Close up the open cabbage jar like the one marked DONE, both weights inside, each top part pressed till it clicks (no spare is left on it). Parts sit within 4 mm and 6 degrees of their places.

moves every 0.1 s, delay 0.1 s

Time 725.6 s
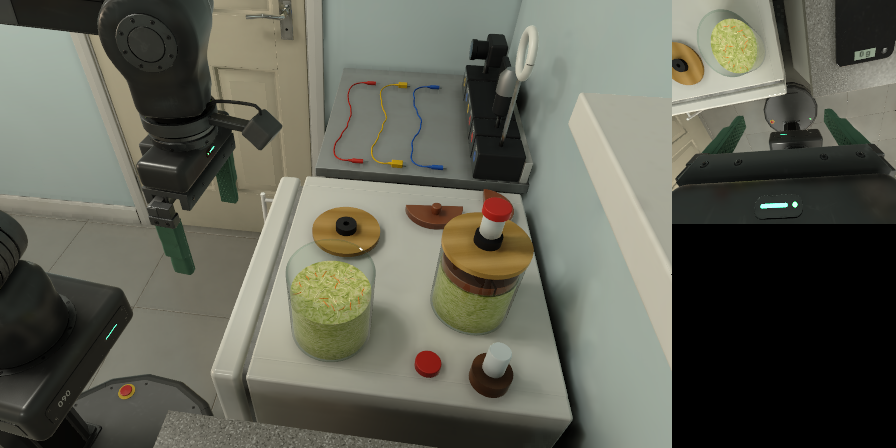C543 R463595352500600500474500403110e375513369

hold
B500503500
B502512500
R500500501 B504525500
R501500503 B506537500
B507547500
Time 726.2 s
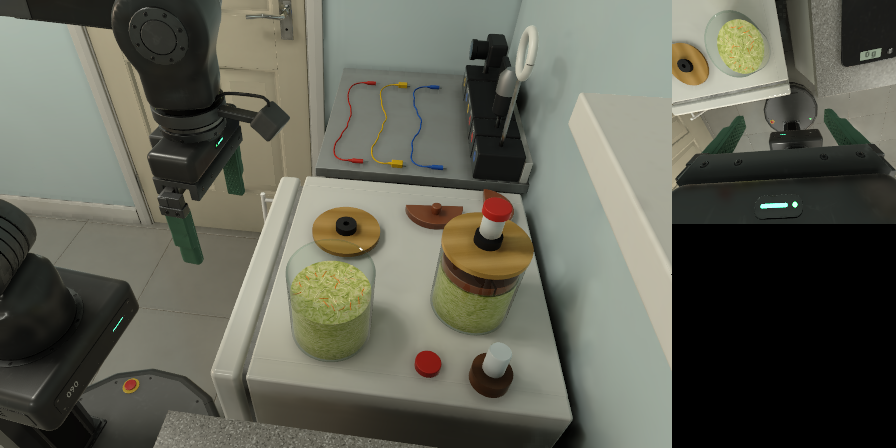C543 R466595357500600500474500403110e377513373

B508554500
B509560500
B509564500
B509565500
B509564500
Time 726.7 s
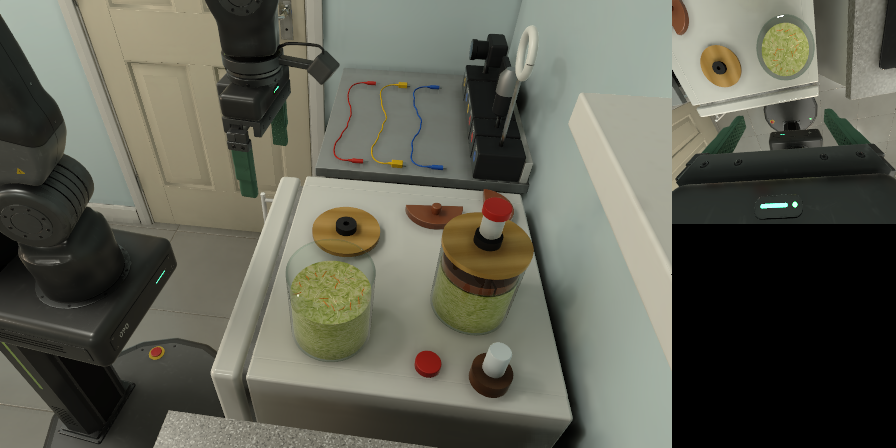C543 R480595390500600500474500403110e392513407

B509560500
B508553500
B507545500
B506535500
B504524500
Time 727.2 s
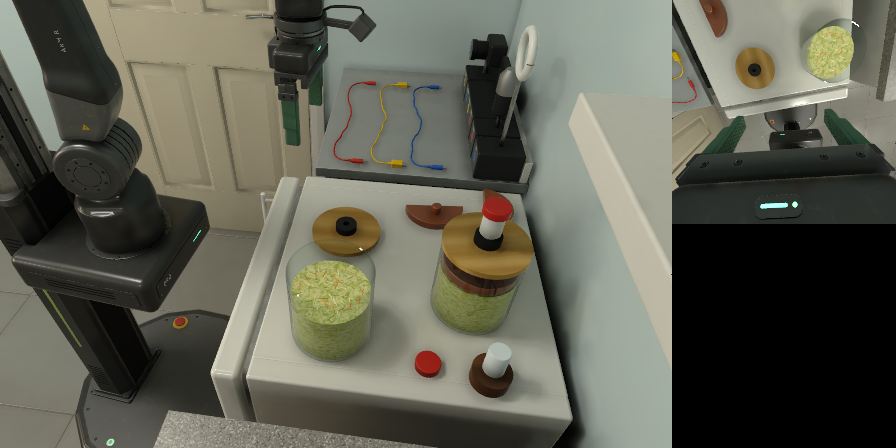C543 R490595414500600500474500403110e401513429

B502511500
hold
hold
hold
hold
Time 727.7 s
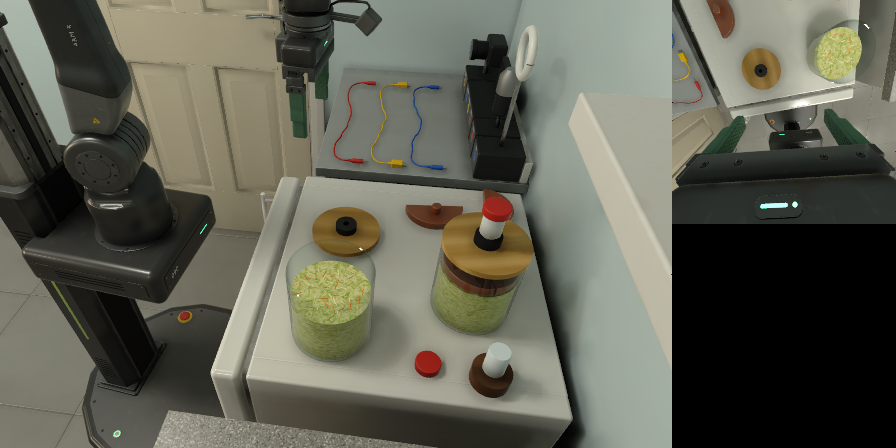C543 R492595417500600500474500403110e404513435

hold
hold
hold
R506507503500501500493
R514515507500501500479
R523524511500501500500
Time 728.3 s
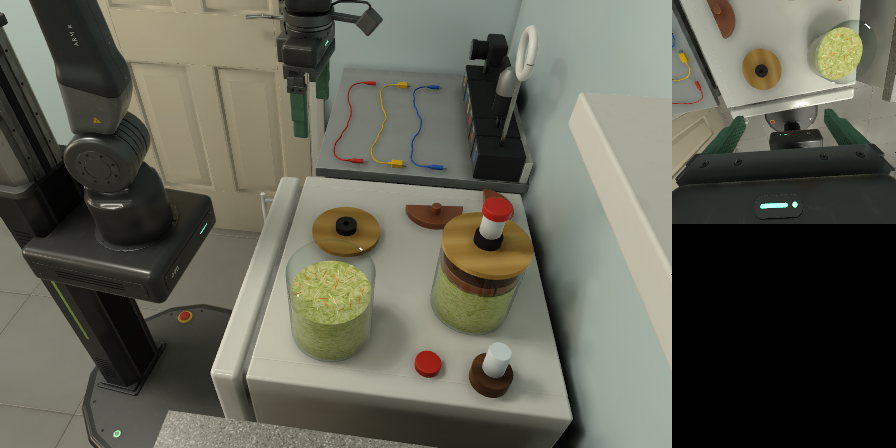C543 R493596418500600500473500404110e405513435

R529530513500502500480
R533535515500503500500
R534536515500503500485
R533536516500503499500
R533535516500503499486
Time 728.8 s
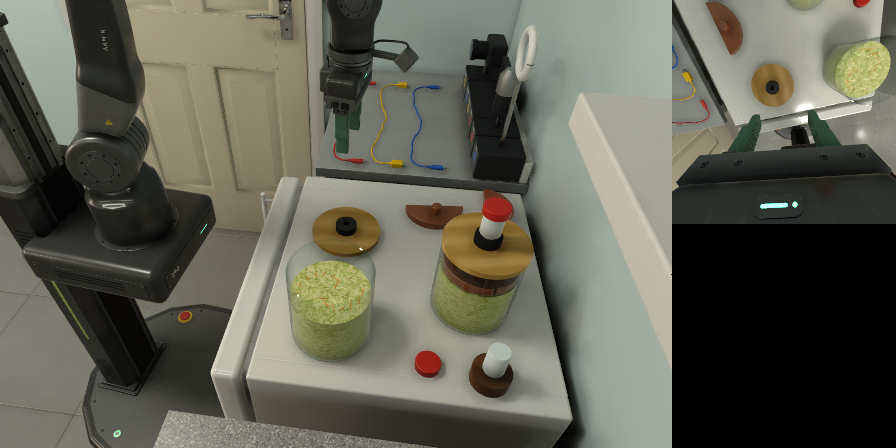C543 R510614425499600500469499405060e430517437

R533535516
R534535515501502499500
R533535515501503499500
R532535515500503499500
R533535516500503500500
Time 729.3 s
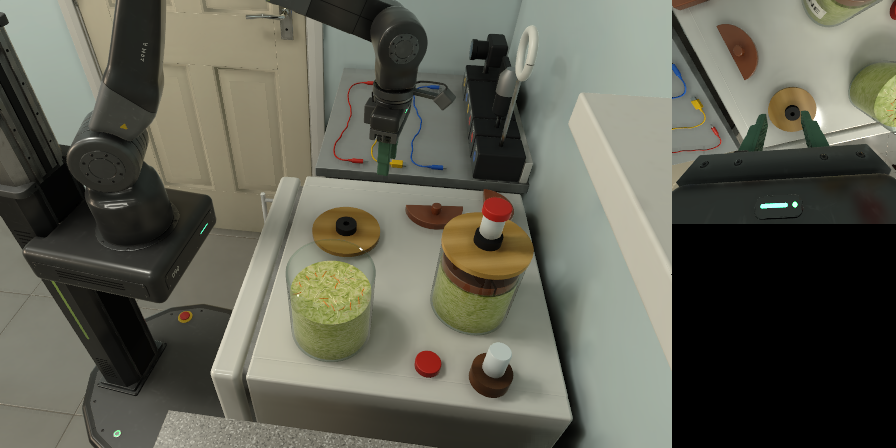C543 R527632433500600500465500406046e448525440

R533535516500503500500
R533535515500502499500
R532534515500502499500
R532534515500503499500
R530532514
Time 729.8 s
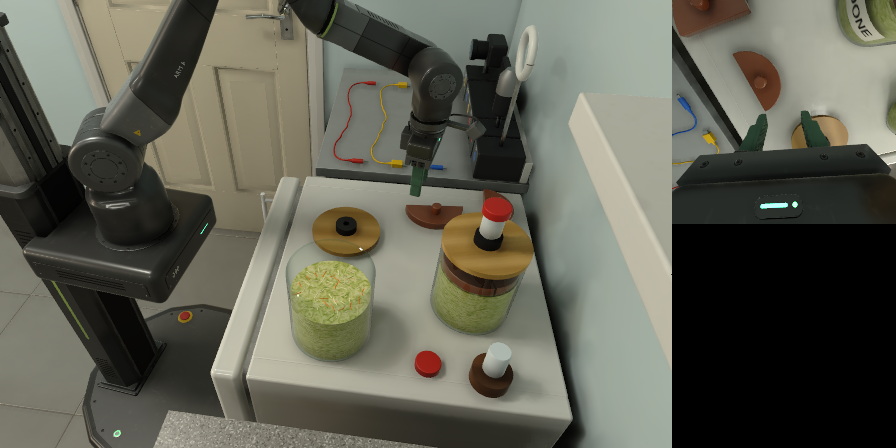C543 R547653442499600500460499408046e473543447

R523525511500502499500
R515516507
R507507503
hold
hold
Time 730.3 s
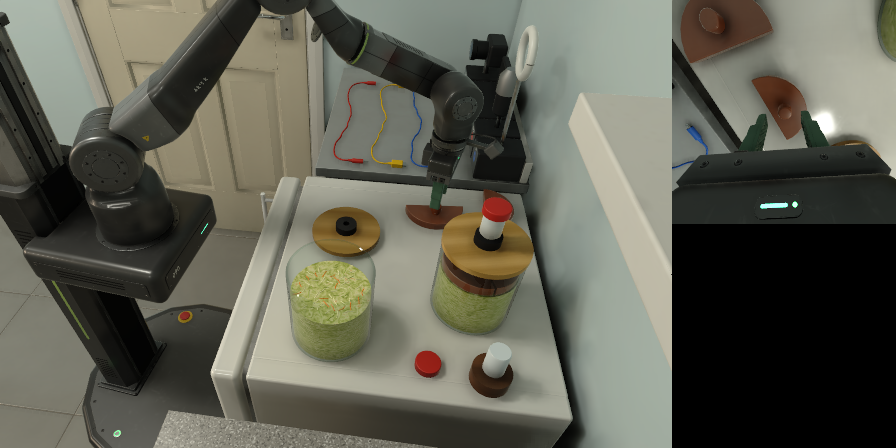C543 R557663446500600499458499409046e481551449

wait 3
R498499499
hold
hold
R499498499
hold
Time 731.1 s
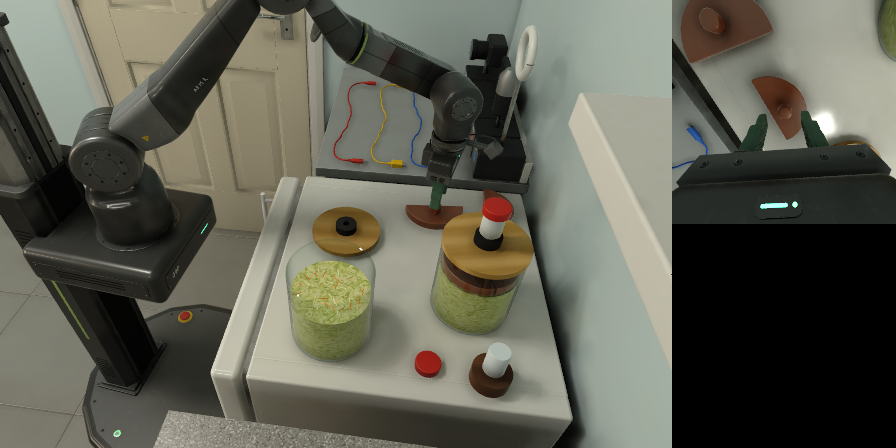C543 R557663446500600499458500409046e480551449

R499500499
R499508499
R499516498
R499519498
R498517499
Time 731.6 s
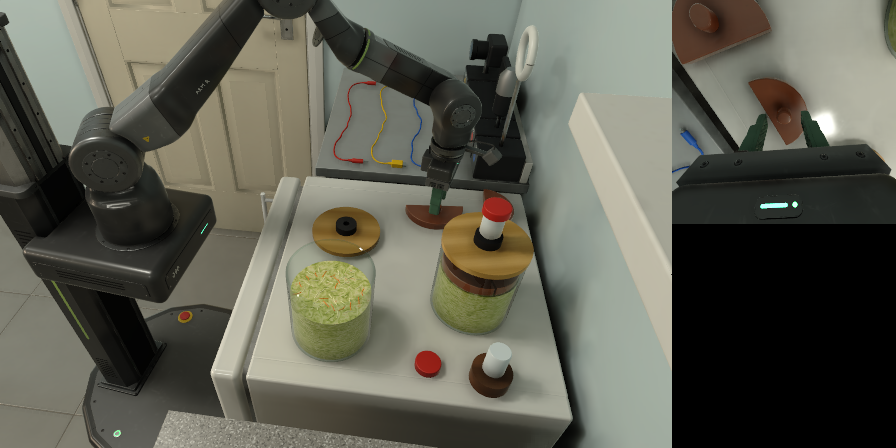C543 R557668445500600499458500409046e483554449

R498510500
hold
hold
R499499499501500500460
R499499499501500500460
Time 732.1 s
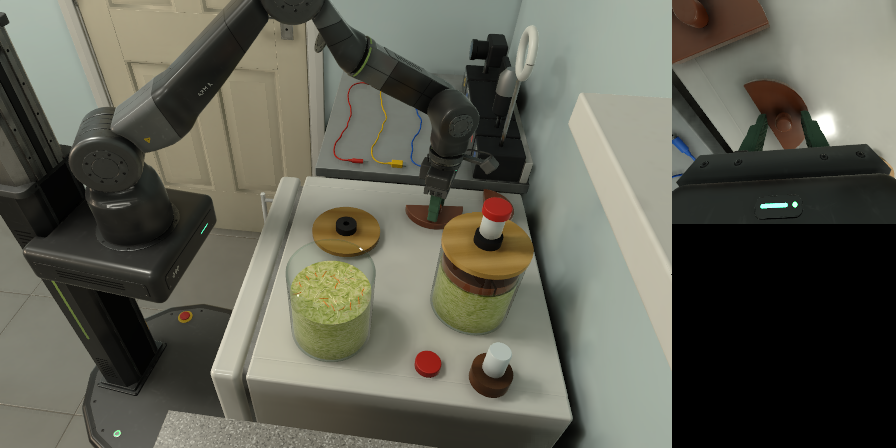C543 R557671445500600500458500409046e484555449

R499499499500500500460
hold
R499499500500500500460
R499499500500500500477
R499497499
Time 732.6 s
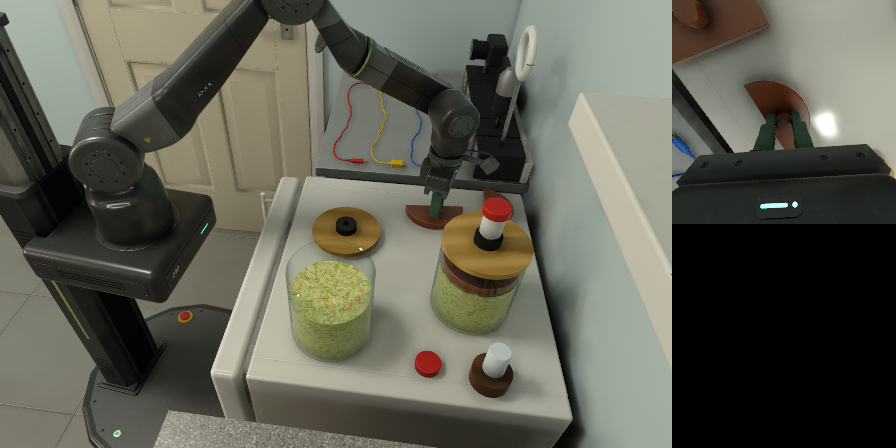C543 R557671445500600500458500409021e484555449

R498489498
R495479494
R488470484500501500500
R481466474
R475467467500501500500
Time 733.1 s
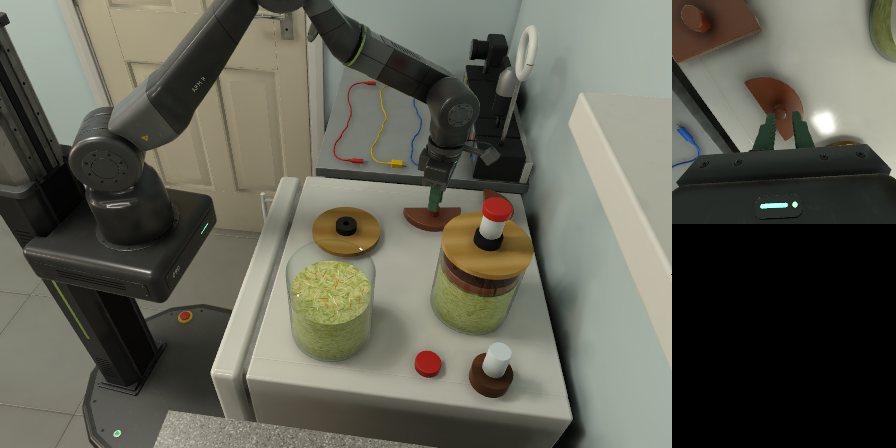C543 R553662441500600500457500410022e480550447

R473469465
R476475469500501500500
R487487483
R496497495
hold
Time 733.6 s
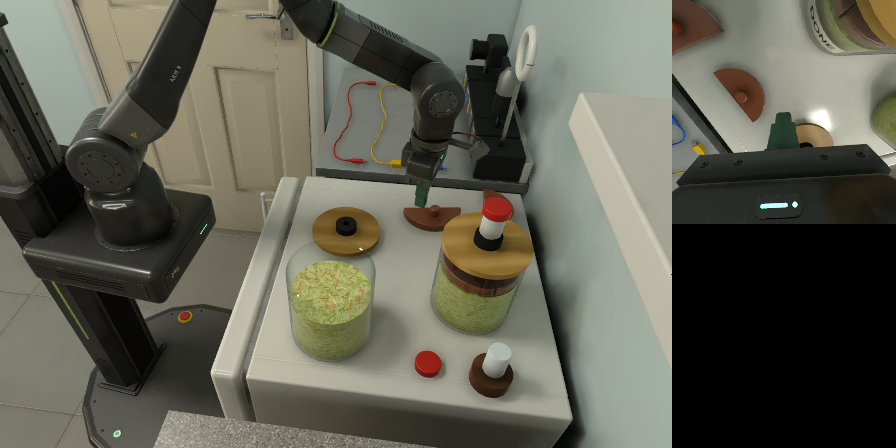C543 R543650428500600500456500410000e468538439

R500500501500500500515
R503503506
R507508512500500500540
R513513519500500500540
R517517525500500500531
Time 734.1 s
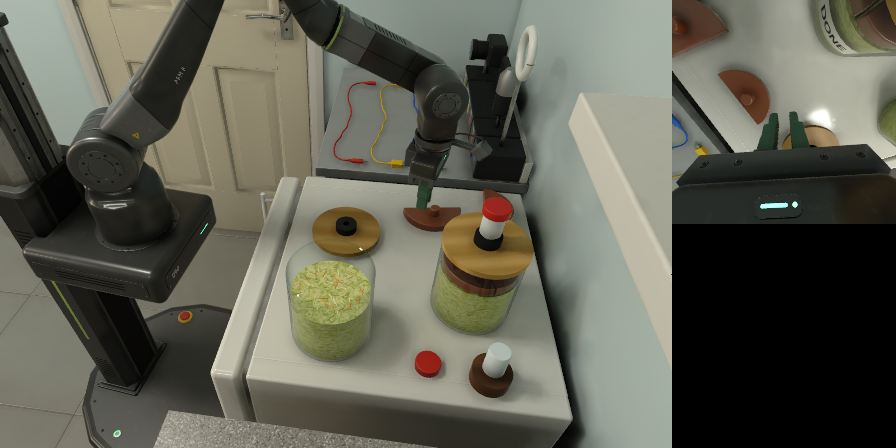C543 R547654432500600500456500410036e472541442

R519519527
R517518525
R513513518
R508508512
R503504506
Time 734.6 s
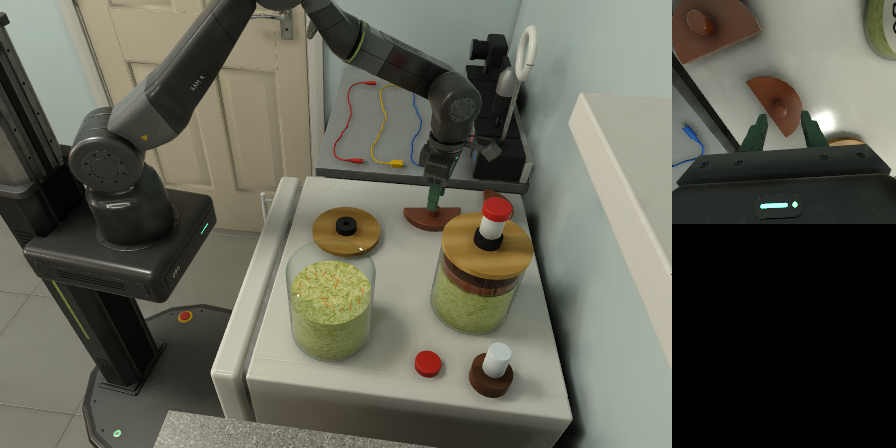C543 R555662443500600500456500410045e479549447

hold
hold
R499500499
R499507498
R498515497
R498519498
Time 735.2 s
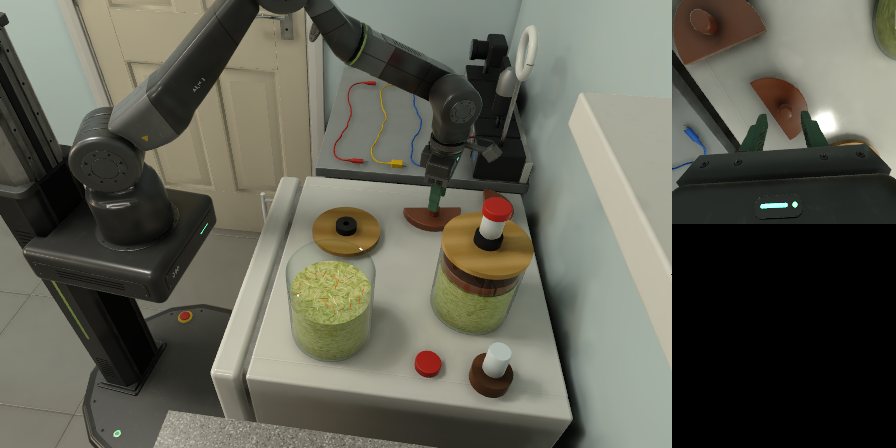C543 R556664444500600500456500410045e480551448

R499518499
R499510500
R499503499
hold
R499499499500500499460
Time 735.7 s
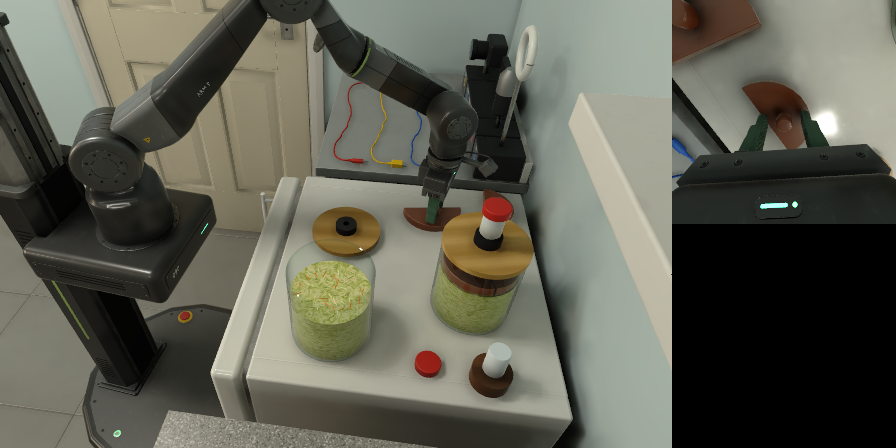C543 R556671444500600500456500410045e483554448

R499499500500500499460
R499499500500500500460
hold
hold
R499499499500500500471
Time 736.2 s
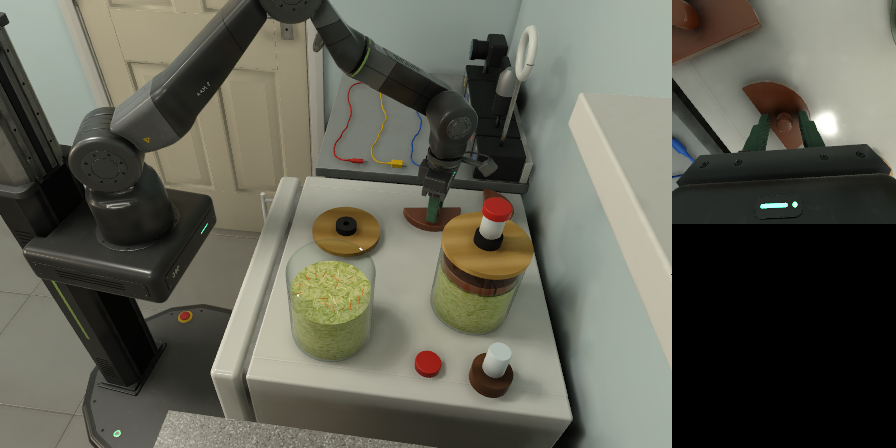C543 R556671444500600500456500410021e483554448

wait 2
R498497499
R498488499
R499476499
R497462497500501500500
R494452492
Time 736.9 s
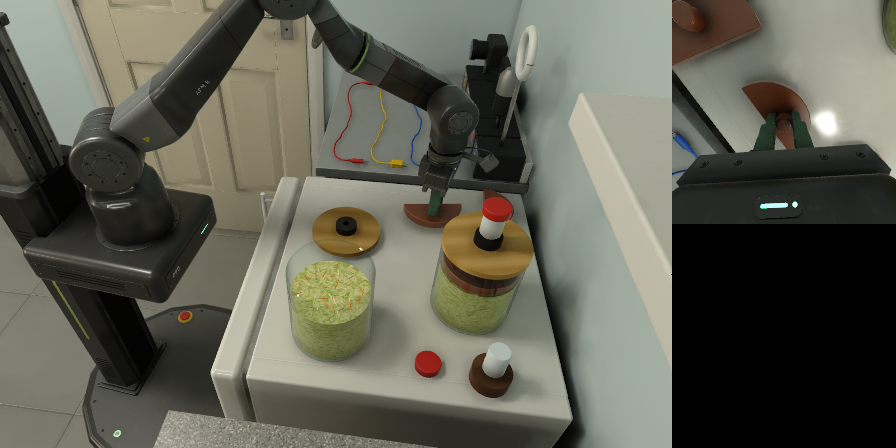C543 R555665443500600500456500410021e479550448

R489450485500502499500
R484454478
R478460471500502500500
R475466466
R472473462500501501500
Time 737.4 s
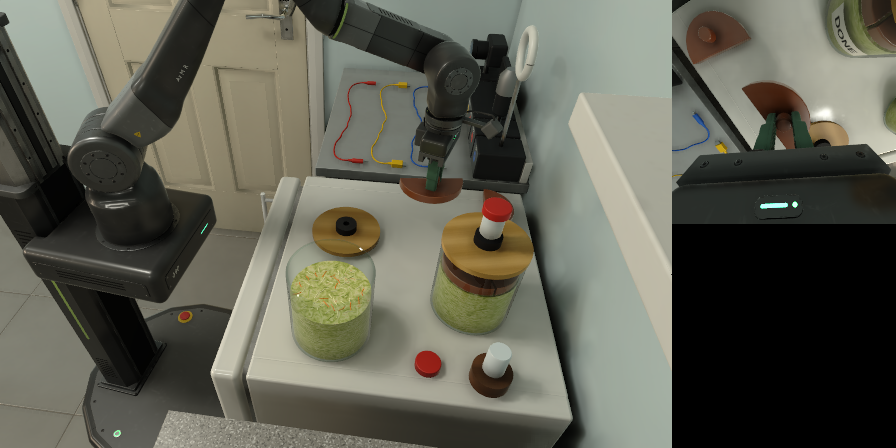C543 R549643435501600500453500412021e468538442

R470478460500502500500
R469482459500502500500
R468484459
R469486458500501500500
R469486458500502500500
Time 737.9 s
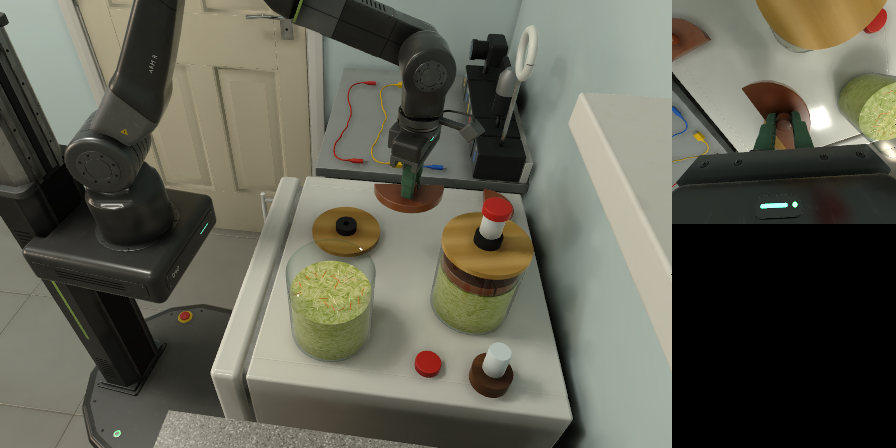C543 R533632414500600500451500413021e454528433

R469485458
R468485458500502501500
R468486458
R468487459499501500500
R469489458499501500500
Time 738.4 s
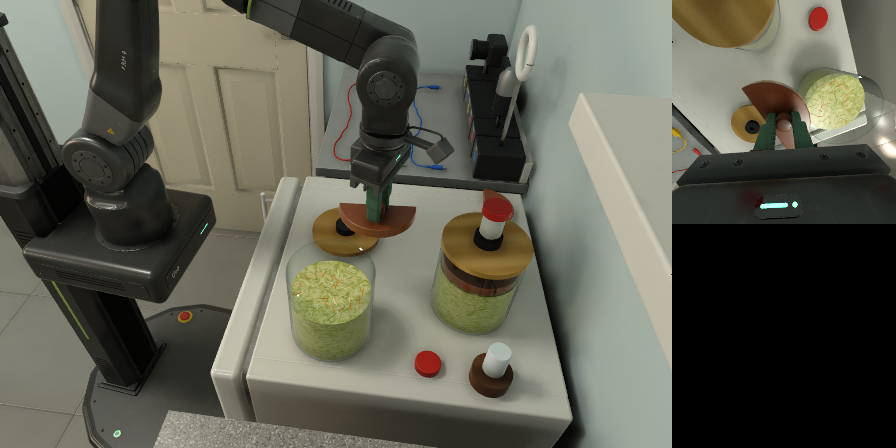C543 R514625389500600501448501414021e439521424

R469493458500502500500
R470501460500502500500
R473509464
R481516477499501500500
R491518489
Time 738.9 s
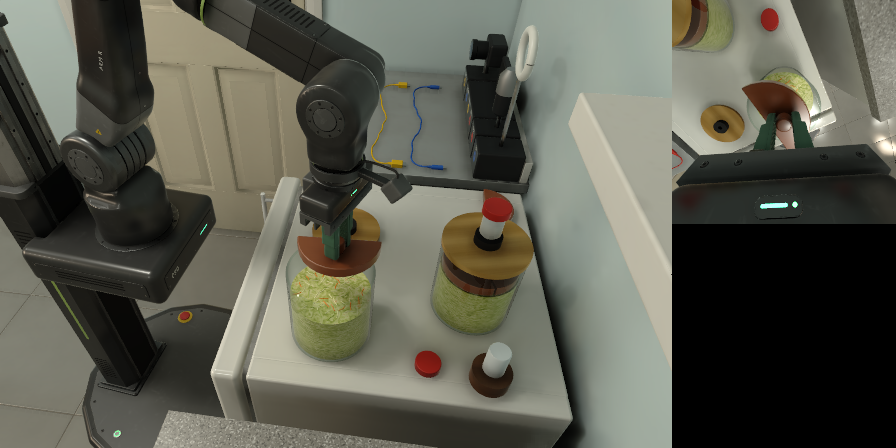C543 R500625370501600501446501416021e435520418

R497511498
R499503500
hold
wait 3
R500498502
R500498503
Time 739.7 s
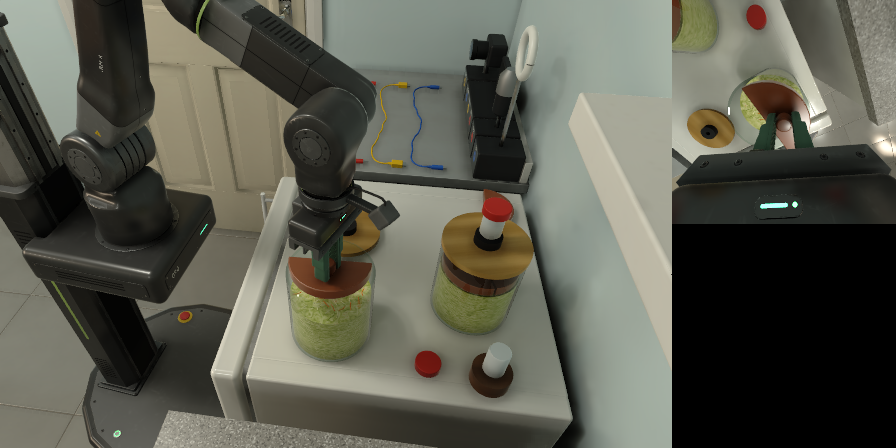C543 R497630367500600500446500416021e436521416

hold
hold
hold
R498502500
R498506499500499500500
R499508499
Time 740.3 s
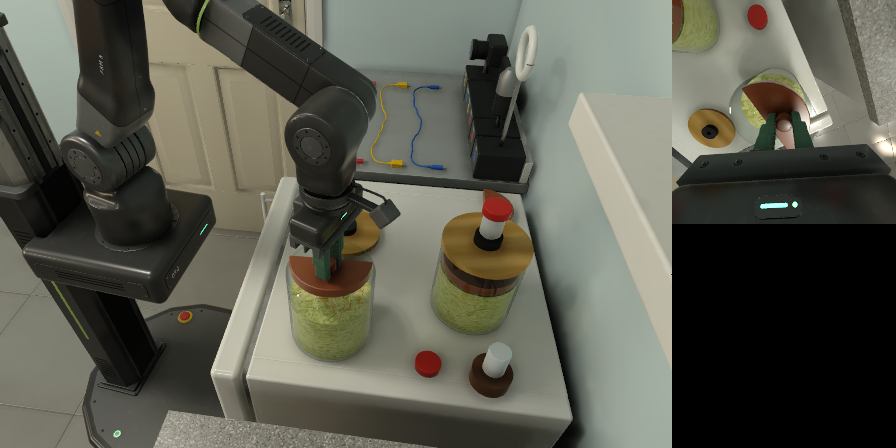C543 R497631368500600500446500416021e436521416

R499509500
R499514501
R499518501
R499520501
R499519501
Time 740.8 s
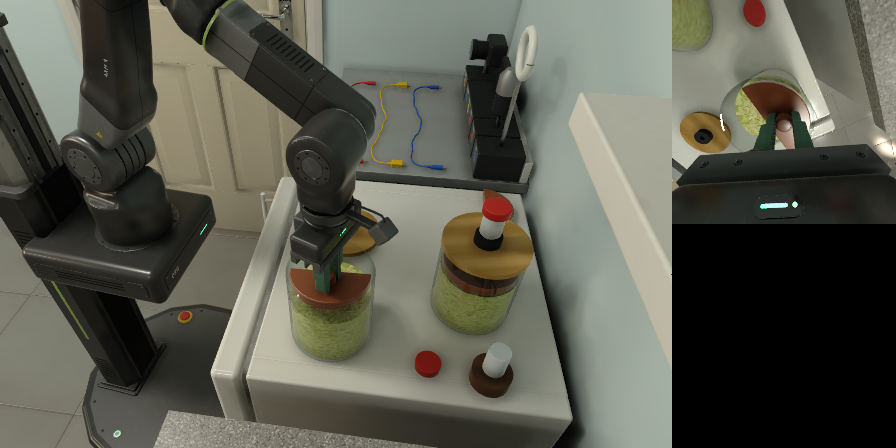C543 R497638367500600500446500416021e440523414

R499514501
R499509500
R499504500
hold
hold
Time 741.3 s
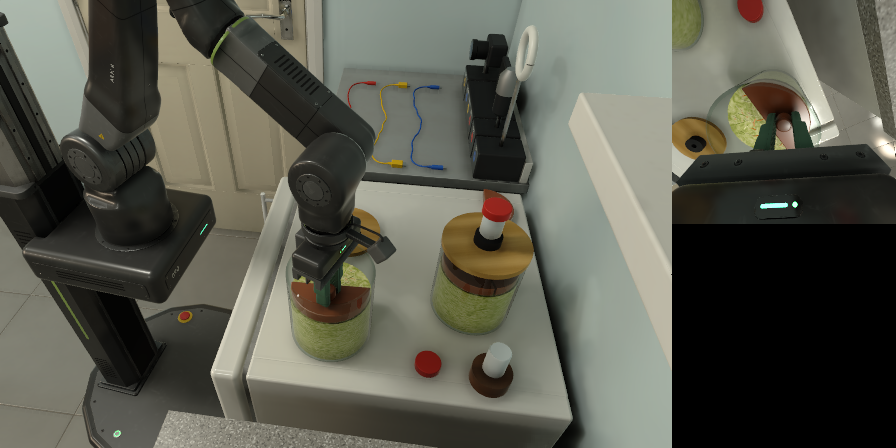C543 R497645367500600500446500416021e444525412

R499501501500500500513
hold
hold
hold
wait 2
R499493500
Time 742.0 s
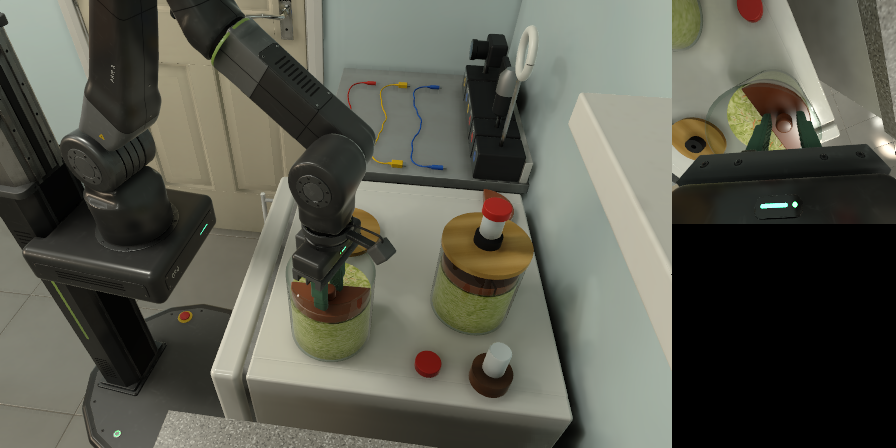C543 R497645367500600500446500416034e444525412

R499483500
R499475501
R500471502
R507472508500500500503
R518475518
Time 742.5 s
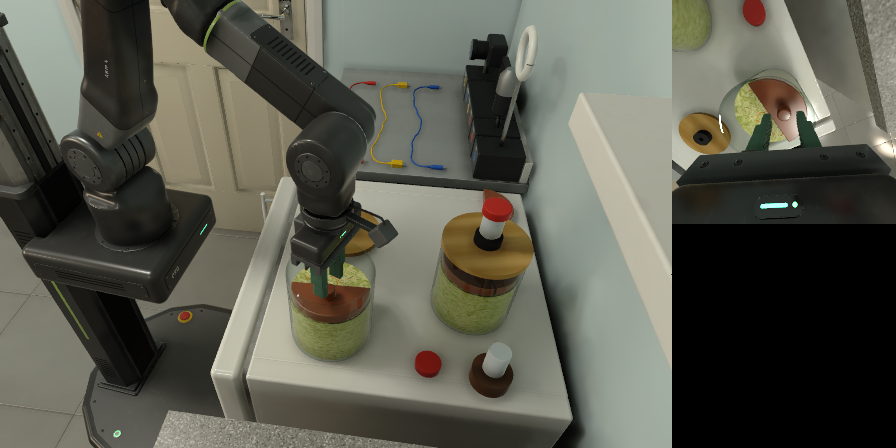C543 R498636368500600500446500416034e439523415

R529484528500500500505
R536496534
R539507536
R538512536
R538514535500500500504
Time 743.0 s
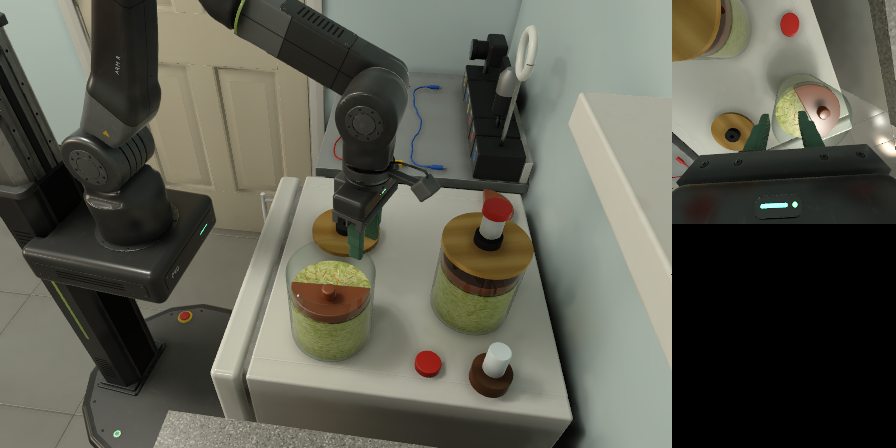C543 R513631381500600500446500416039e444524420

R537515535
R537515535
R537515535
R537515535501500499503
R537516535
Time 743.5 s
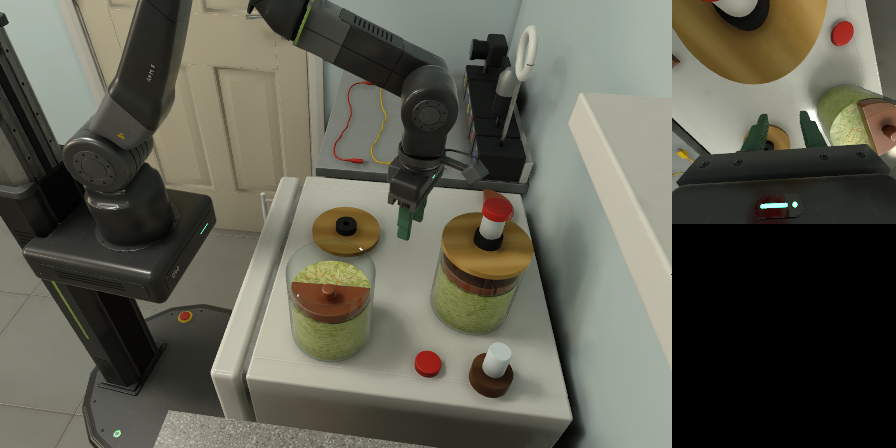C543 R535639400500600500446499416043e460532426

R537515535
R538515535
R538515535
R537516535
R537515535
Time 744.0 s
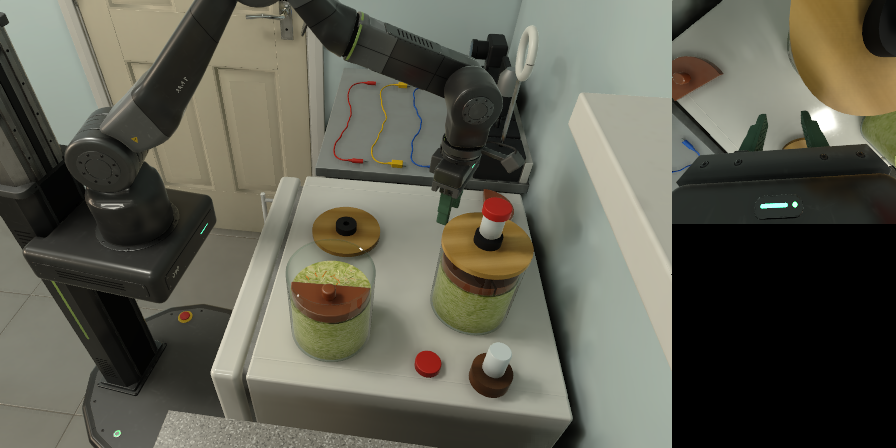C543 R556648418500600500446500416046e476545434

R537515534
R537515534
R537515534
R537515534
R536515533
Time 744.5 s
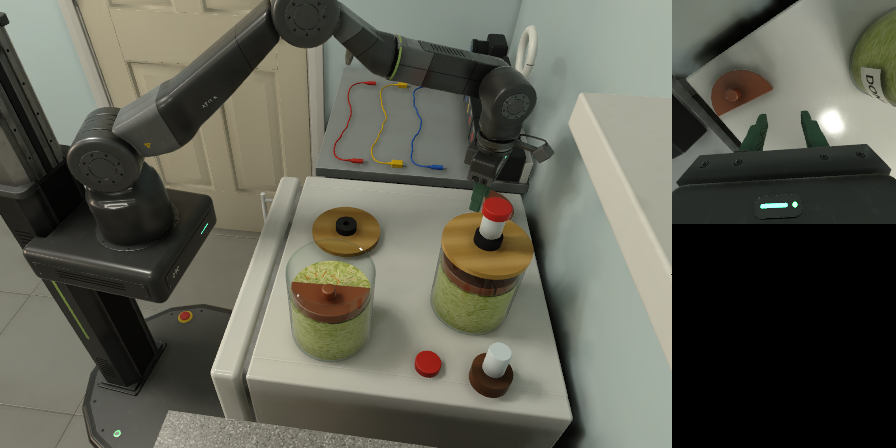C543 R577656436500600500446500416046e490564444

R530513529
R523509521
R514504512
R505501504
hold
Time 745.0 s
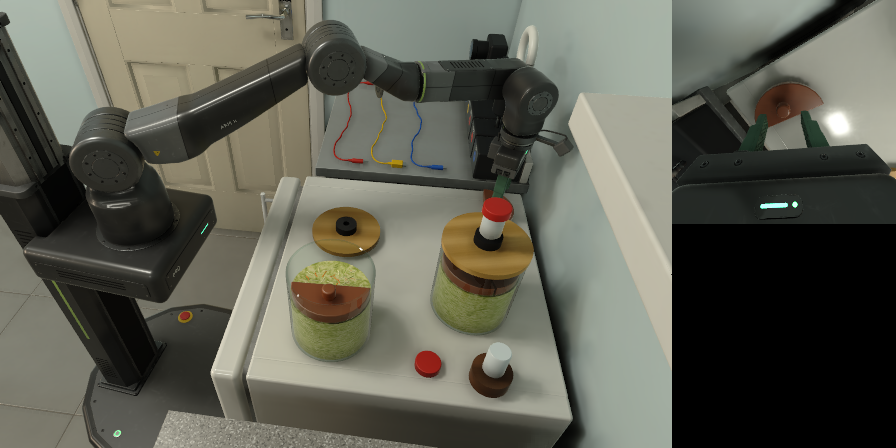C543 R592663450500600500446500416046e500587451

hold
hold
hold
R498499498
hold
hold
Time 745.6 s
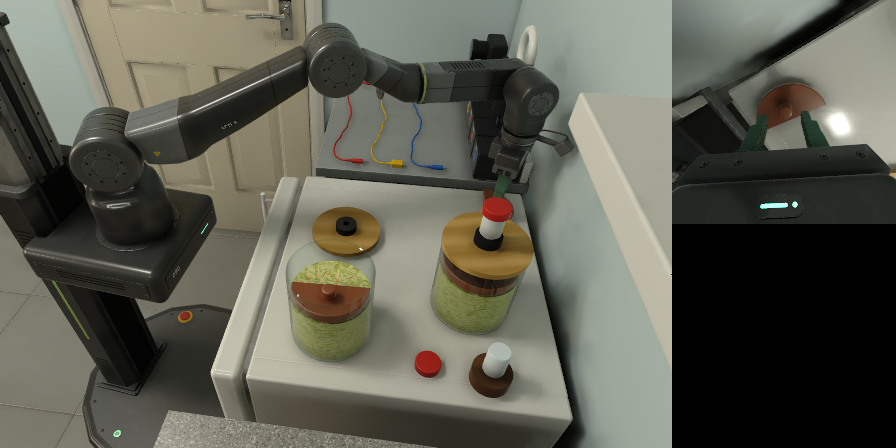C543 R592663449500600500446500416046e500587451

hold
R499507498
R498516498
R498520498
R499517499
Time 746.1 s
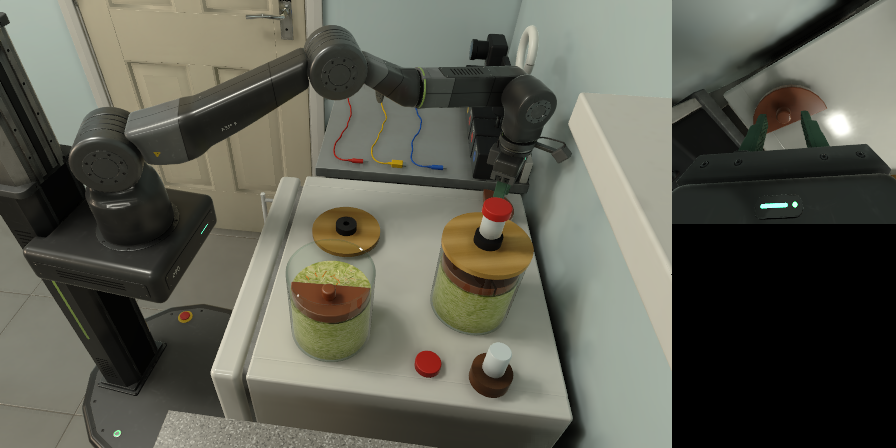C543 R592667449500600500446500416046e501588451

R499510499
hold
hold
R499498500500500500460
R499499500500500500460
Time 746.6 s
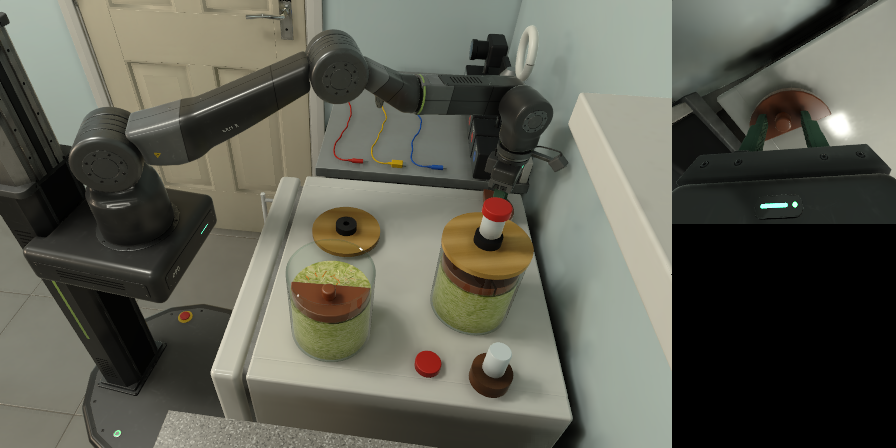C543 R592671449500600500446500416046e501590451

R499499499500500500460
hold
R498499499500500500463
hold
R498498500
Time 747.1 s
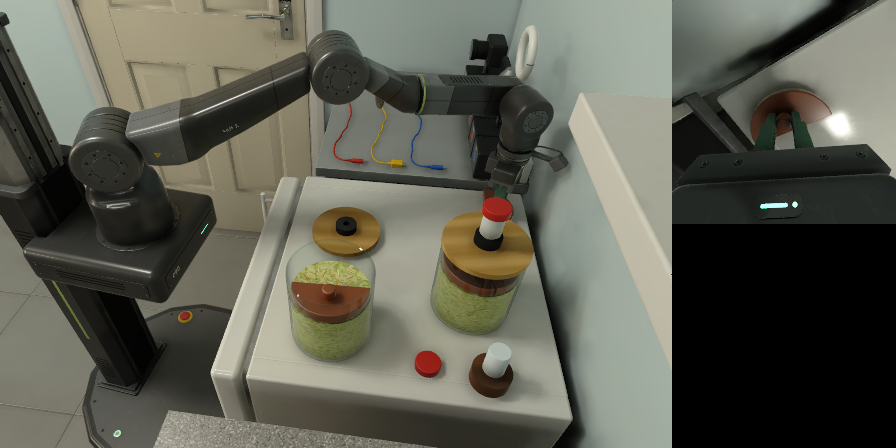C543 R592671449500600500446500416020e501590451

R496489498500497500500
R492479496500494500500
R480470489500489500500
R467467483500484500500
R459467478500481500500
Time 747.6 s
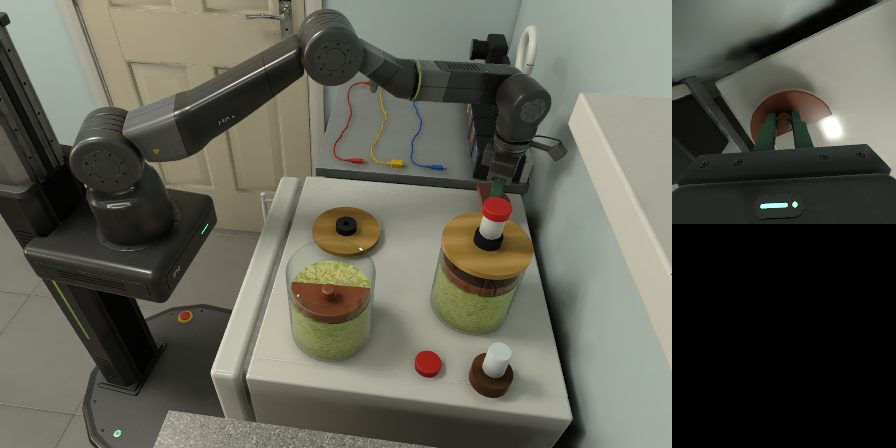C543 R586663446500600500457500410020e498581450

R457472478500480500500
R461479480500483500500
R465483482500485500500
R466484482500486500500
R465483480500485500500
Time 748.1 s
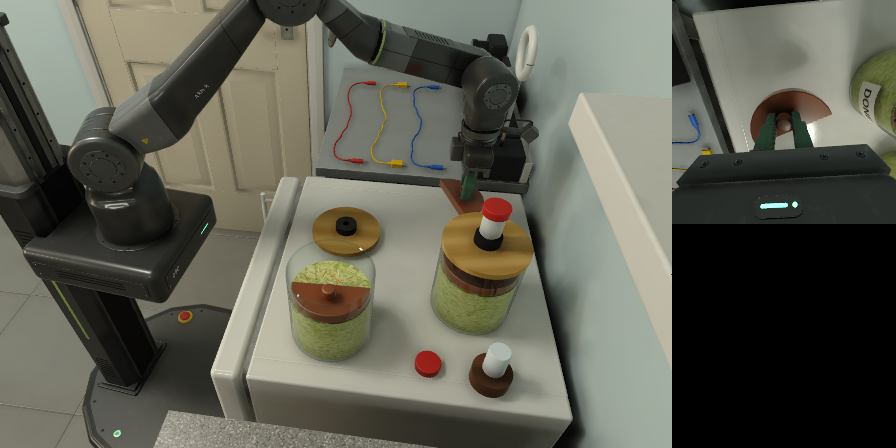C543 R566651436501600500488500401020e483554444

R461480477500483501500
R457479473500481501500
R456478471500480500500
R457478470500480500500
R459478469499481500500
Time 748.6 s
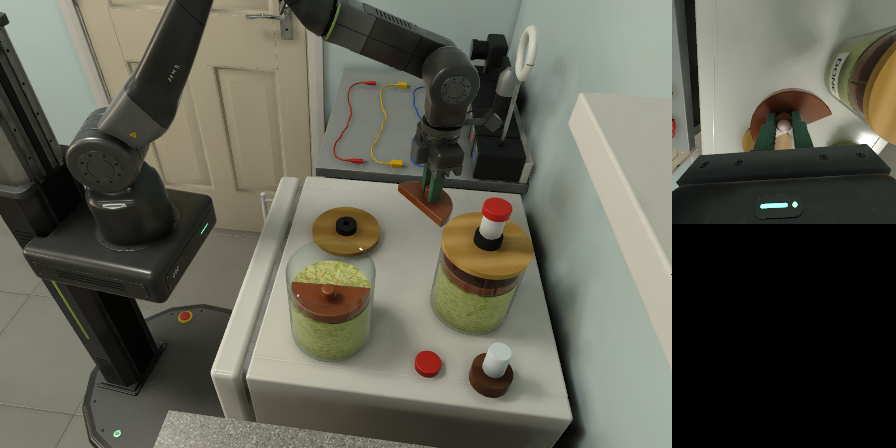C543 R544641423500600501522501402020e467537437

R460479467499481500500
R461479465500480501500
R462479464500480501500
R463479463500480500500
R463479463500480500500
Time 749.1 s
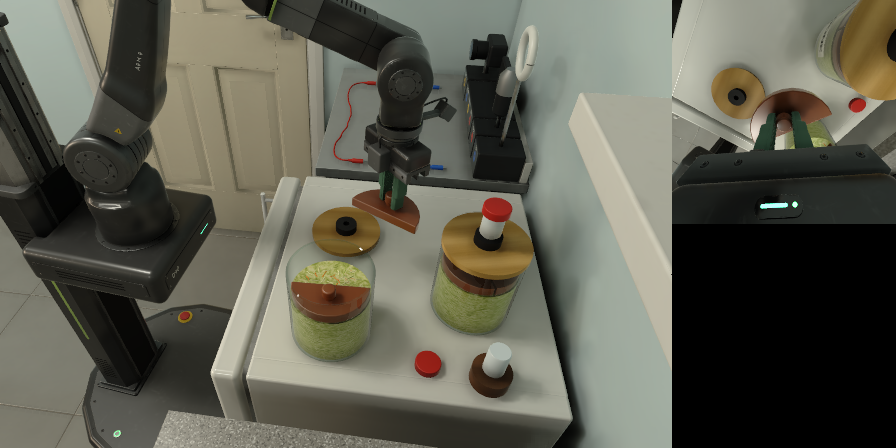C543 R523631406500600501556500417020e449525430

R464481462500481500500
R464485461499481500500
R465494462499481500500
R468503466499482500500
R478512477500485500500
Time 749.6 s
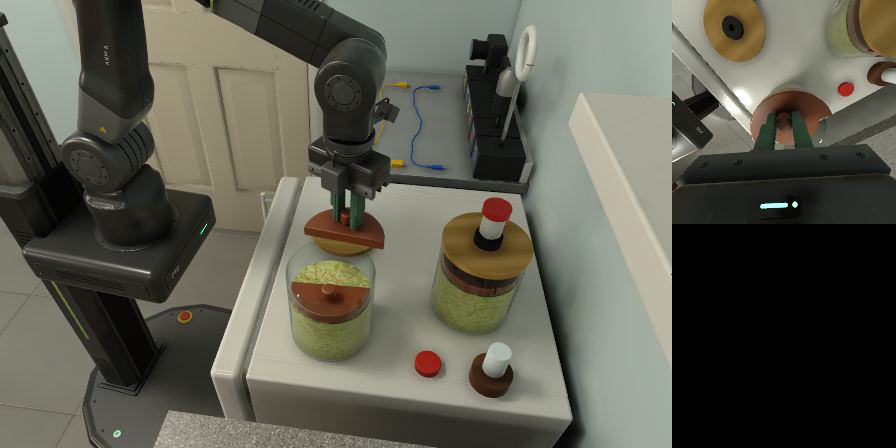C543 R503625386500600501581500442020e434519425

R489516489500490501500
R496512497499495501500
hold
hold
hold
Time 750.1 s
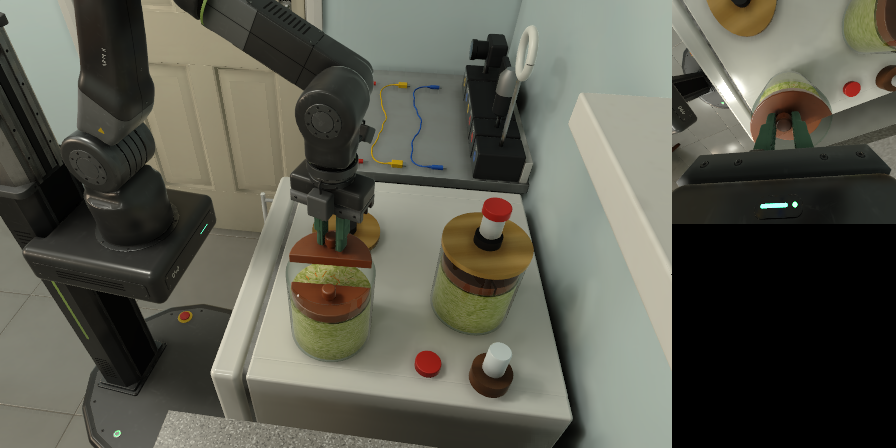C543 R499630381499600500588500453020e434520422

hold
hold
hold
R500499501
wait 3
R499502500
R499505500
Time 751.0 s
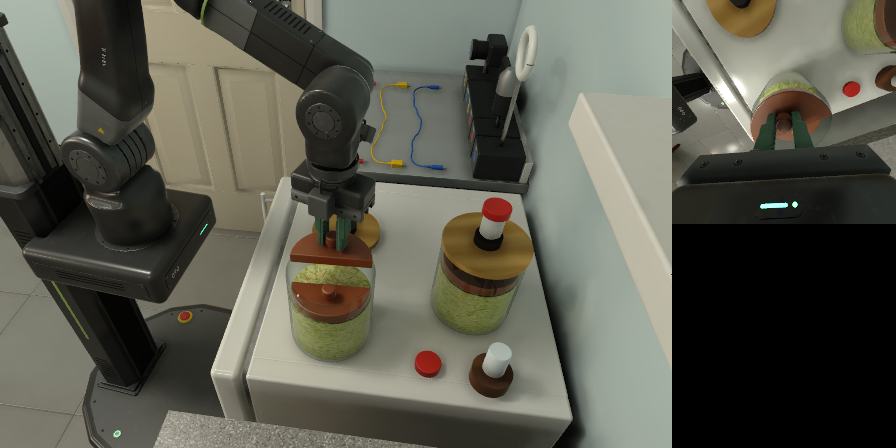C543 R499630381500600500588500452020e434520422

R498508500500499500500
R498509500
R499514500
R499518501
R499520501
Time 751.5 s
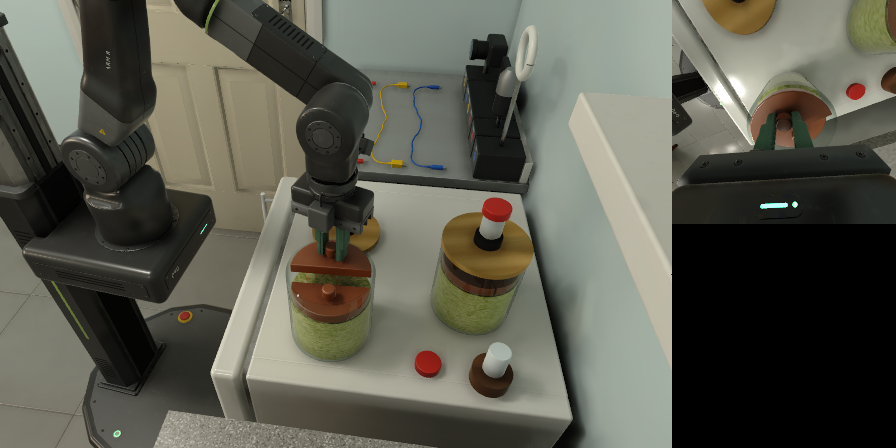C543 R499638381500600500588500453020e439521420

R499518501
R499514500
R499508500
R499504500
R499500501
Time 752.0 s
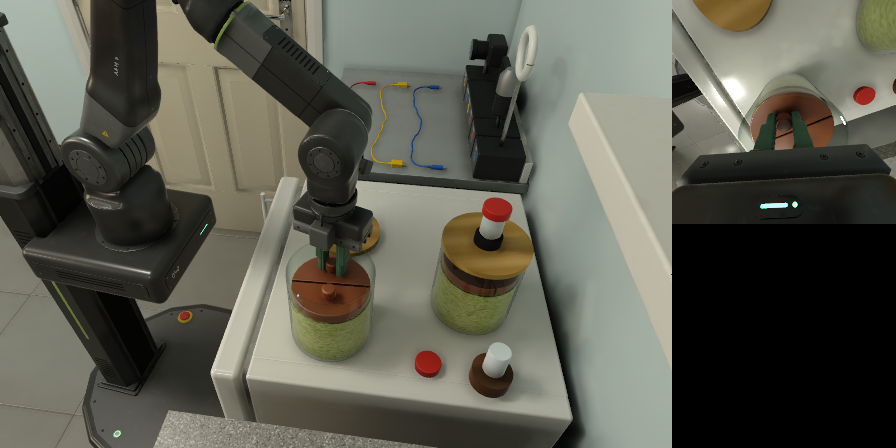C543 R499645381500600500588500453020e443523419

hold
hold
R499500501500500500513
hold
hold
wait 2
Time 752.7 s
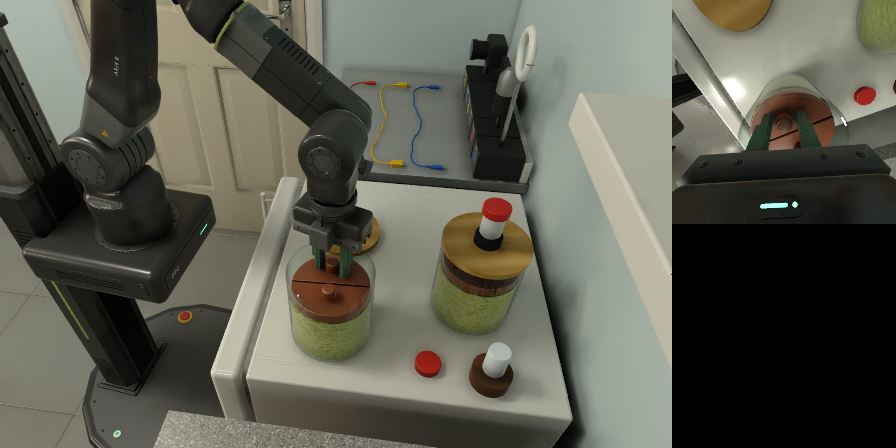C543 R499645381499600500588501453033e443523419

hold
R499493500
R499483500
R499473501500501499504
R499469503500502499500
R501472514500503500516
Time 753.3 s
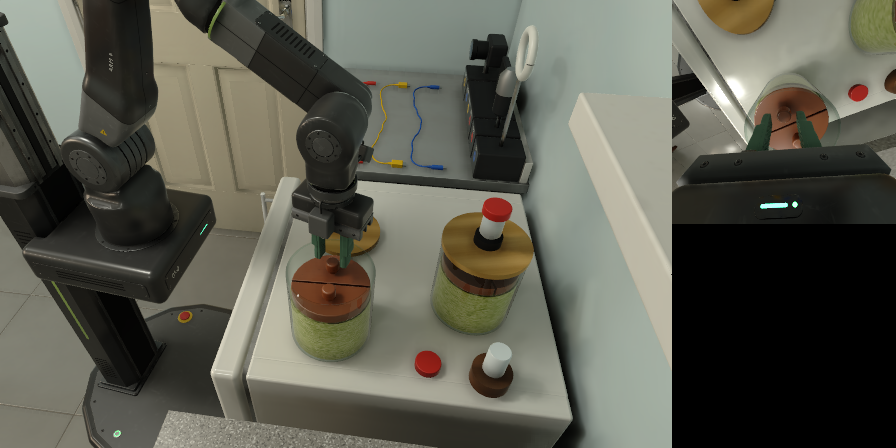C543 R499637381500600500588500452033e439522420

R503480531500505501500
R505491545500507500524
R506502551500507500500
R505510548501507500504
R505512539501506500500
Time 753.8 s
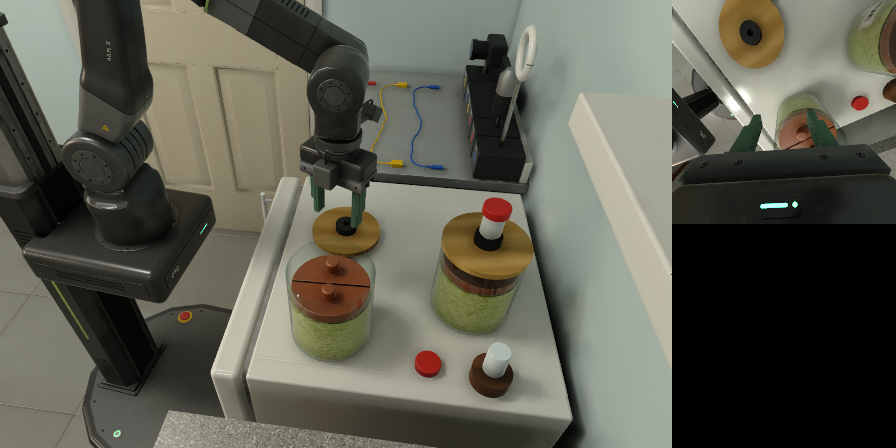C543 R502632403500600500582500442065e433519430

R504514536501505500500
R505518540500506500500
R504525544500507500500
R504532543501507500500
R504539537501507499500
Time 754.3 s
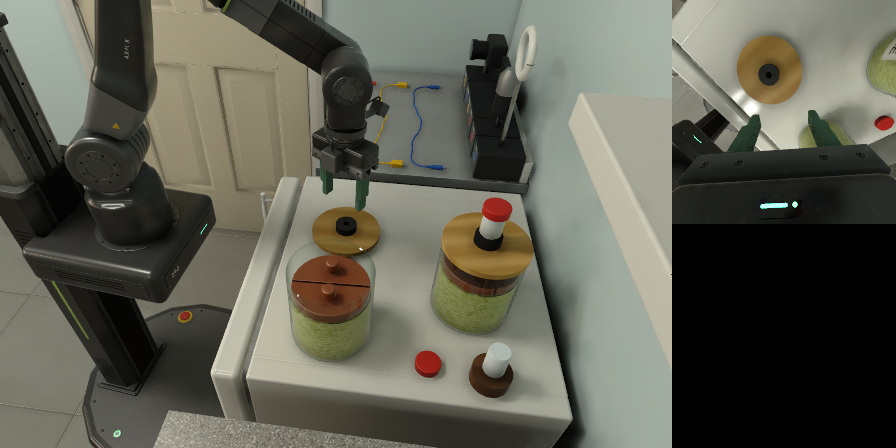C543 R505642423499600500575500434065e438520435

R503544529500507499500
R502542519500507500500
R501534510501505500500
R500521503501503499500
R499508500
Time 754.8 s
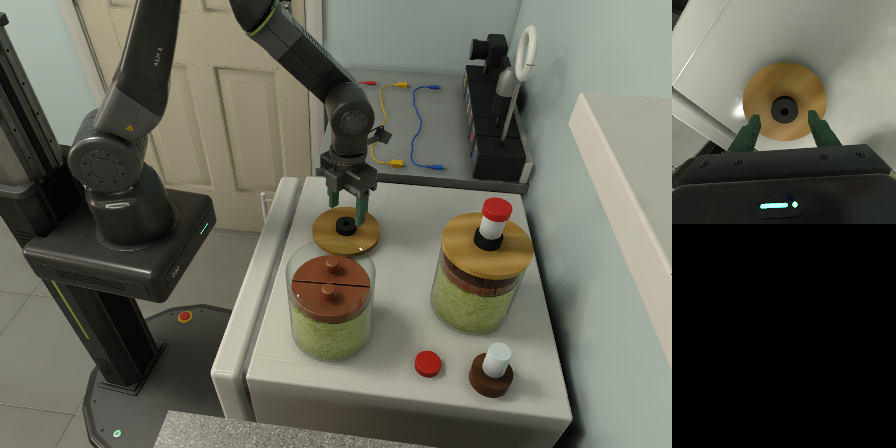C543 R507663434499600500567500426065e454528442

hold
hold
hold
R499507499
R498514498
R498517498
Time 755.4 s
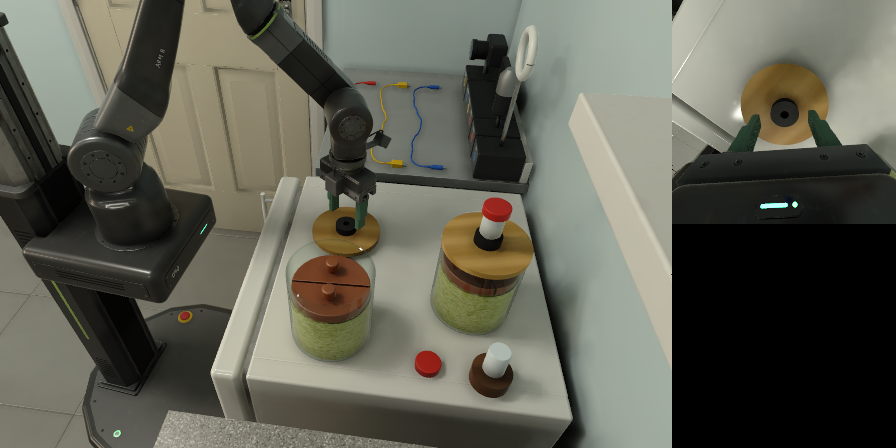C543 R507666434500600500567500426065e458531443

R499515499
R499509500
R499503500
hold
R499499500500500500460
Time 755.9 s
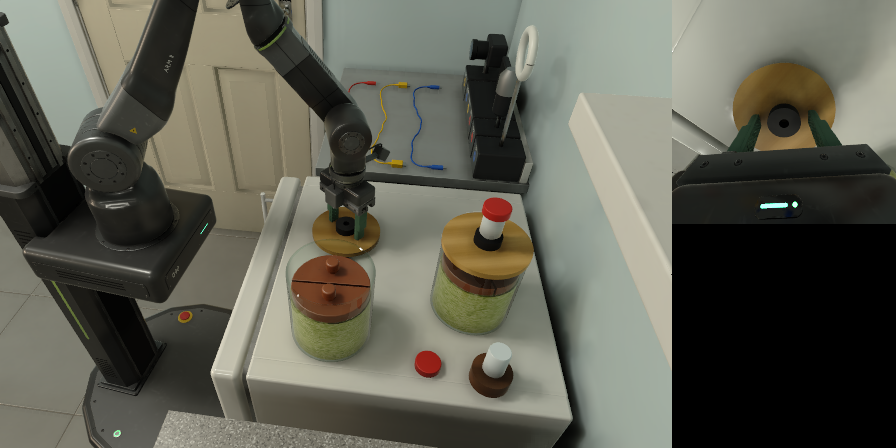C543 R507672433500600500567500426065e461533443

R499499500500500500460
R499499500500500500460
hold
R499499499500500500460
R499499499500500500490
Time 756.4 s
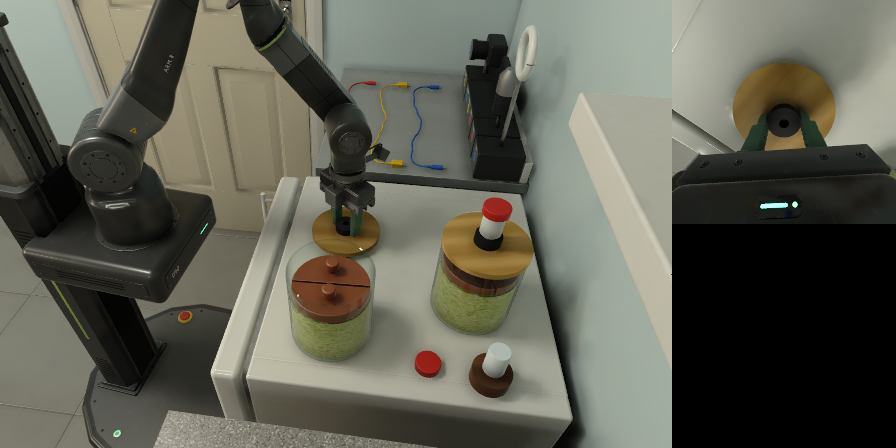C543 R507671433500600500567500426042e461533443

R499498500500500500490
R499489500500500500490
R499477500
R499463500
R499452499
R499447497
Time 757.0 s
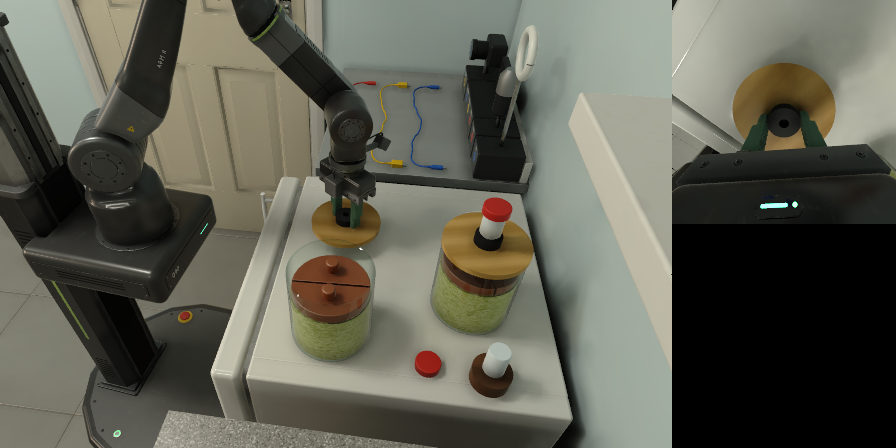C543 R507663434500600500567500425042e454528442

R498447494
R497450486
R496454476
R495463465
R494472457
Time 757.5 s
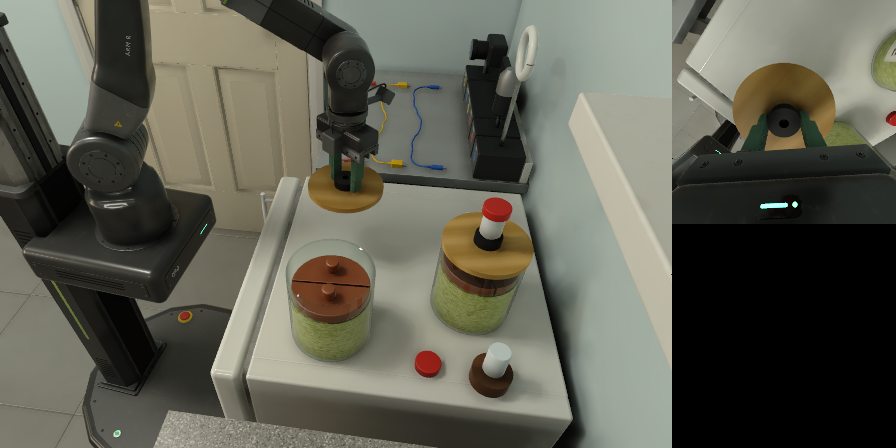C543 R506636428500600500567500426042e435519438

R494481453
R494489454
R495495460
R496498465
R494499461
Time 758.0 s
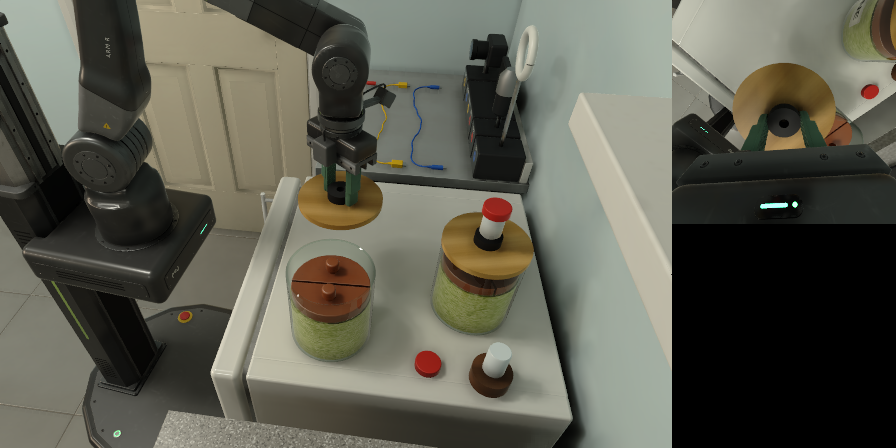C543 R503627405500600501567501426042e430517431

R493500454
R493502451
R494504453
R495506464
R496508476
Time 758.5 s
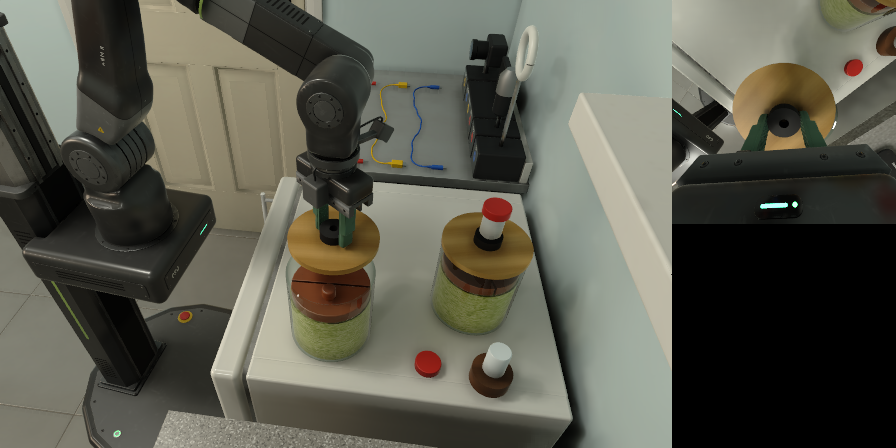C543 R499628381500600501567501426042e433519422

R497505489
hold
hold
hold
R499503500
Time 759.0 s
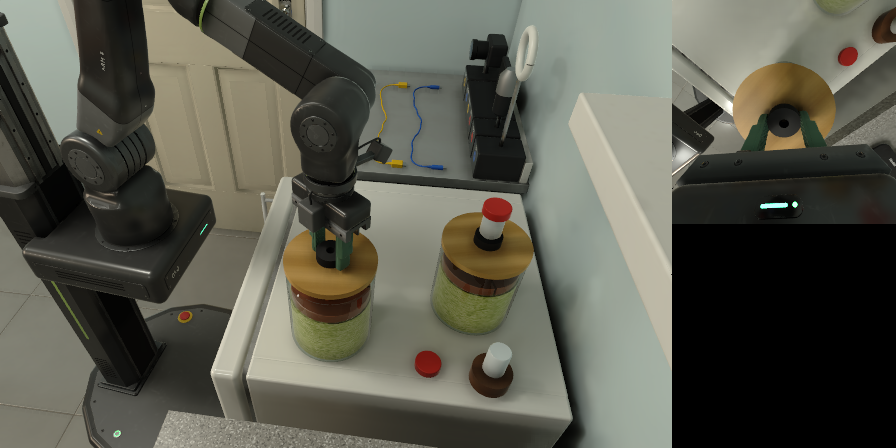C543 R498630375500600500567500426042e435520419

R499507500
R499509500
R499509501
R499510501
R499511501
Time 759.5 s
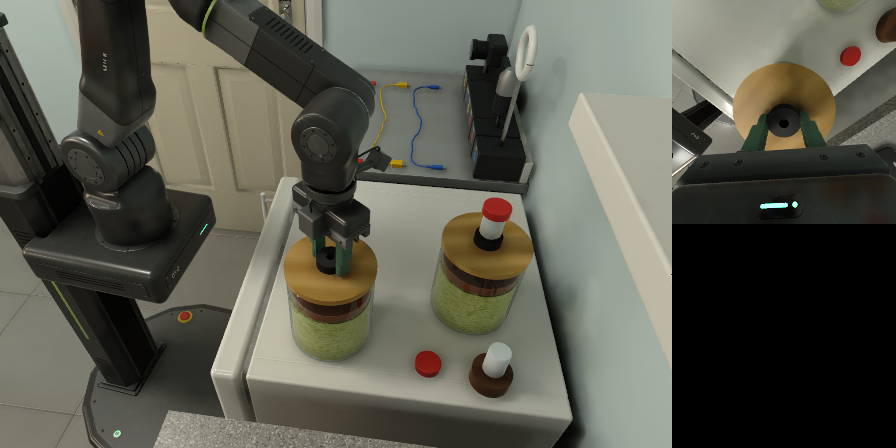C543 R498634374500600500567500426042e437521418

R499516500
R499520500
R499519501
hold
hold
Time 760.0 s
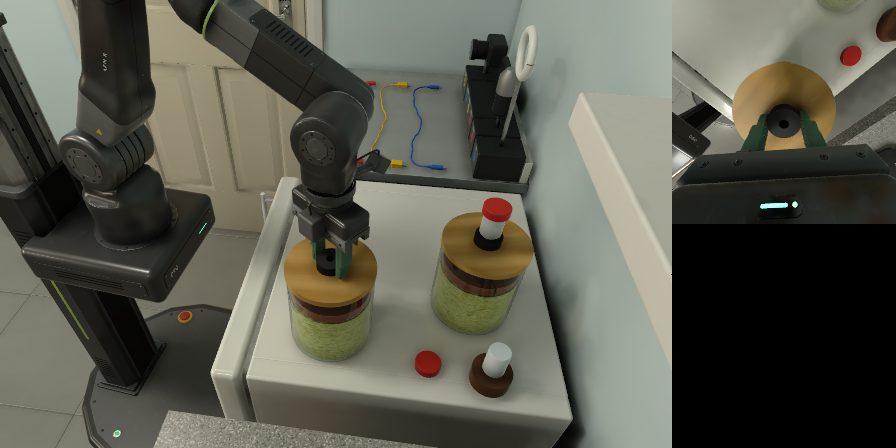C543 R498635374500600500566500425042e438522418

R499513501
R499508501
R499503501
R499498501
hold
R499497501
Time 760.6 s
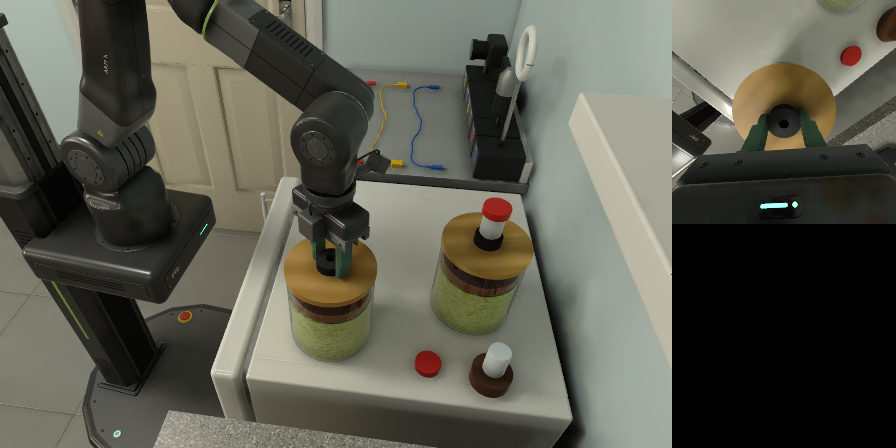C543 R498635374500600500566500425042e437522418

hold
hold
R499498501500499500520
hold
hold
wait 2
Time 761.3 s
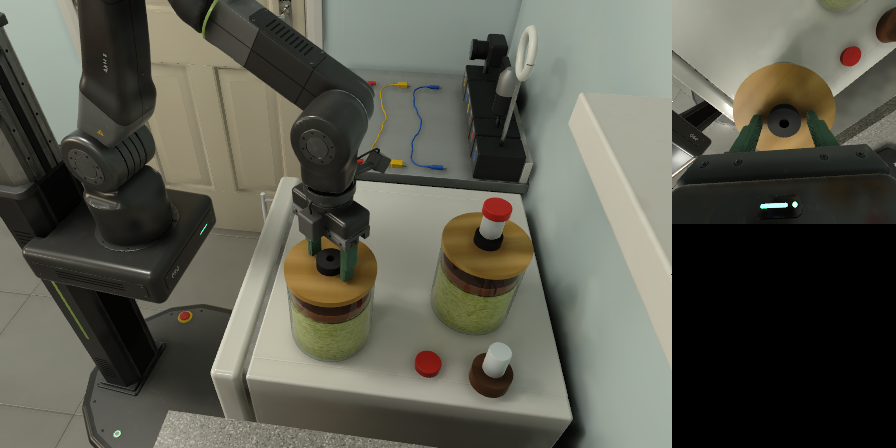C543 R498635375500600500567500425062e437521418

hold
R499495500
R499486500
R503478499
R508474497500499500500
R520480493500498500497
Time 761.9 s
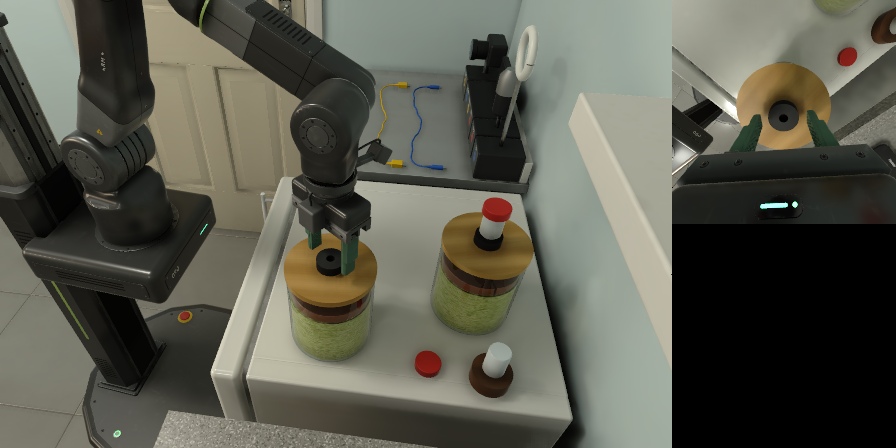C543 R499629374500600500567500426062e435520419

R535492487500497500500
R545505483500496500500
R547513482500496500500
R546518483500497500500
R544520484500497499500
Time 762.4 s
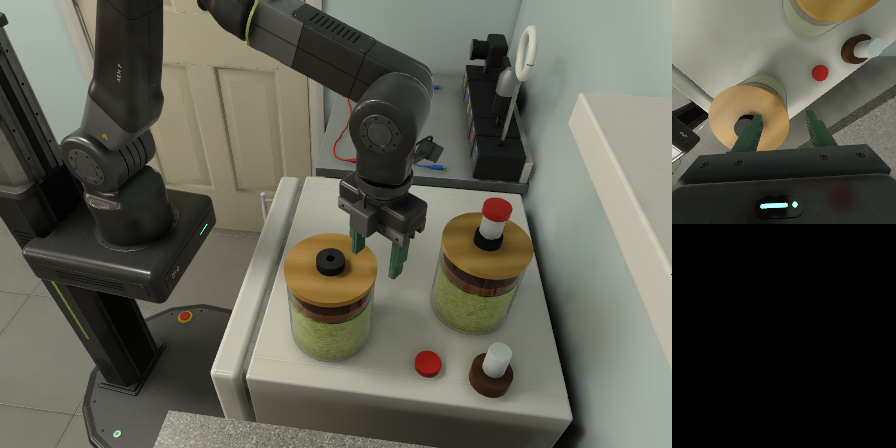C543 R517627367500600501571501430059e449527413

R544521484500497499500
R544520483499497499500
R544521483499497499500
R544522484500497499500
R543523485500496500500
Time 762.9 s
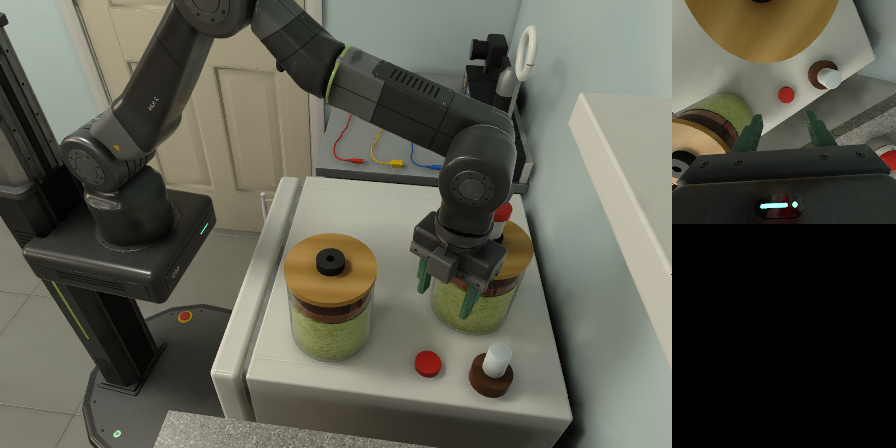C543 R541638357500600500575501434059e470545405

R541524485500496500500
R533523488
R522519491500498499500
R511512496
R504504499
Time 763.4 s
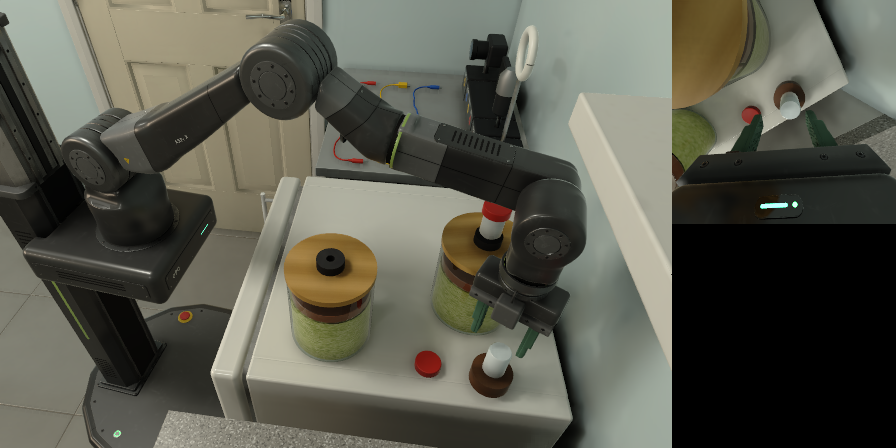C543 R561651349499600501579501438059e487569398

hold
hold
hold
R499506499
R499513499
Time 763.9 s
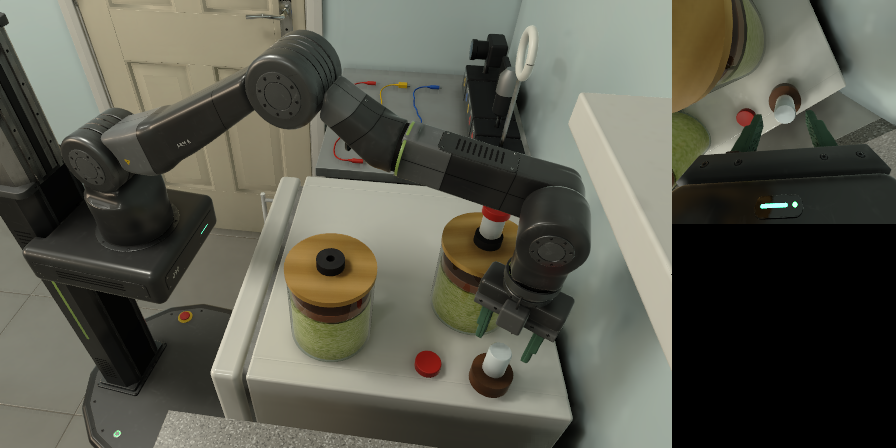C543 R562652349500600501579501438059e487570398

R499519499
R499520500
R499518501
R499514501
R499507501
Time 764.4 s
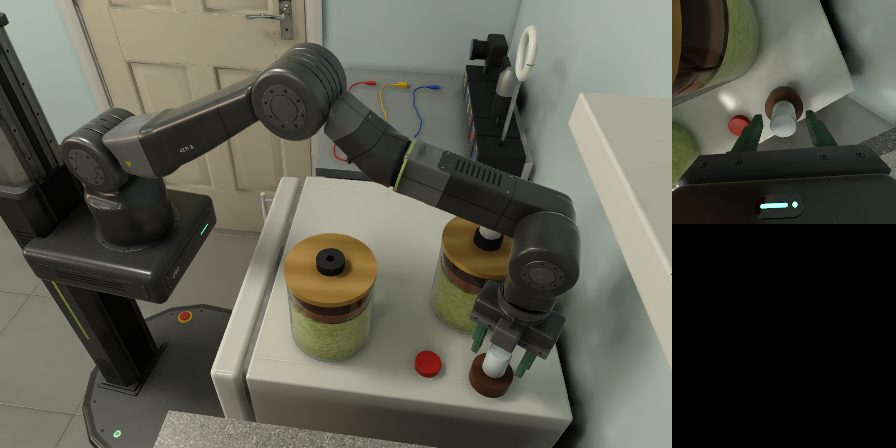C543 R562663348500600501579501438059e489574397

hold
hold
R499499501499500500460
R499499501499500500460
R499499501500500500460
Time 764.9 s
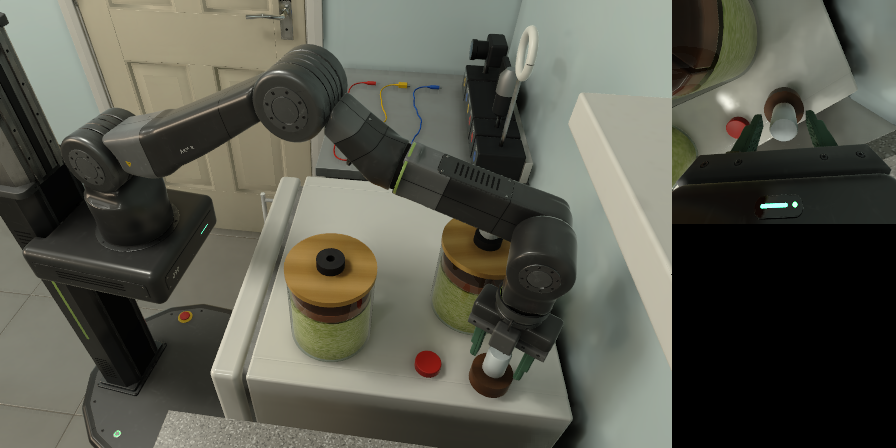C543 R562663348500600500579500438059e489574397

hold
R499499500500500500460
R499499501500500500467
R499498501
R499489501
R499479500
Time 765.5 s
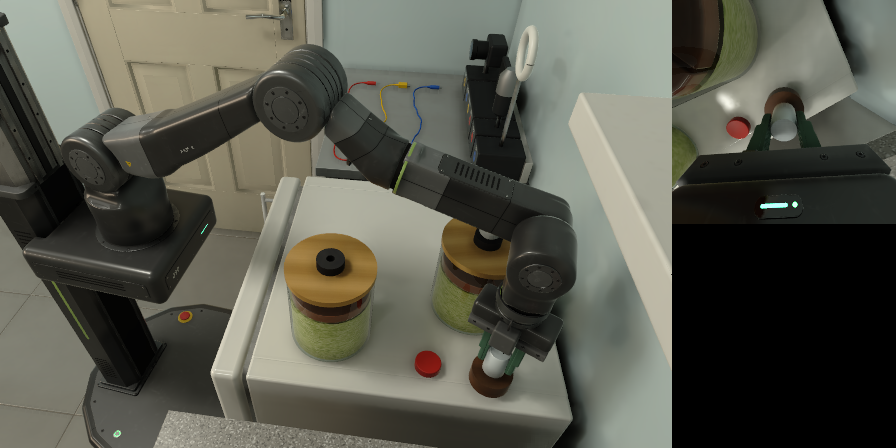C543 R562663348499600500579501438032e489574397

R498472501500502499500
R497468502500503499500
R491462504500506500500
R483456507500508500500
R473456511500509500500
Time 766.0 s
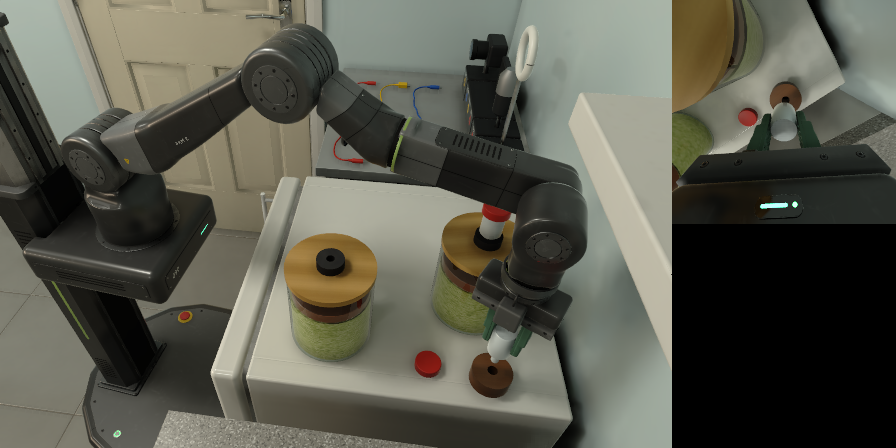C543 R559646349500600500574500433032e482562399

R466459513500509500500
R461466515500509501500
R458471517500509501500
R456476518500509501500
R454478519500509500500
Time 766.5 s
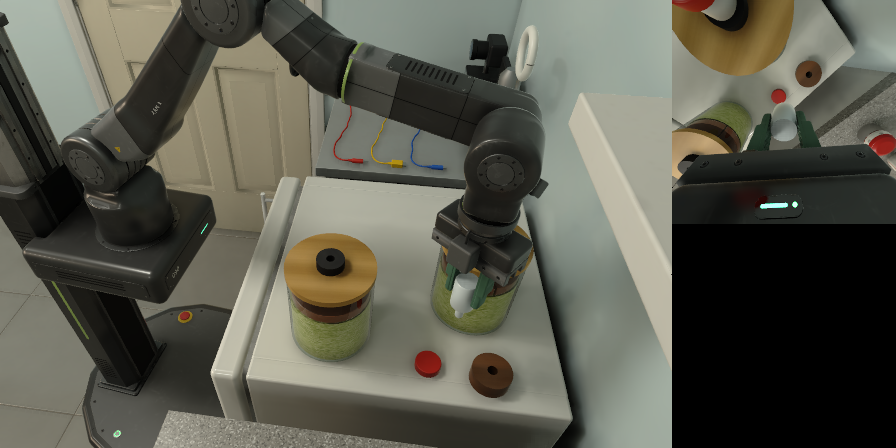C543 R543629356500600500563500423032e468543405

R453479519500509500500
R452480519501509501500
R453481518501508501500
R453483518500508500500
R453487519500509500500
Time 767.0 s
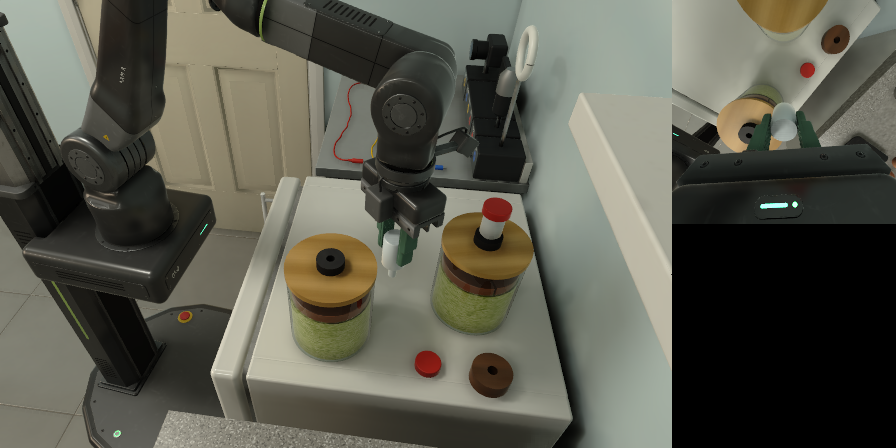C543 R518618366500600501550500413032e446526415

R455492518500509501500
R467501513500507501500
R480508508500504501500
R491507504
R497502501500501500500
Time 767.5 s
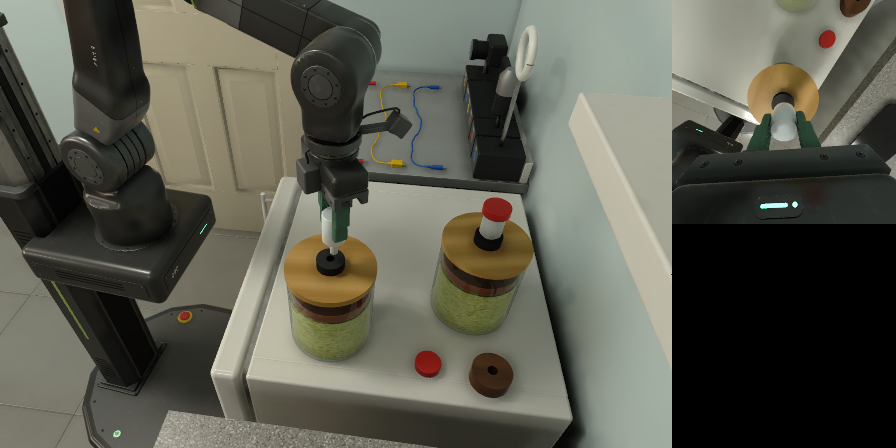C543 R499616375500600500538500407032e430518422

hold
hold
R500503500
R499507499
R499511499
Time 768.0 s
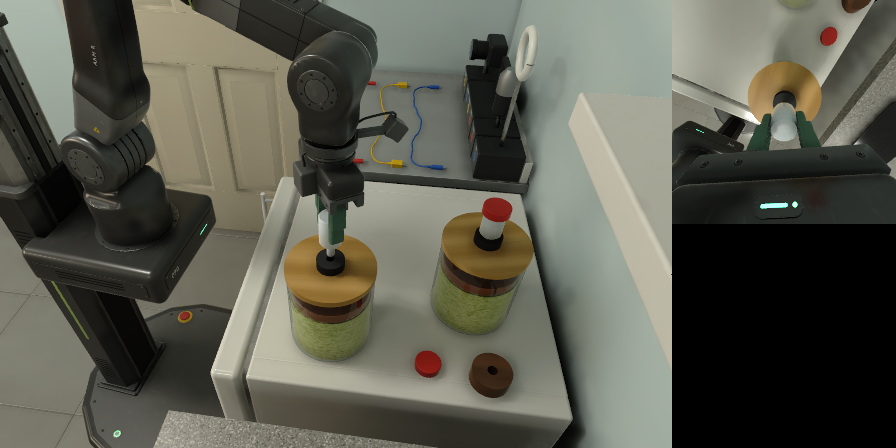C543 R498618375500600500537500407032e430518421

R499512500
R499512501
R499511501
R499507501
hold
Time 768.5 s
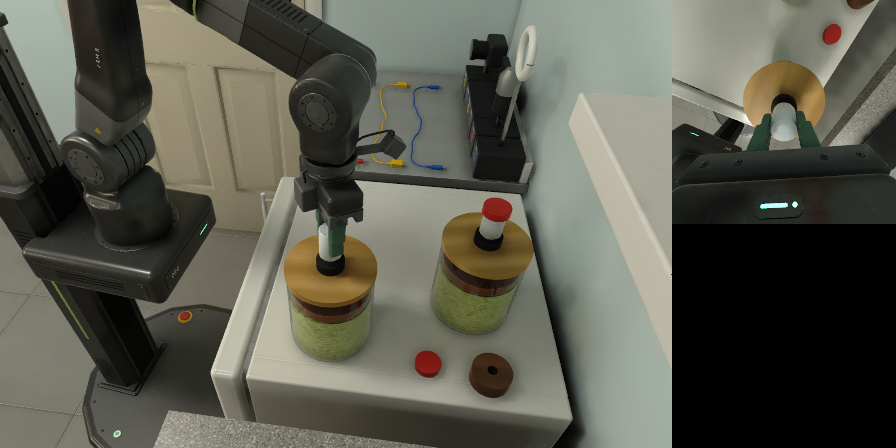C543 R498624374500600500537500407032e433519420

hold
R500504500
R500509500
R500513500
R500517500
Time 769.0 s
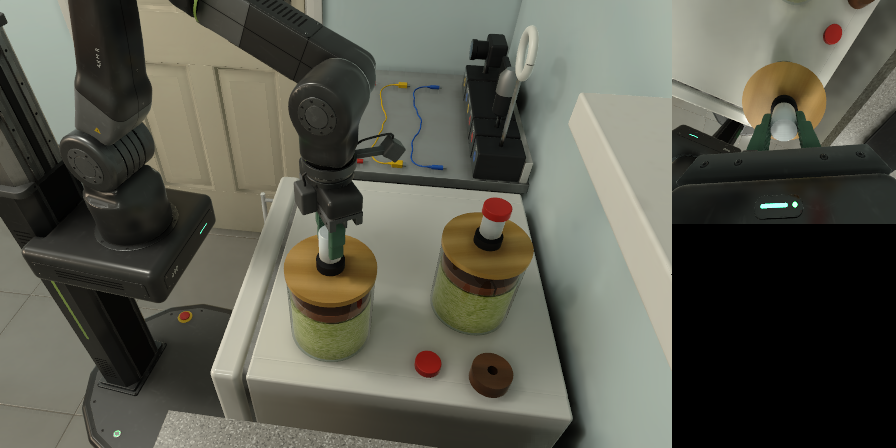C543 R498625374500600500537500407032e433519420

R499517500
hold
hold
R499512501
R499507501
R499503501
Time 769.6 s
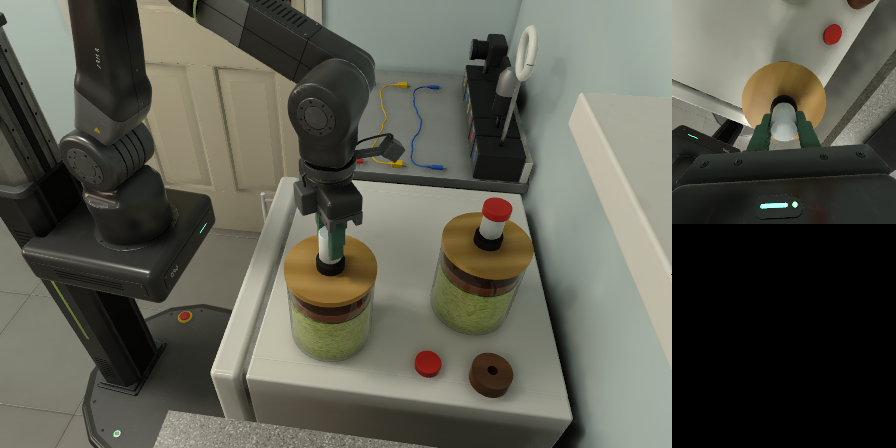C543 R498625374500600500537500407032e433519420

R499499501
R499498500
hold
hold
R499498501500500500523
hold
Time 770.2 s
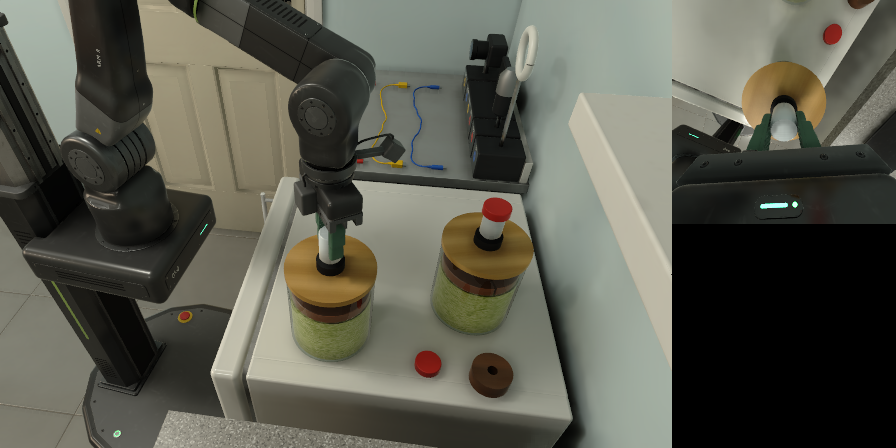C543 R498625374500600500537500407032e433519420

hold
hold
hold
hold
R500494500
R500484500
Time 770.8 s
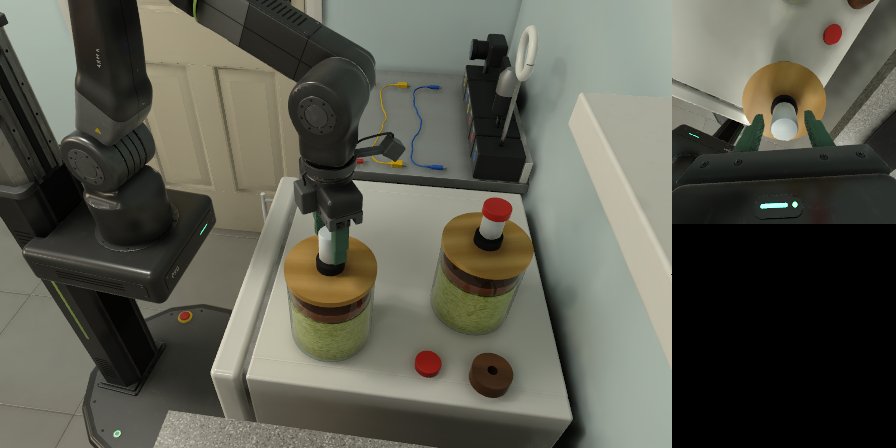C543 R498624374500600500537500407055e432519420

R500475500
R502472501
R511479501500500500505
R525492501
R533504500500500500507
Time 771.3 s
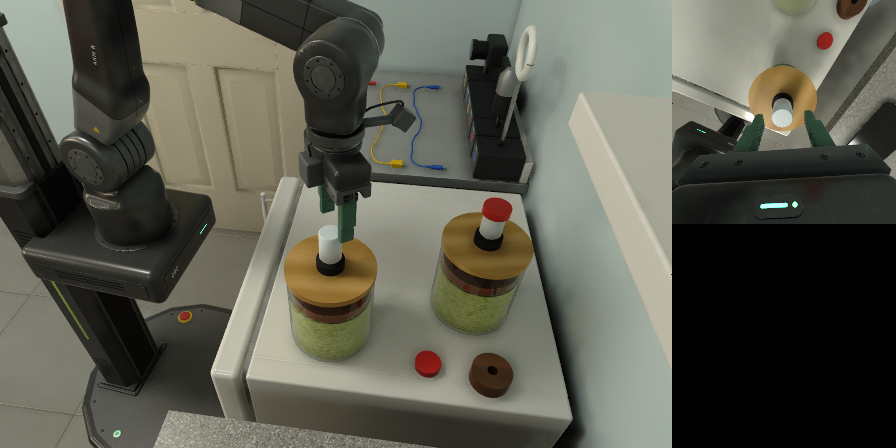C543 R502613374500600500537500407055e430518422

R532511500
R531515497500500500506
R535520492
R538524486
R536524480
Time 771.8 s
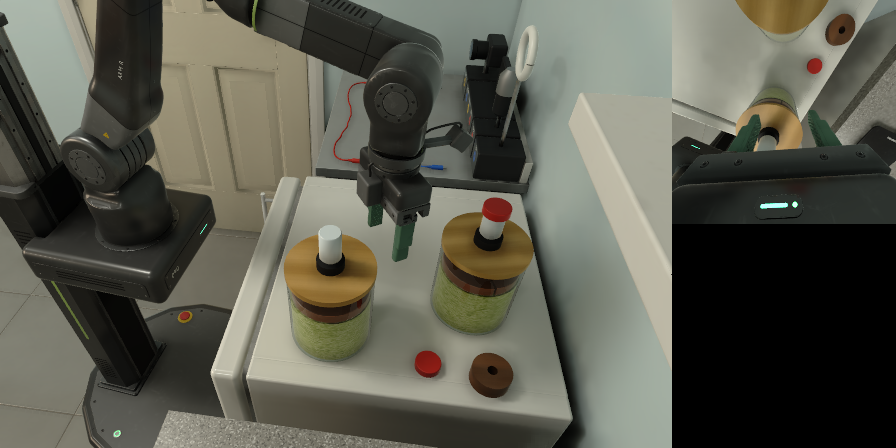C543 R521621371499600500537500407065e446525417

R529521478
R521519479
R516524480
R515535481
R514546484
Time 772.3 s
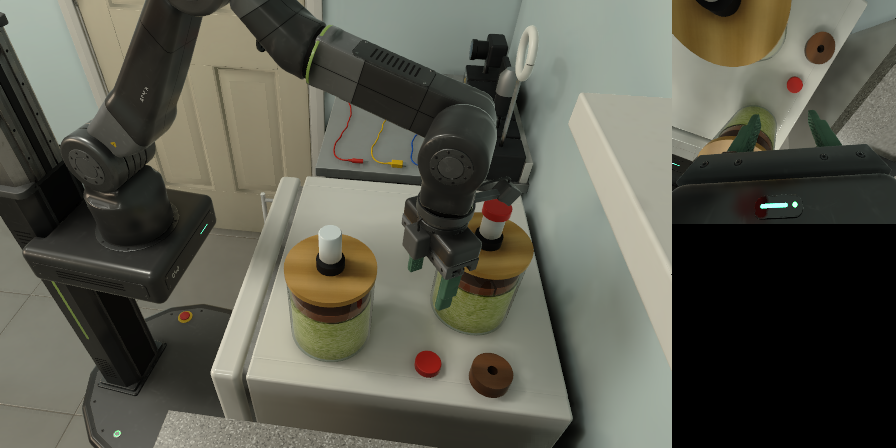C543 R535637359500600500537500407065e465540406

R510551489
R505552494
R501551498
R499544500
R499533501
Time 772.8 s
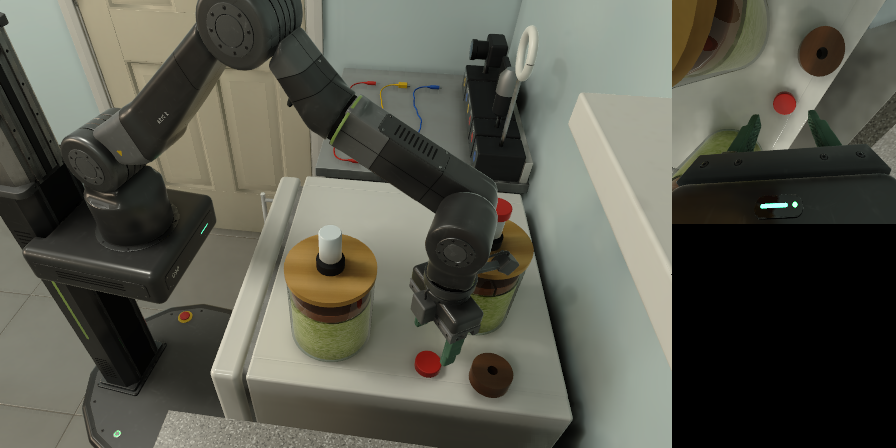C543 R538662355500600500537500407065e474551401

R499519501
R499508501
hold
hold
R499505500
R499512499
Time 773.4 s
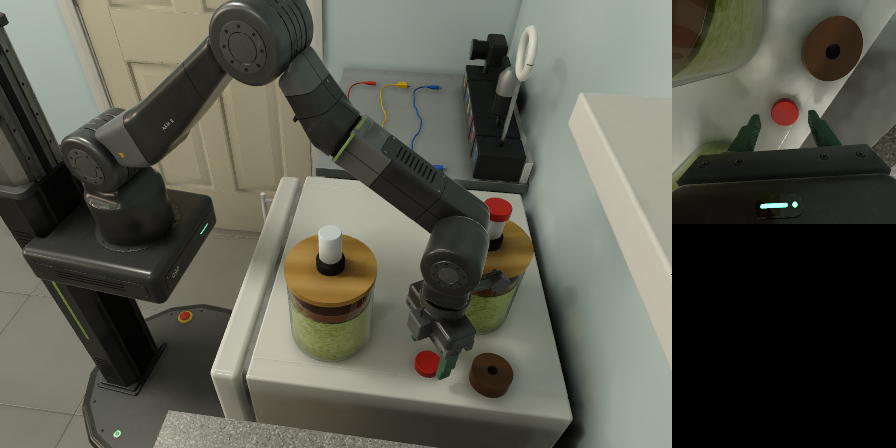C543 R538669355500600500537500407065e478556400

R499515499
R499513500
R499508501
hold
hold
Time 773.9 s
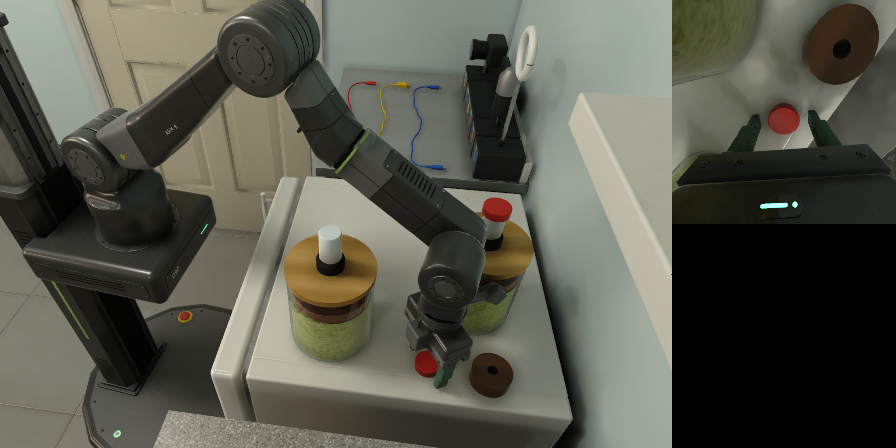C543 R538676355500600500537500407065e480559399

R499499501500500500460
R499499500500500500460
R499499500500500500460
hold
R499499501500500500460
R499499501500500500490
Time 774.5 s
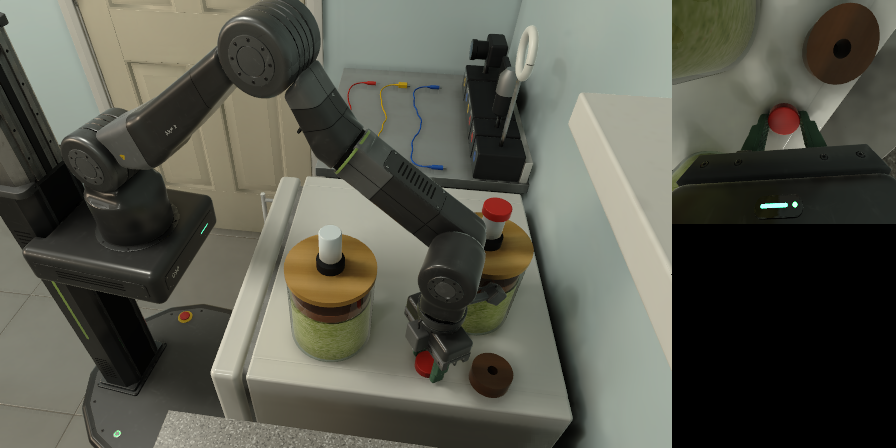C543 R538676355500600500537500407041e480559398

R499498501500500500490
R499489501500500500490
R499477501
R499463501
R499454501
R496449502
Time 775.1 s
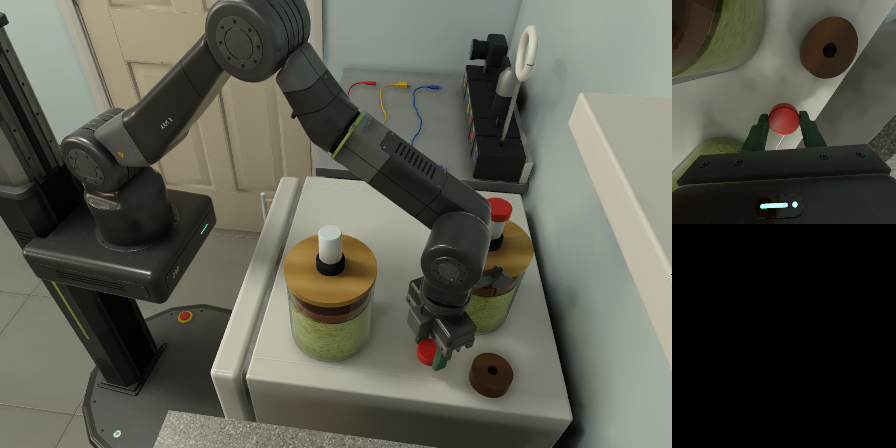C543 R538664355500600500537500407041e477554400

R491448504
R486449507
R481451509
R476454512
R473456513
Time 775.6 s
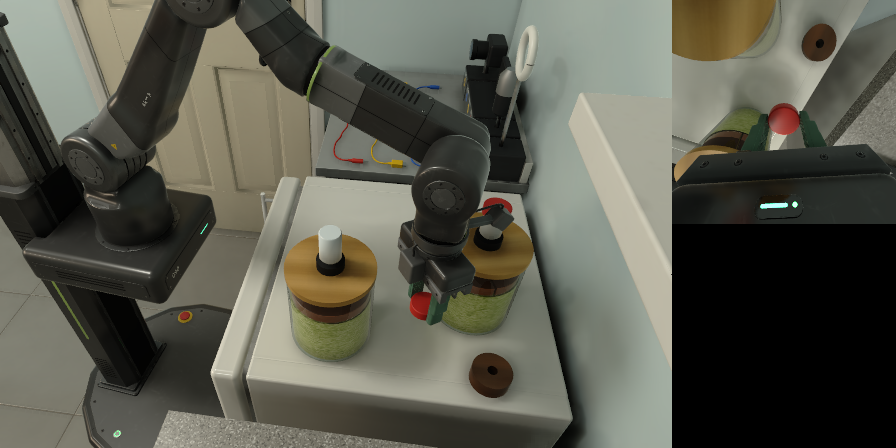C543 R531638358500600500537500407041e464540406

R471461514
R471466514
R473472513
R475477512
R471476514
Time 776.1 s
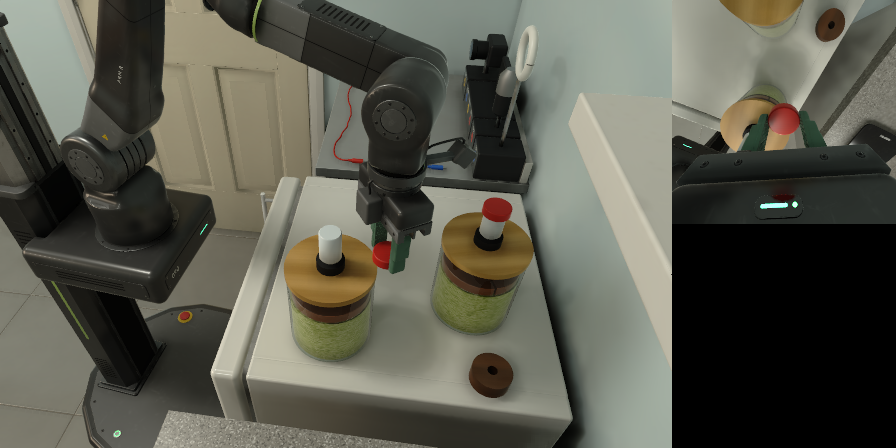C543 R517619365500600500537500407041e447527413

R465474517
R463480518
R466491516
R478505511
R489513506
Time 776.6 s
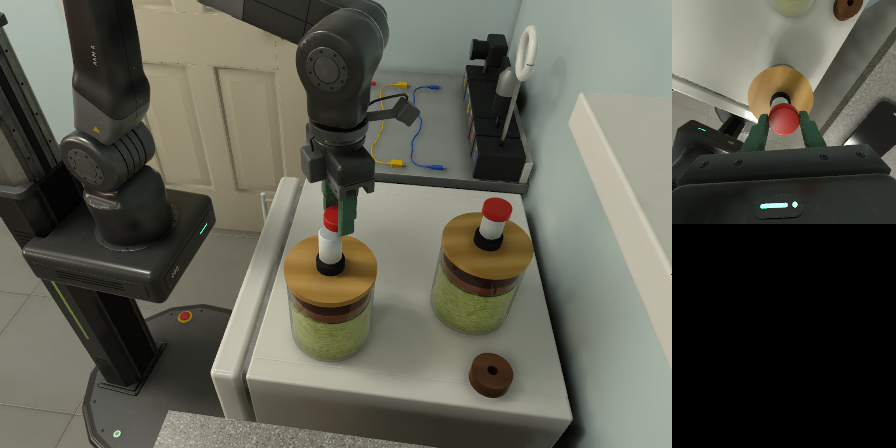C543 R499612374500600500537500407041e428518422

R496511502
hold
R499500500
hold
R499501500
R499504500
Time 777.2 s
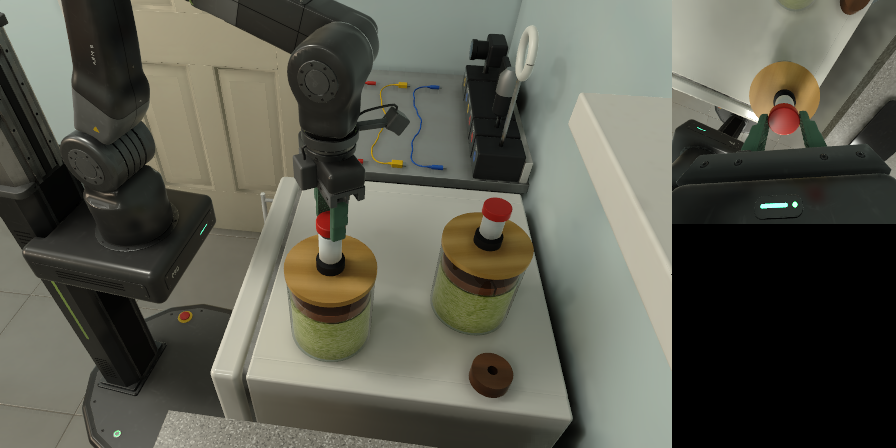C543 R498615375500600500537500407041e429518422

R498507499
R498510500
R499512500
R500512500
R499512500
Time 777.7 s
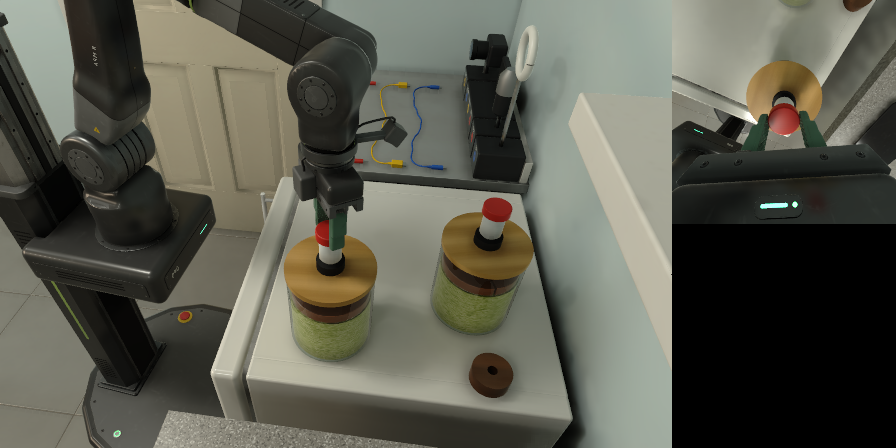C543 R498619374500600500537500407041e430518421

R499513501
hold
hold
R499505501
R499499500
R499498500
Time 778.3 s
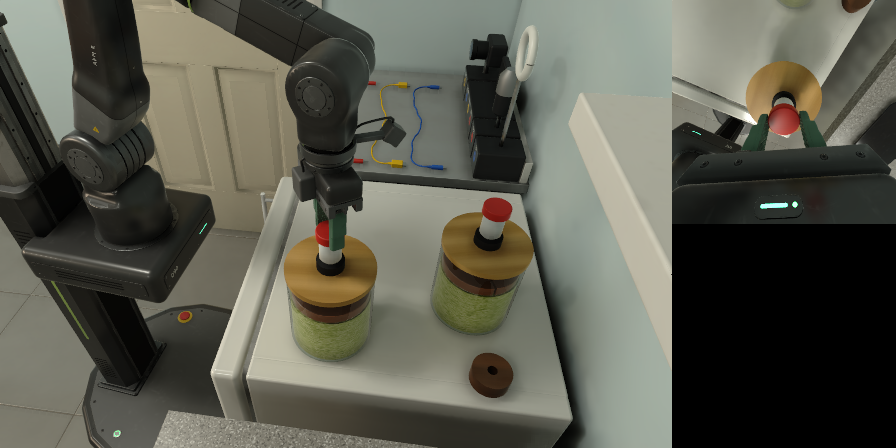C543 R498619374500600500537500407041e430518421

hold
hold
R499498501500500500520
hold
hold
hold
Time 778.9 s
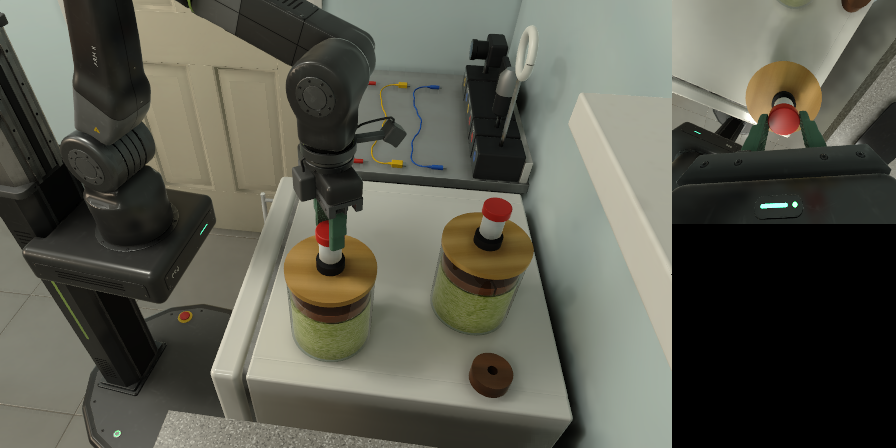C543 R498619374500600500537499407041e430518421

hold
hold
R499495500501500500503
R499486500
R492477504500500500527
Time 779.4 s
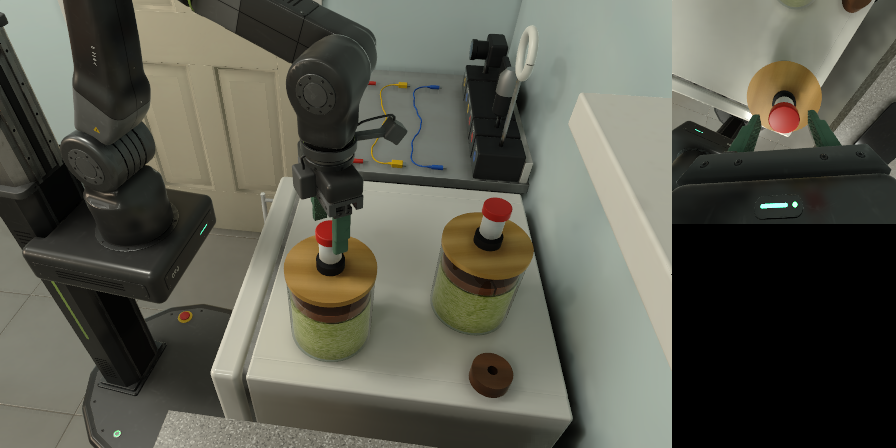C543 R498617374500600501537501407064e430518421

R479473511
R471473516500500500524
R470477517
R470481517
R468482518
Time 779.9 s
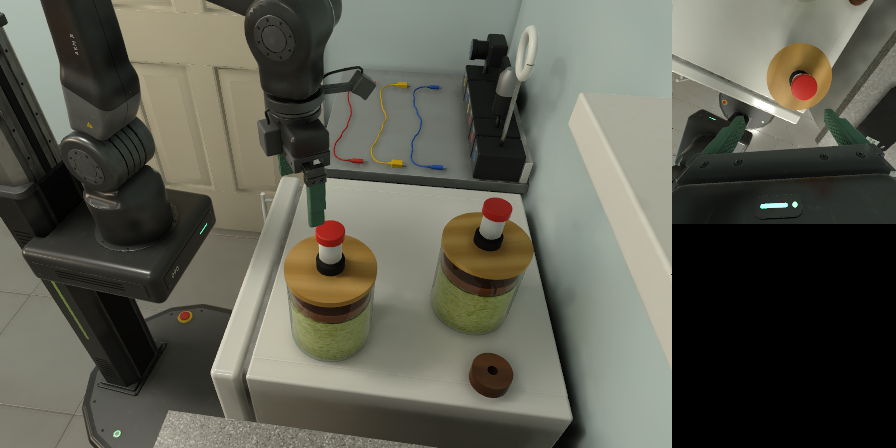C543 R487604381500600500537500407110e416514428

R469483516
R474486513
R483491509
hold
R499499501
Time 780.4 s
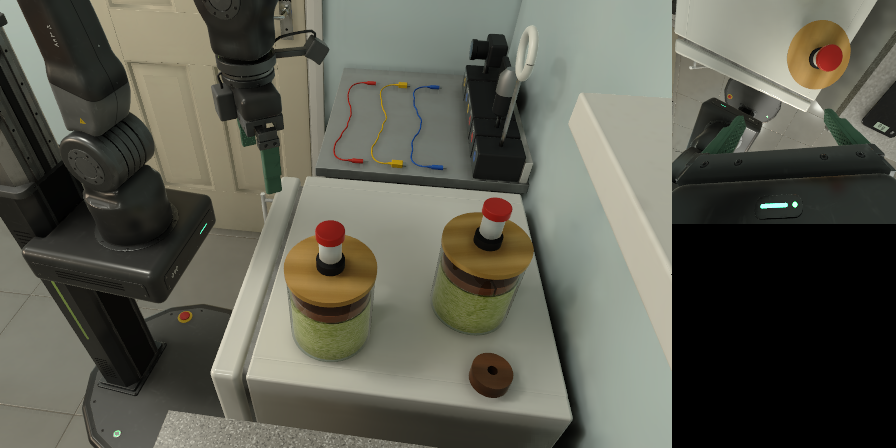C543 R474597388500600500537500407110e399513435

hold
hold
hold
hold
hold
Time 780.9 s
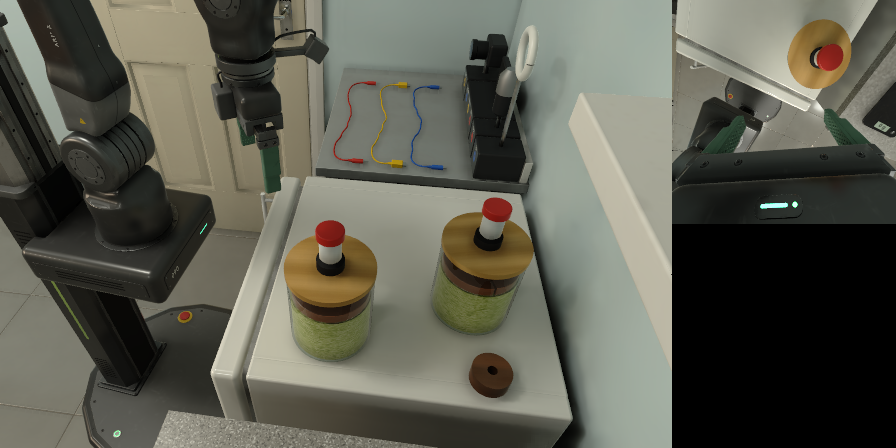C543 R474597388500600501537500407110e399513435

hold
R500500500
hold
hold
hold
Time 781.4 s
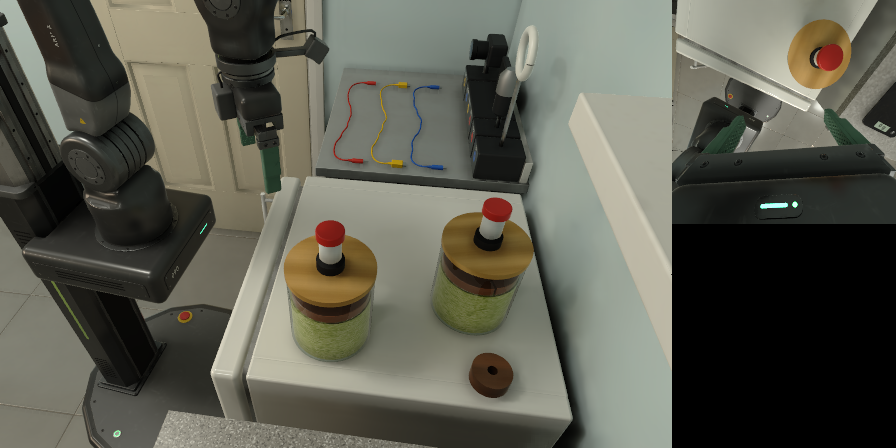C543 R474597388500600501537501407110e399513435

done
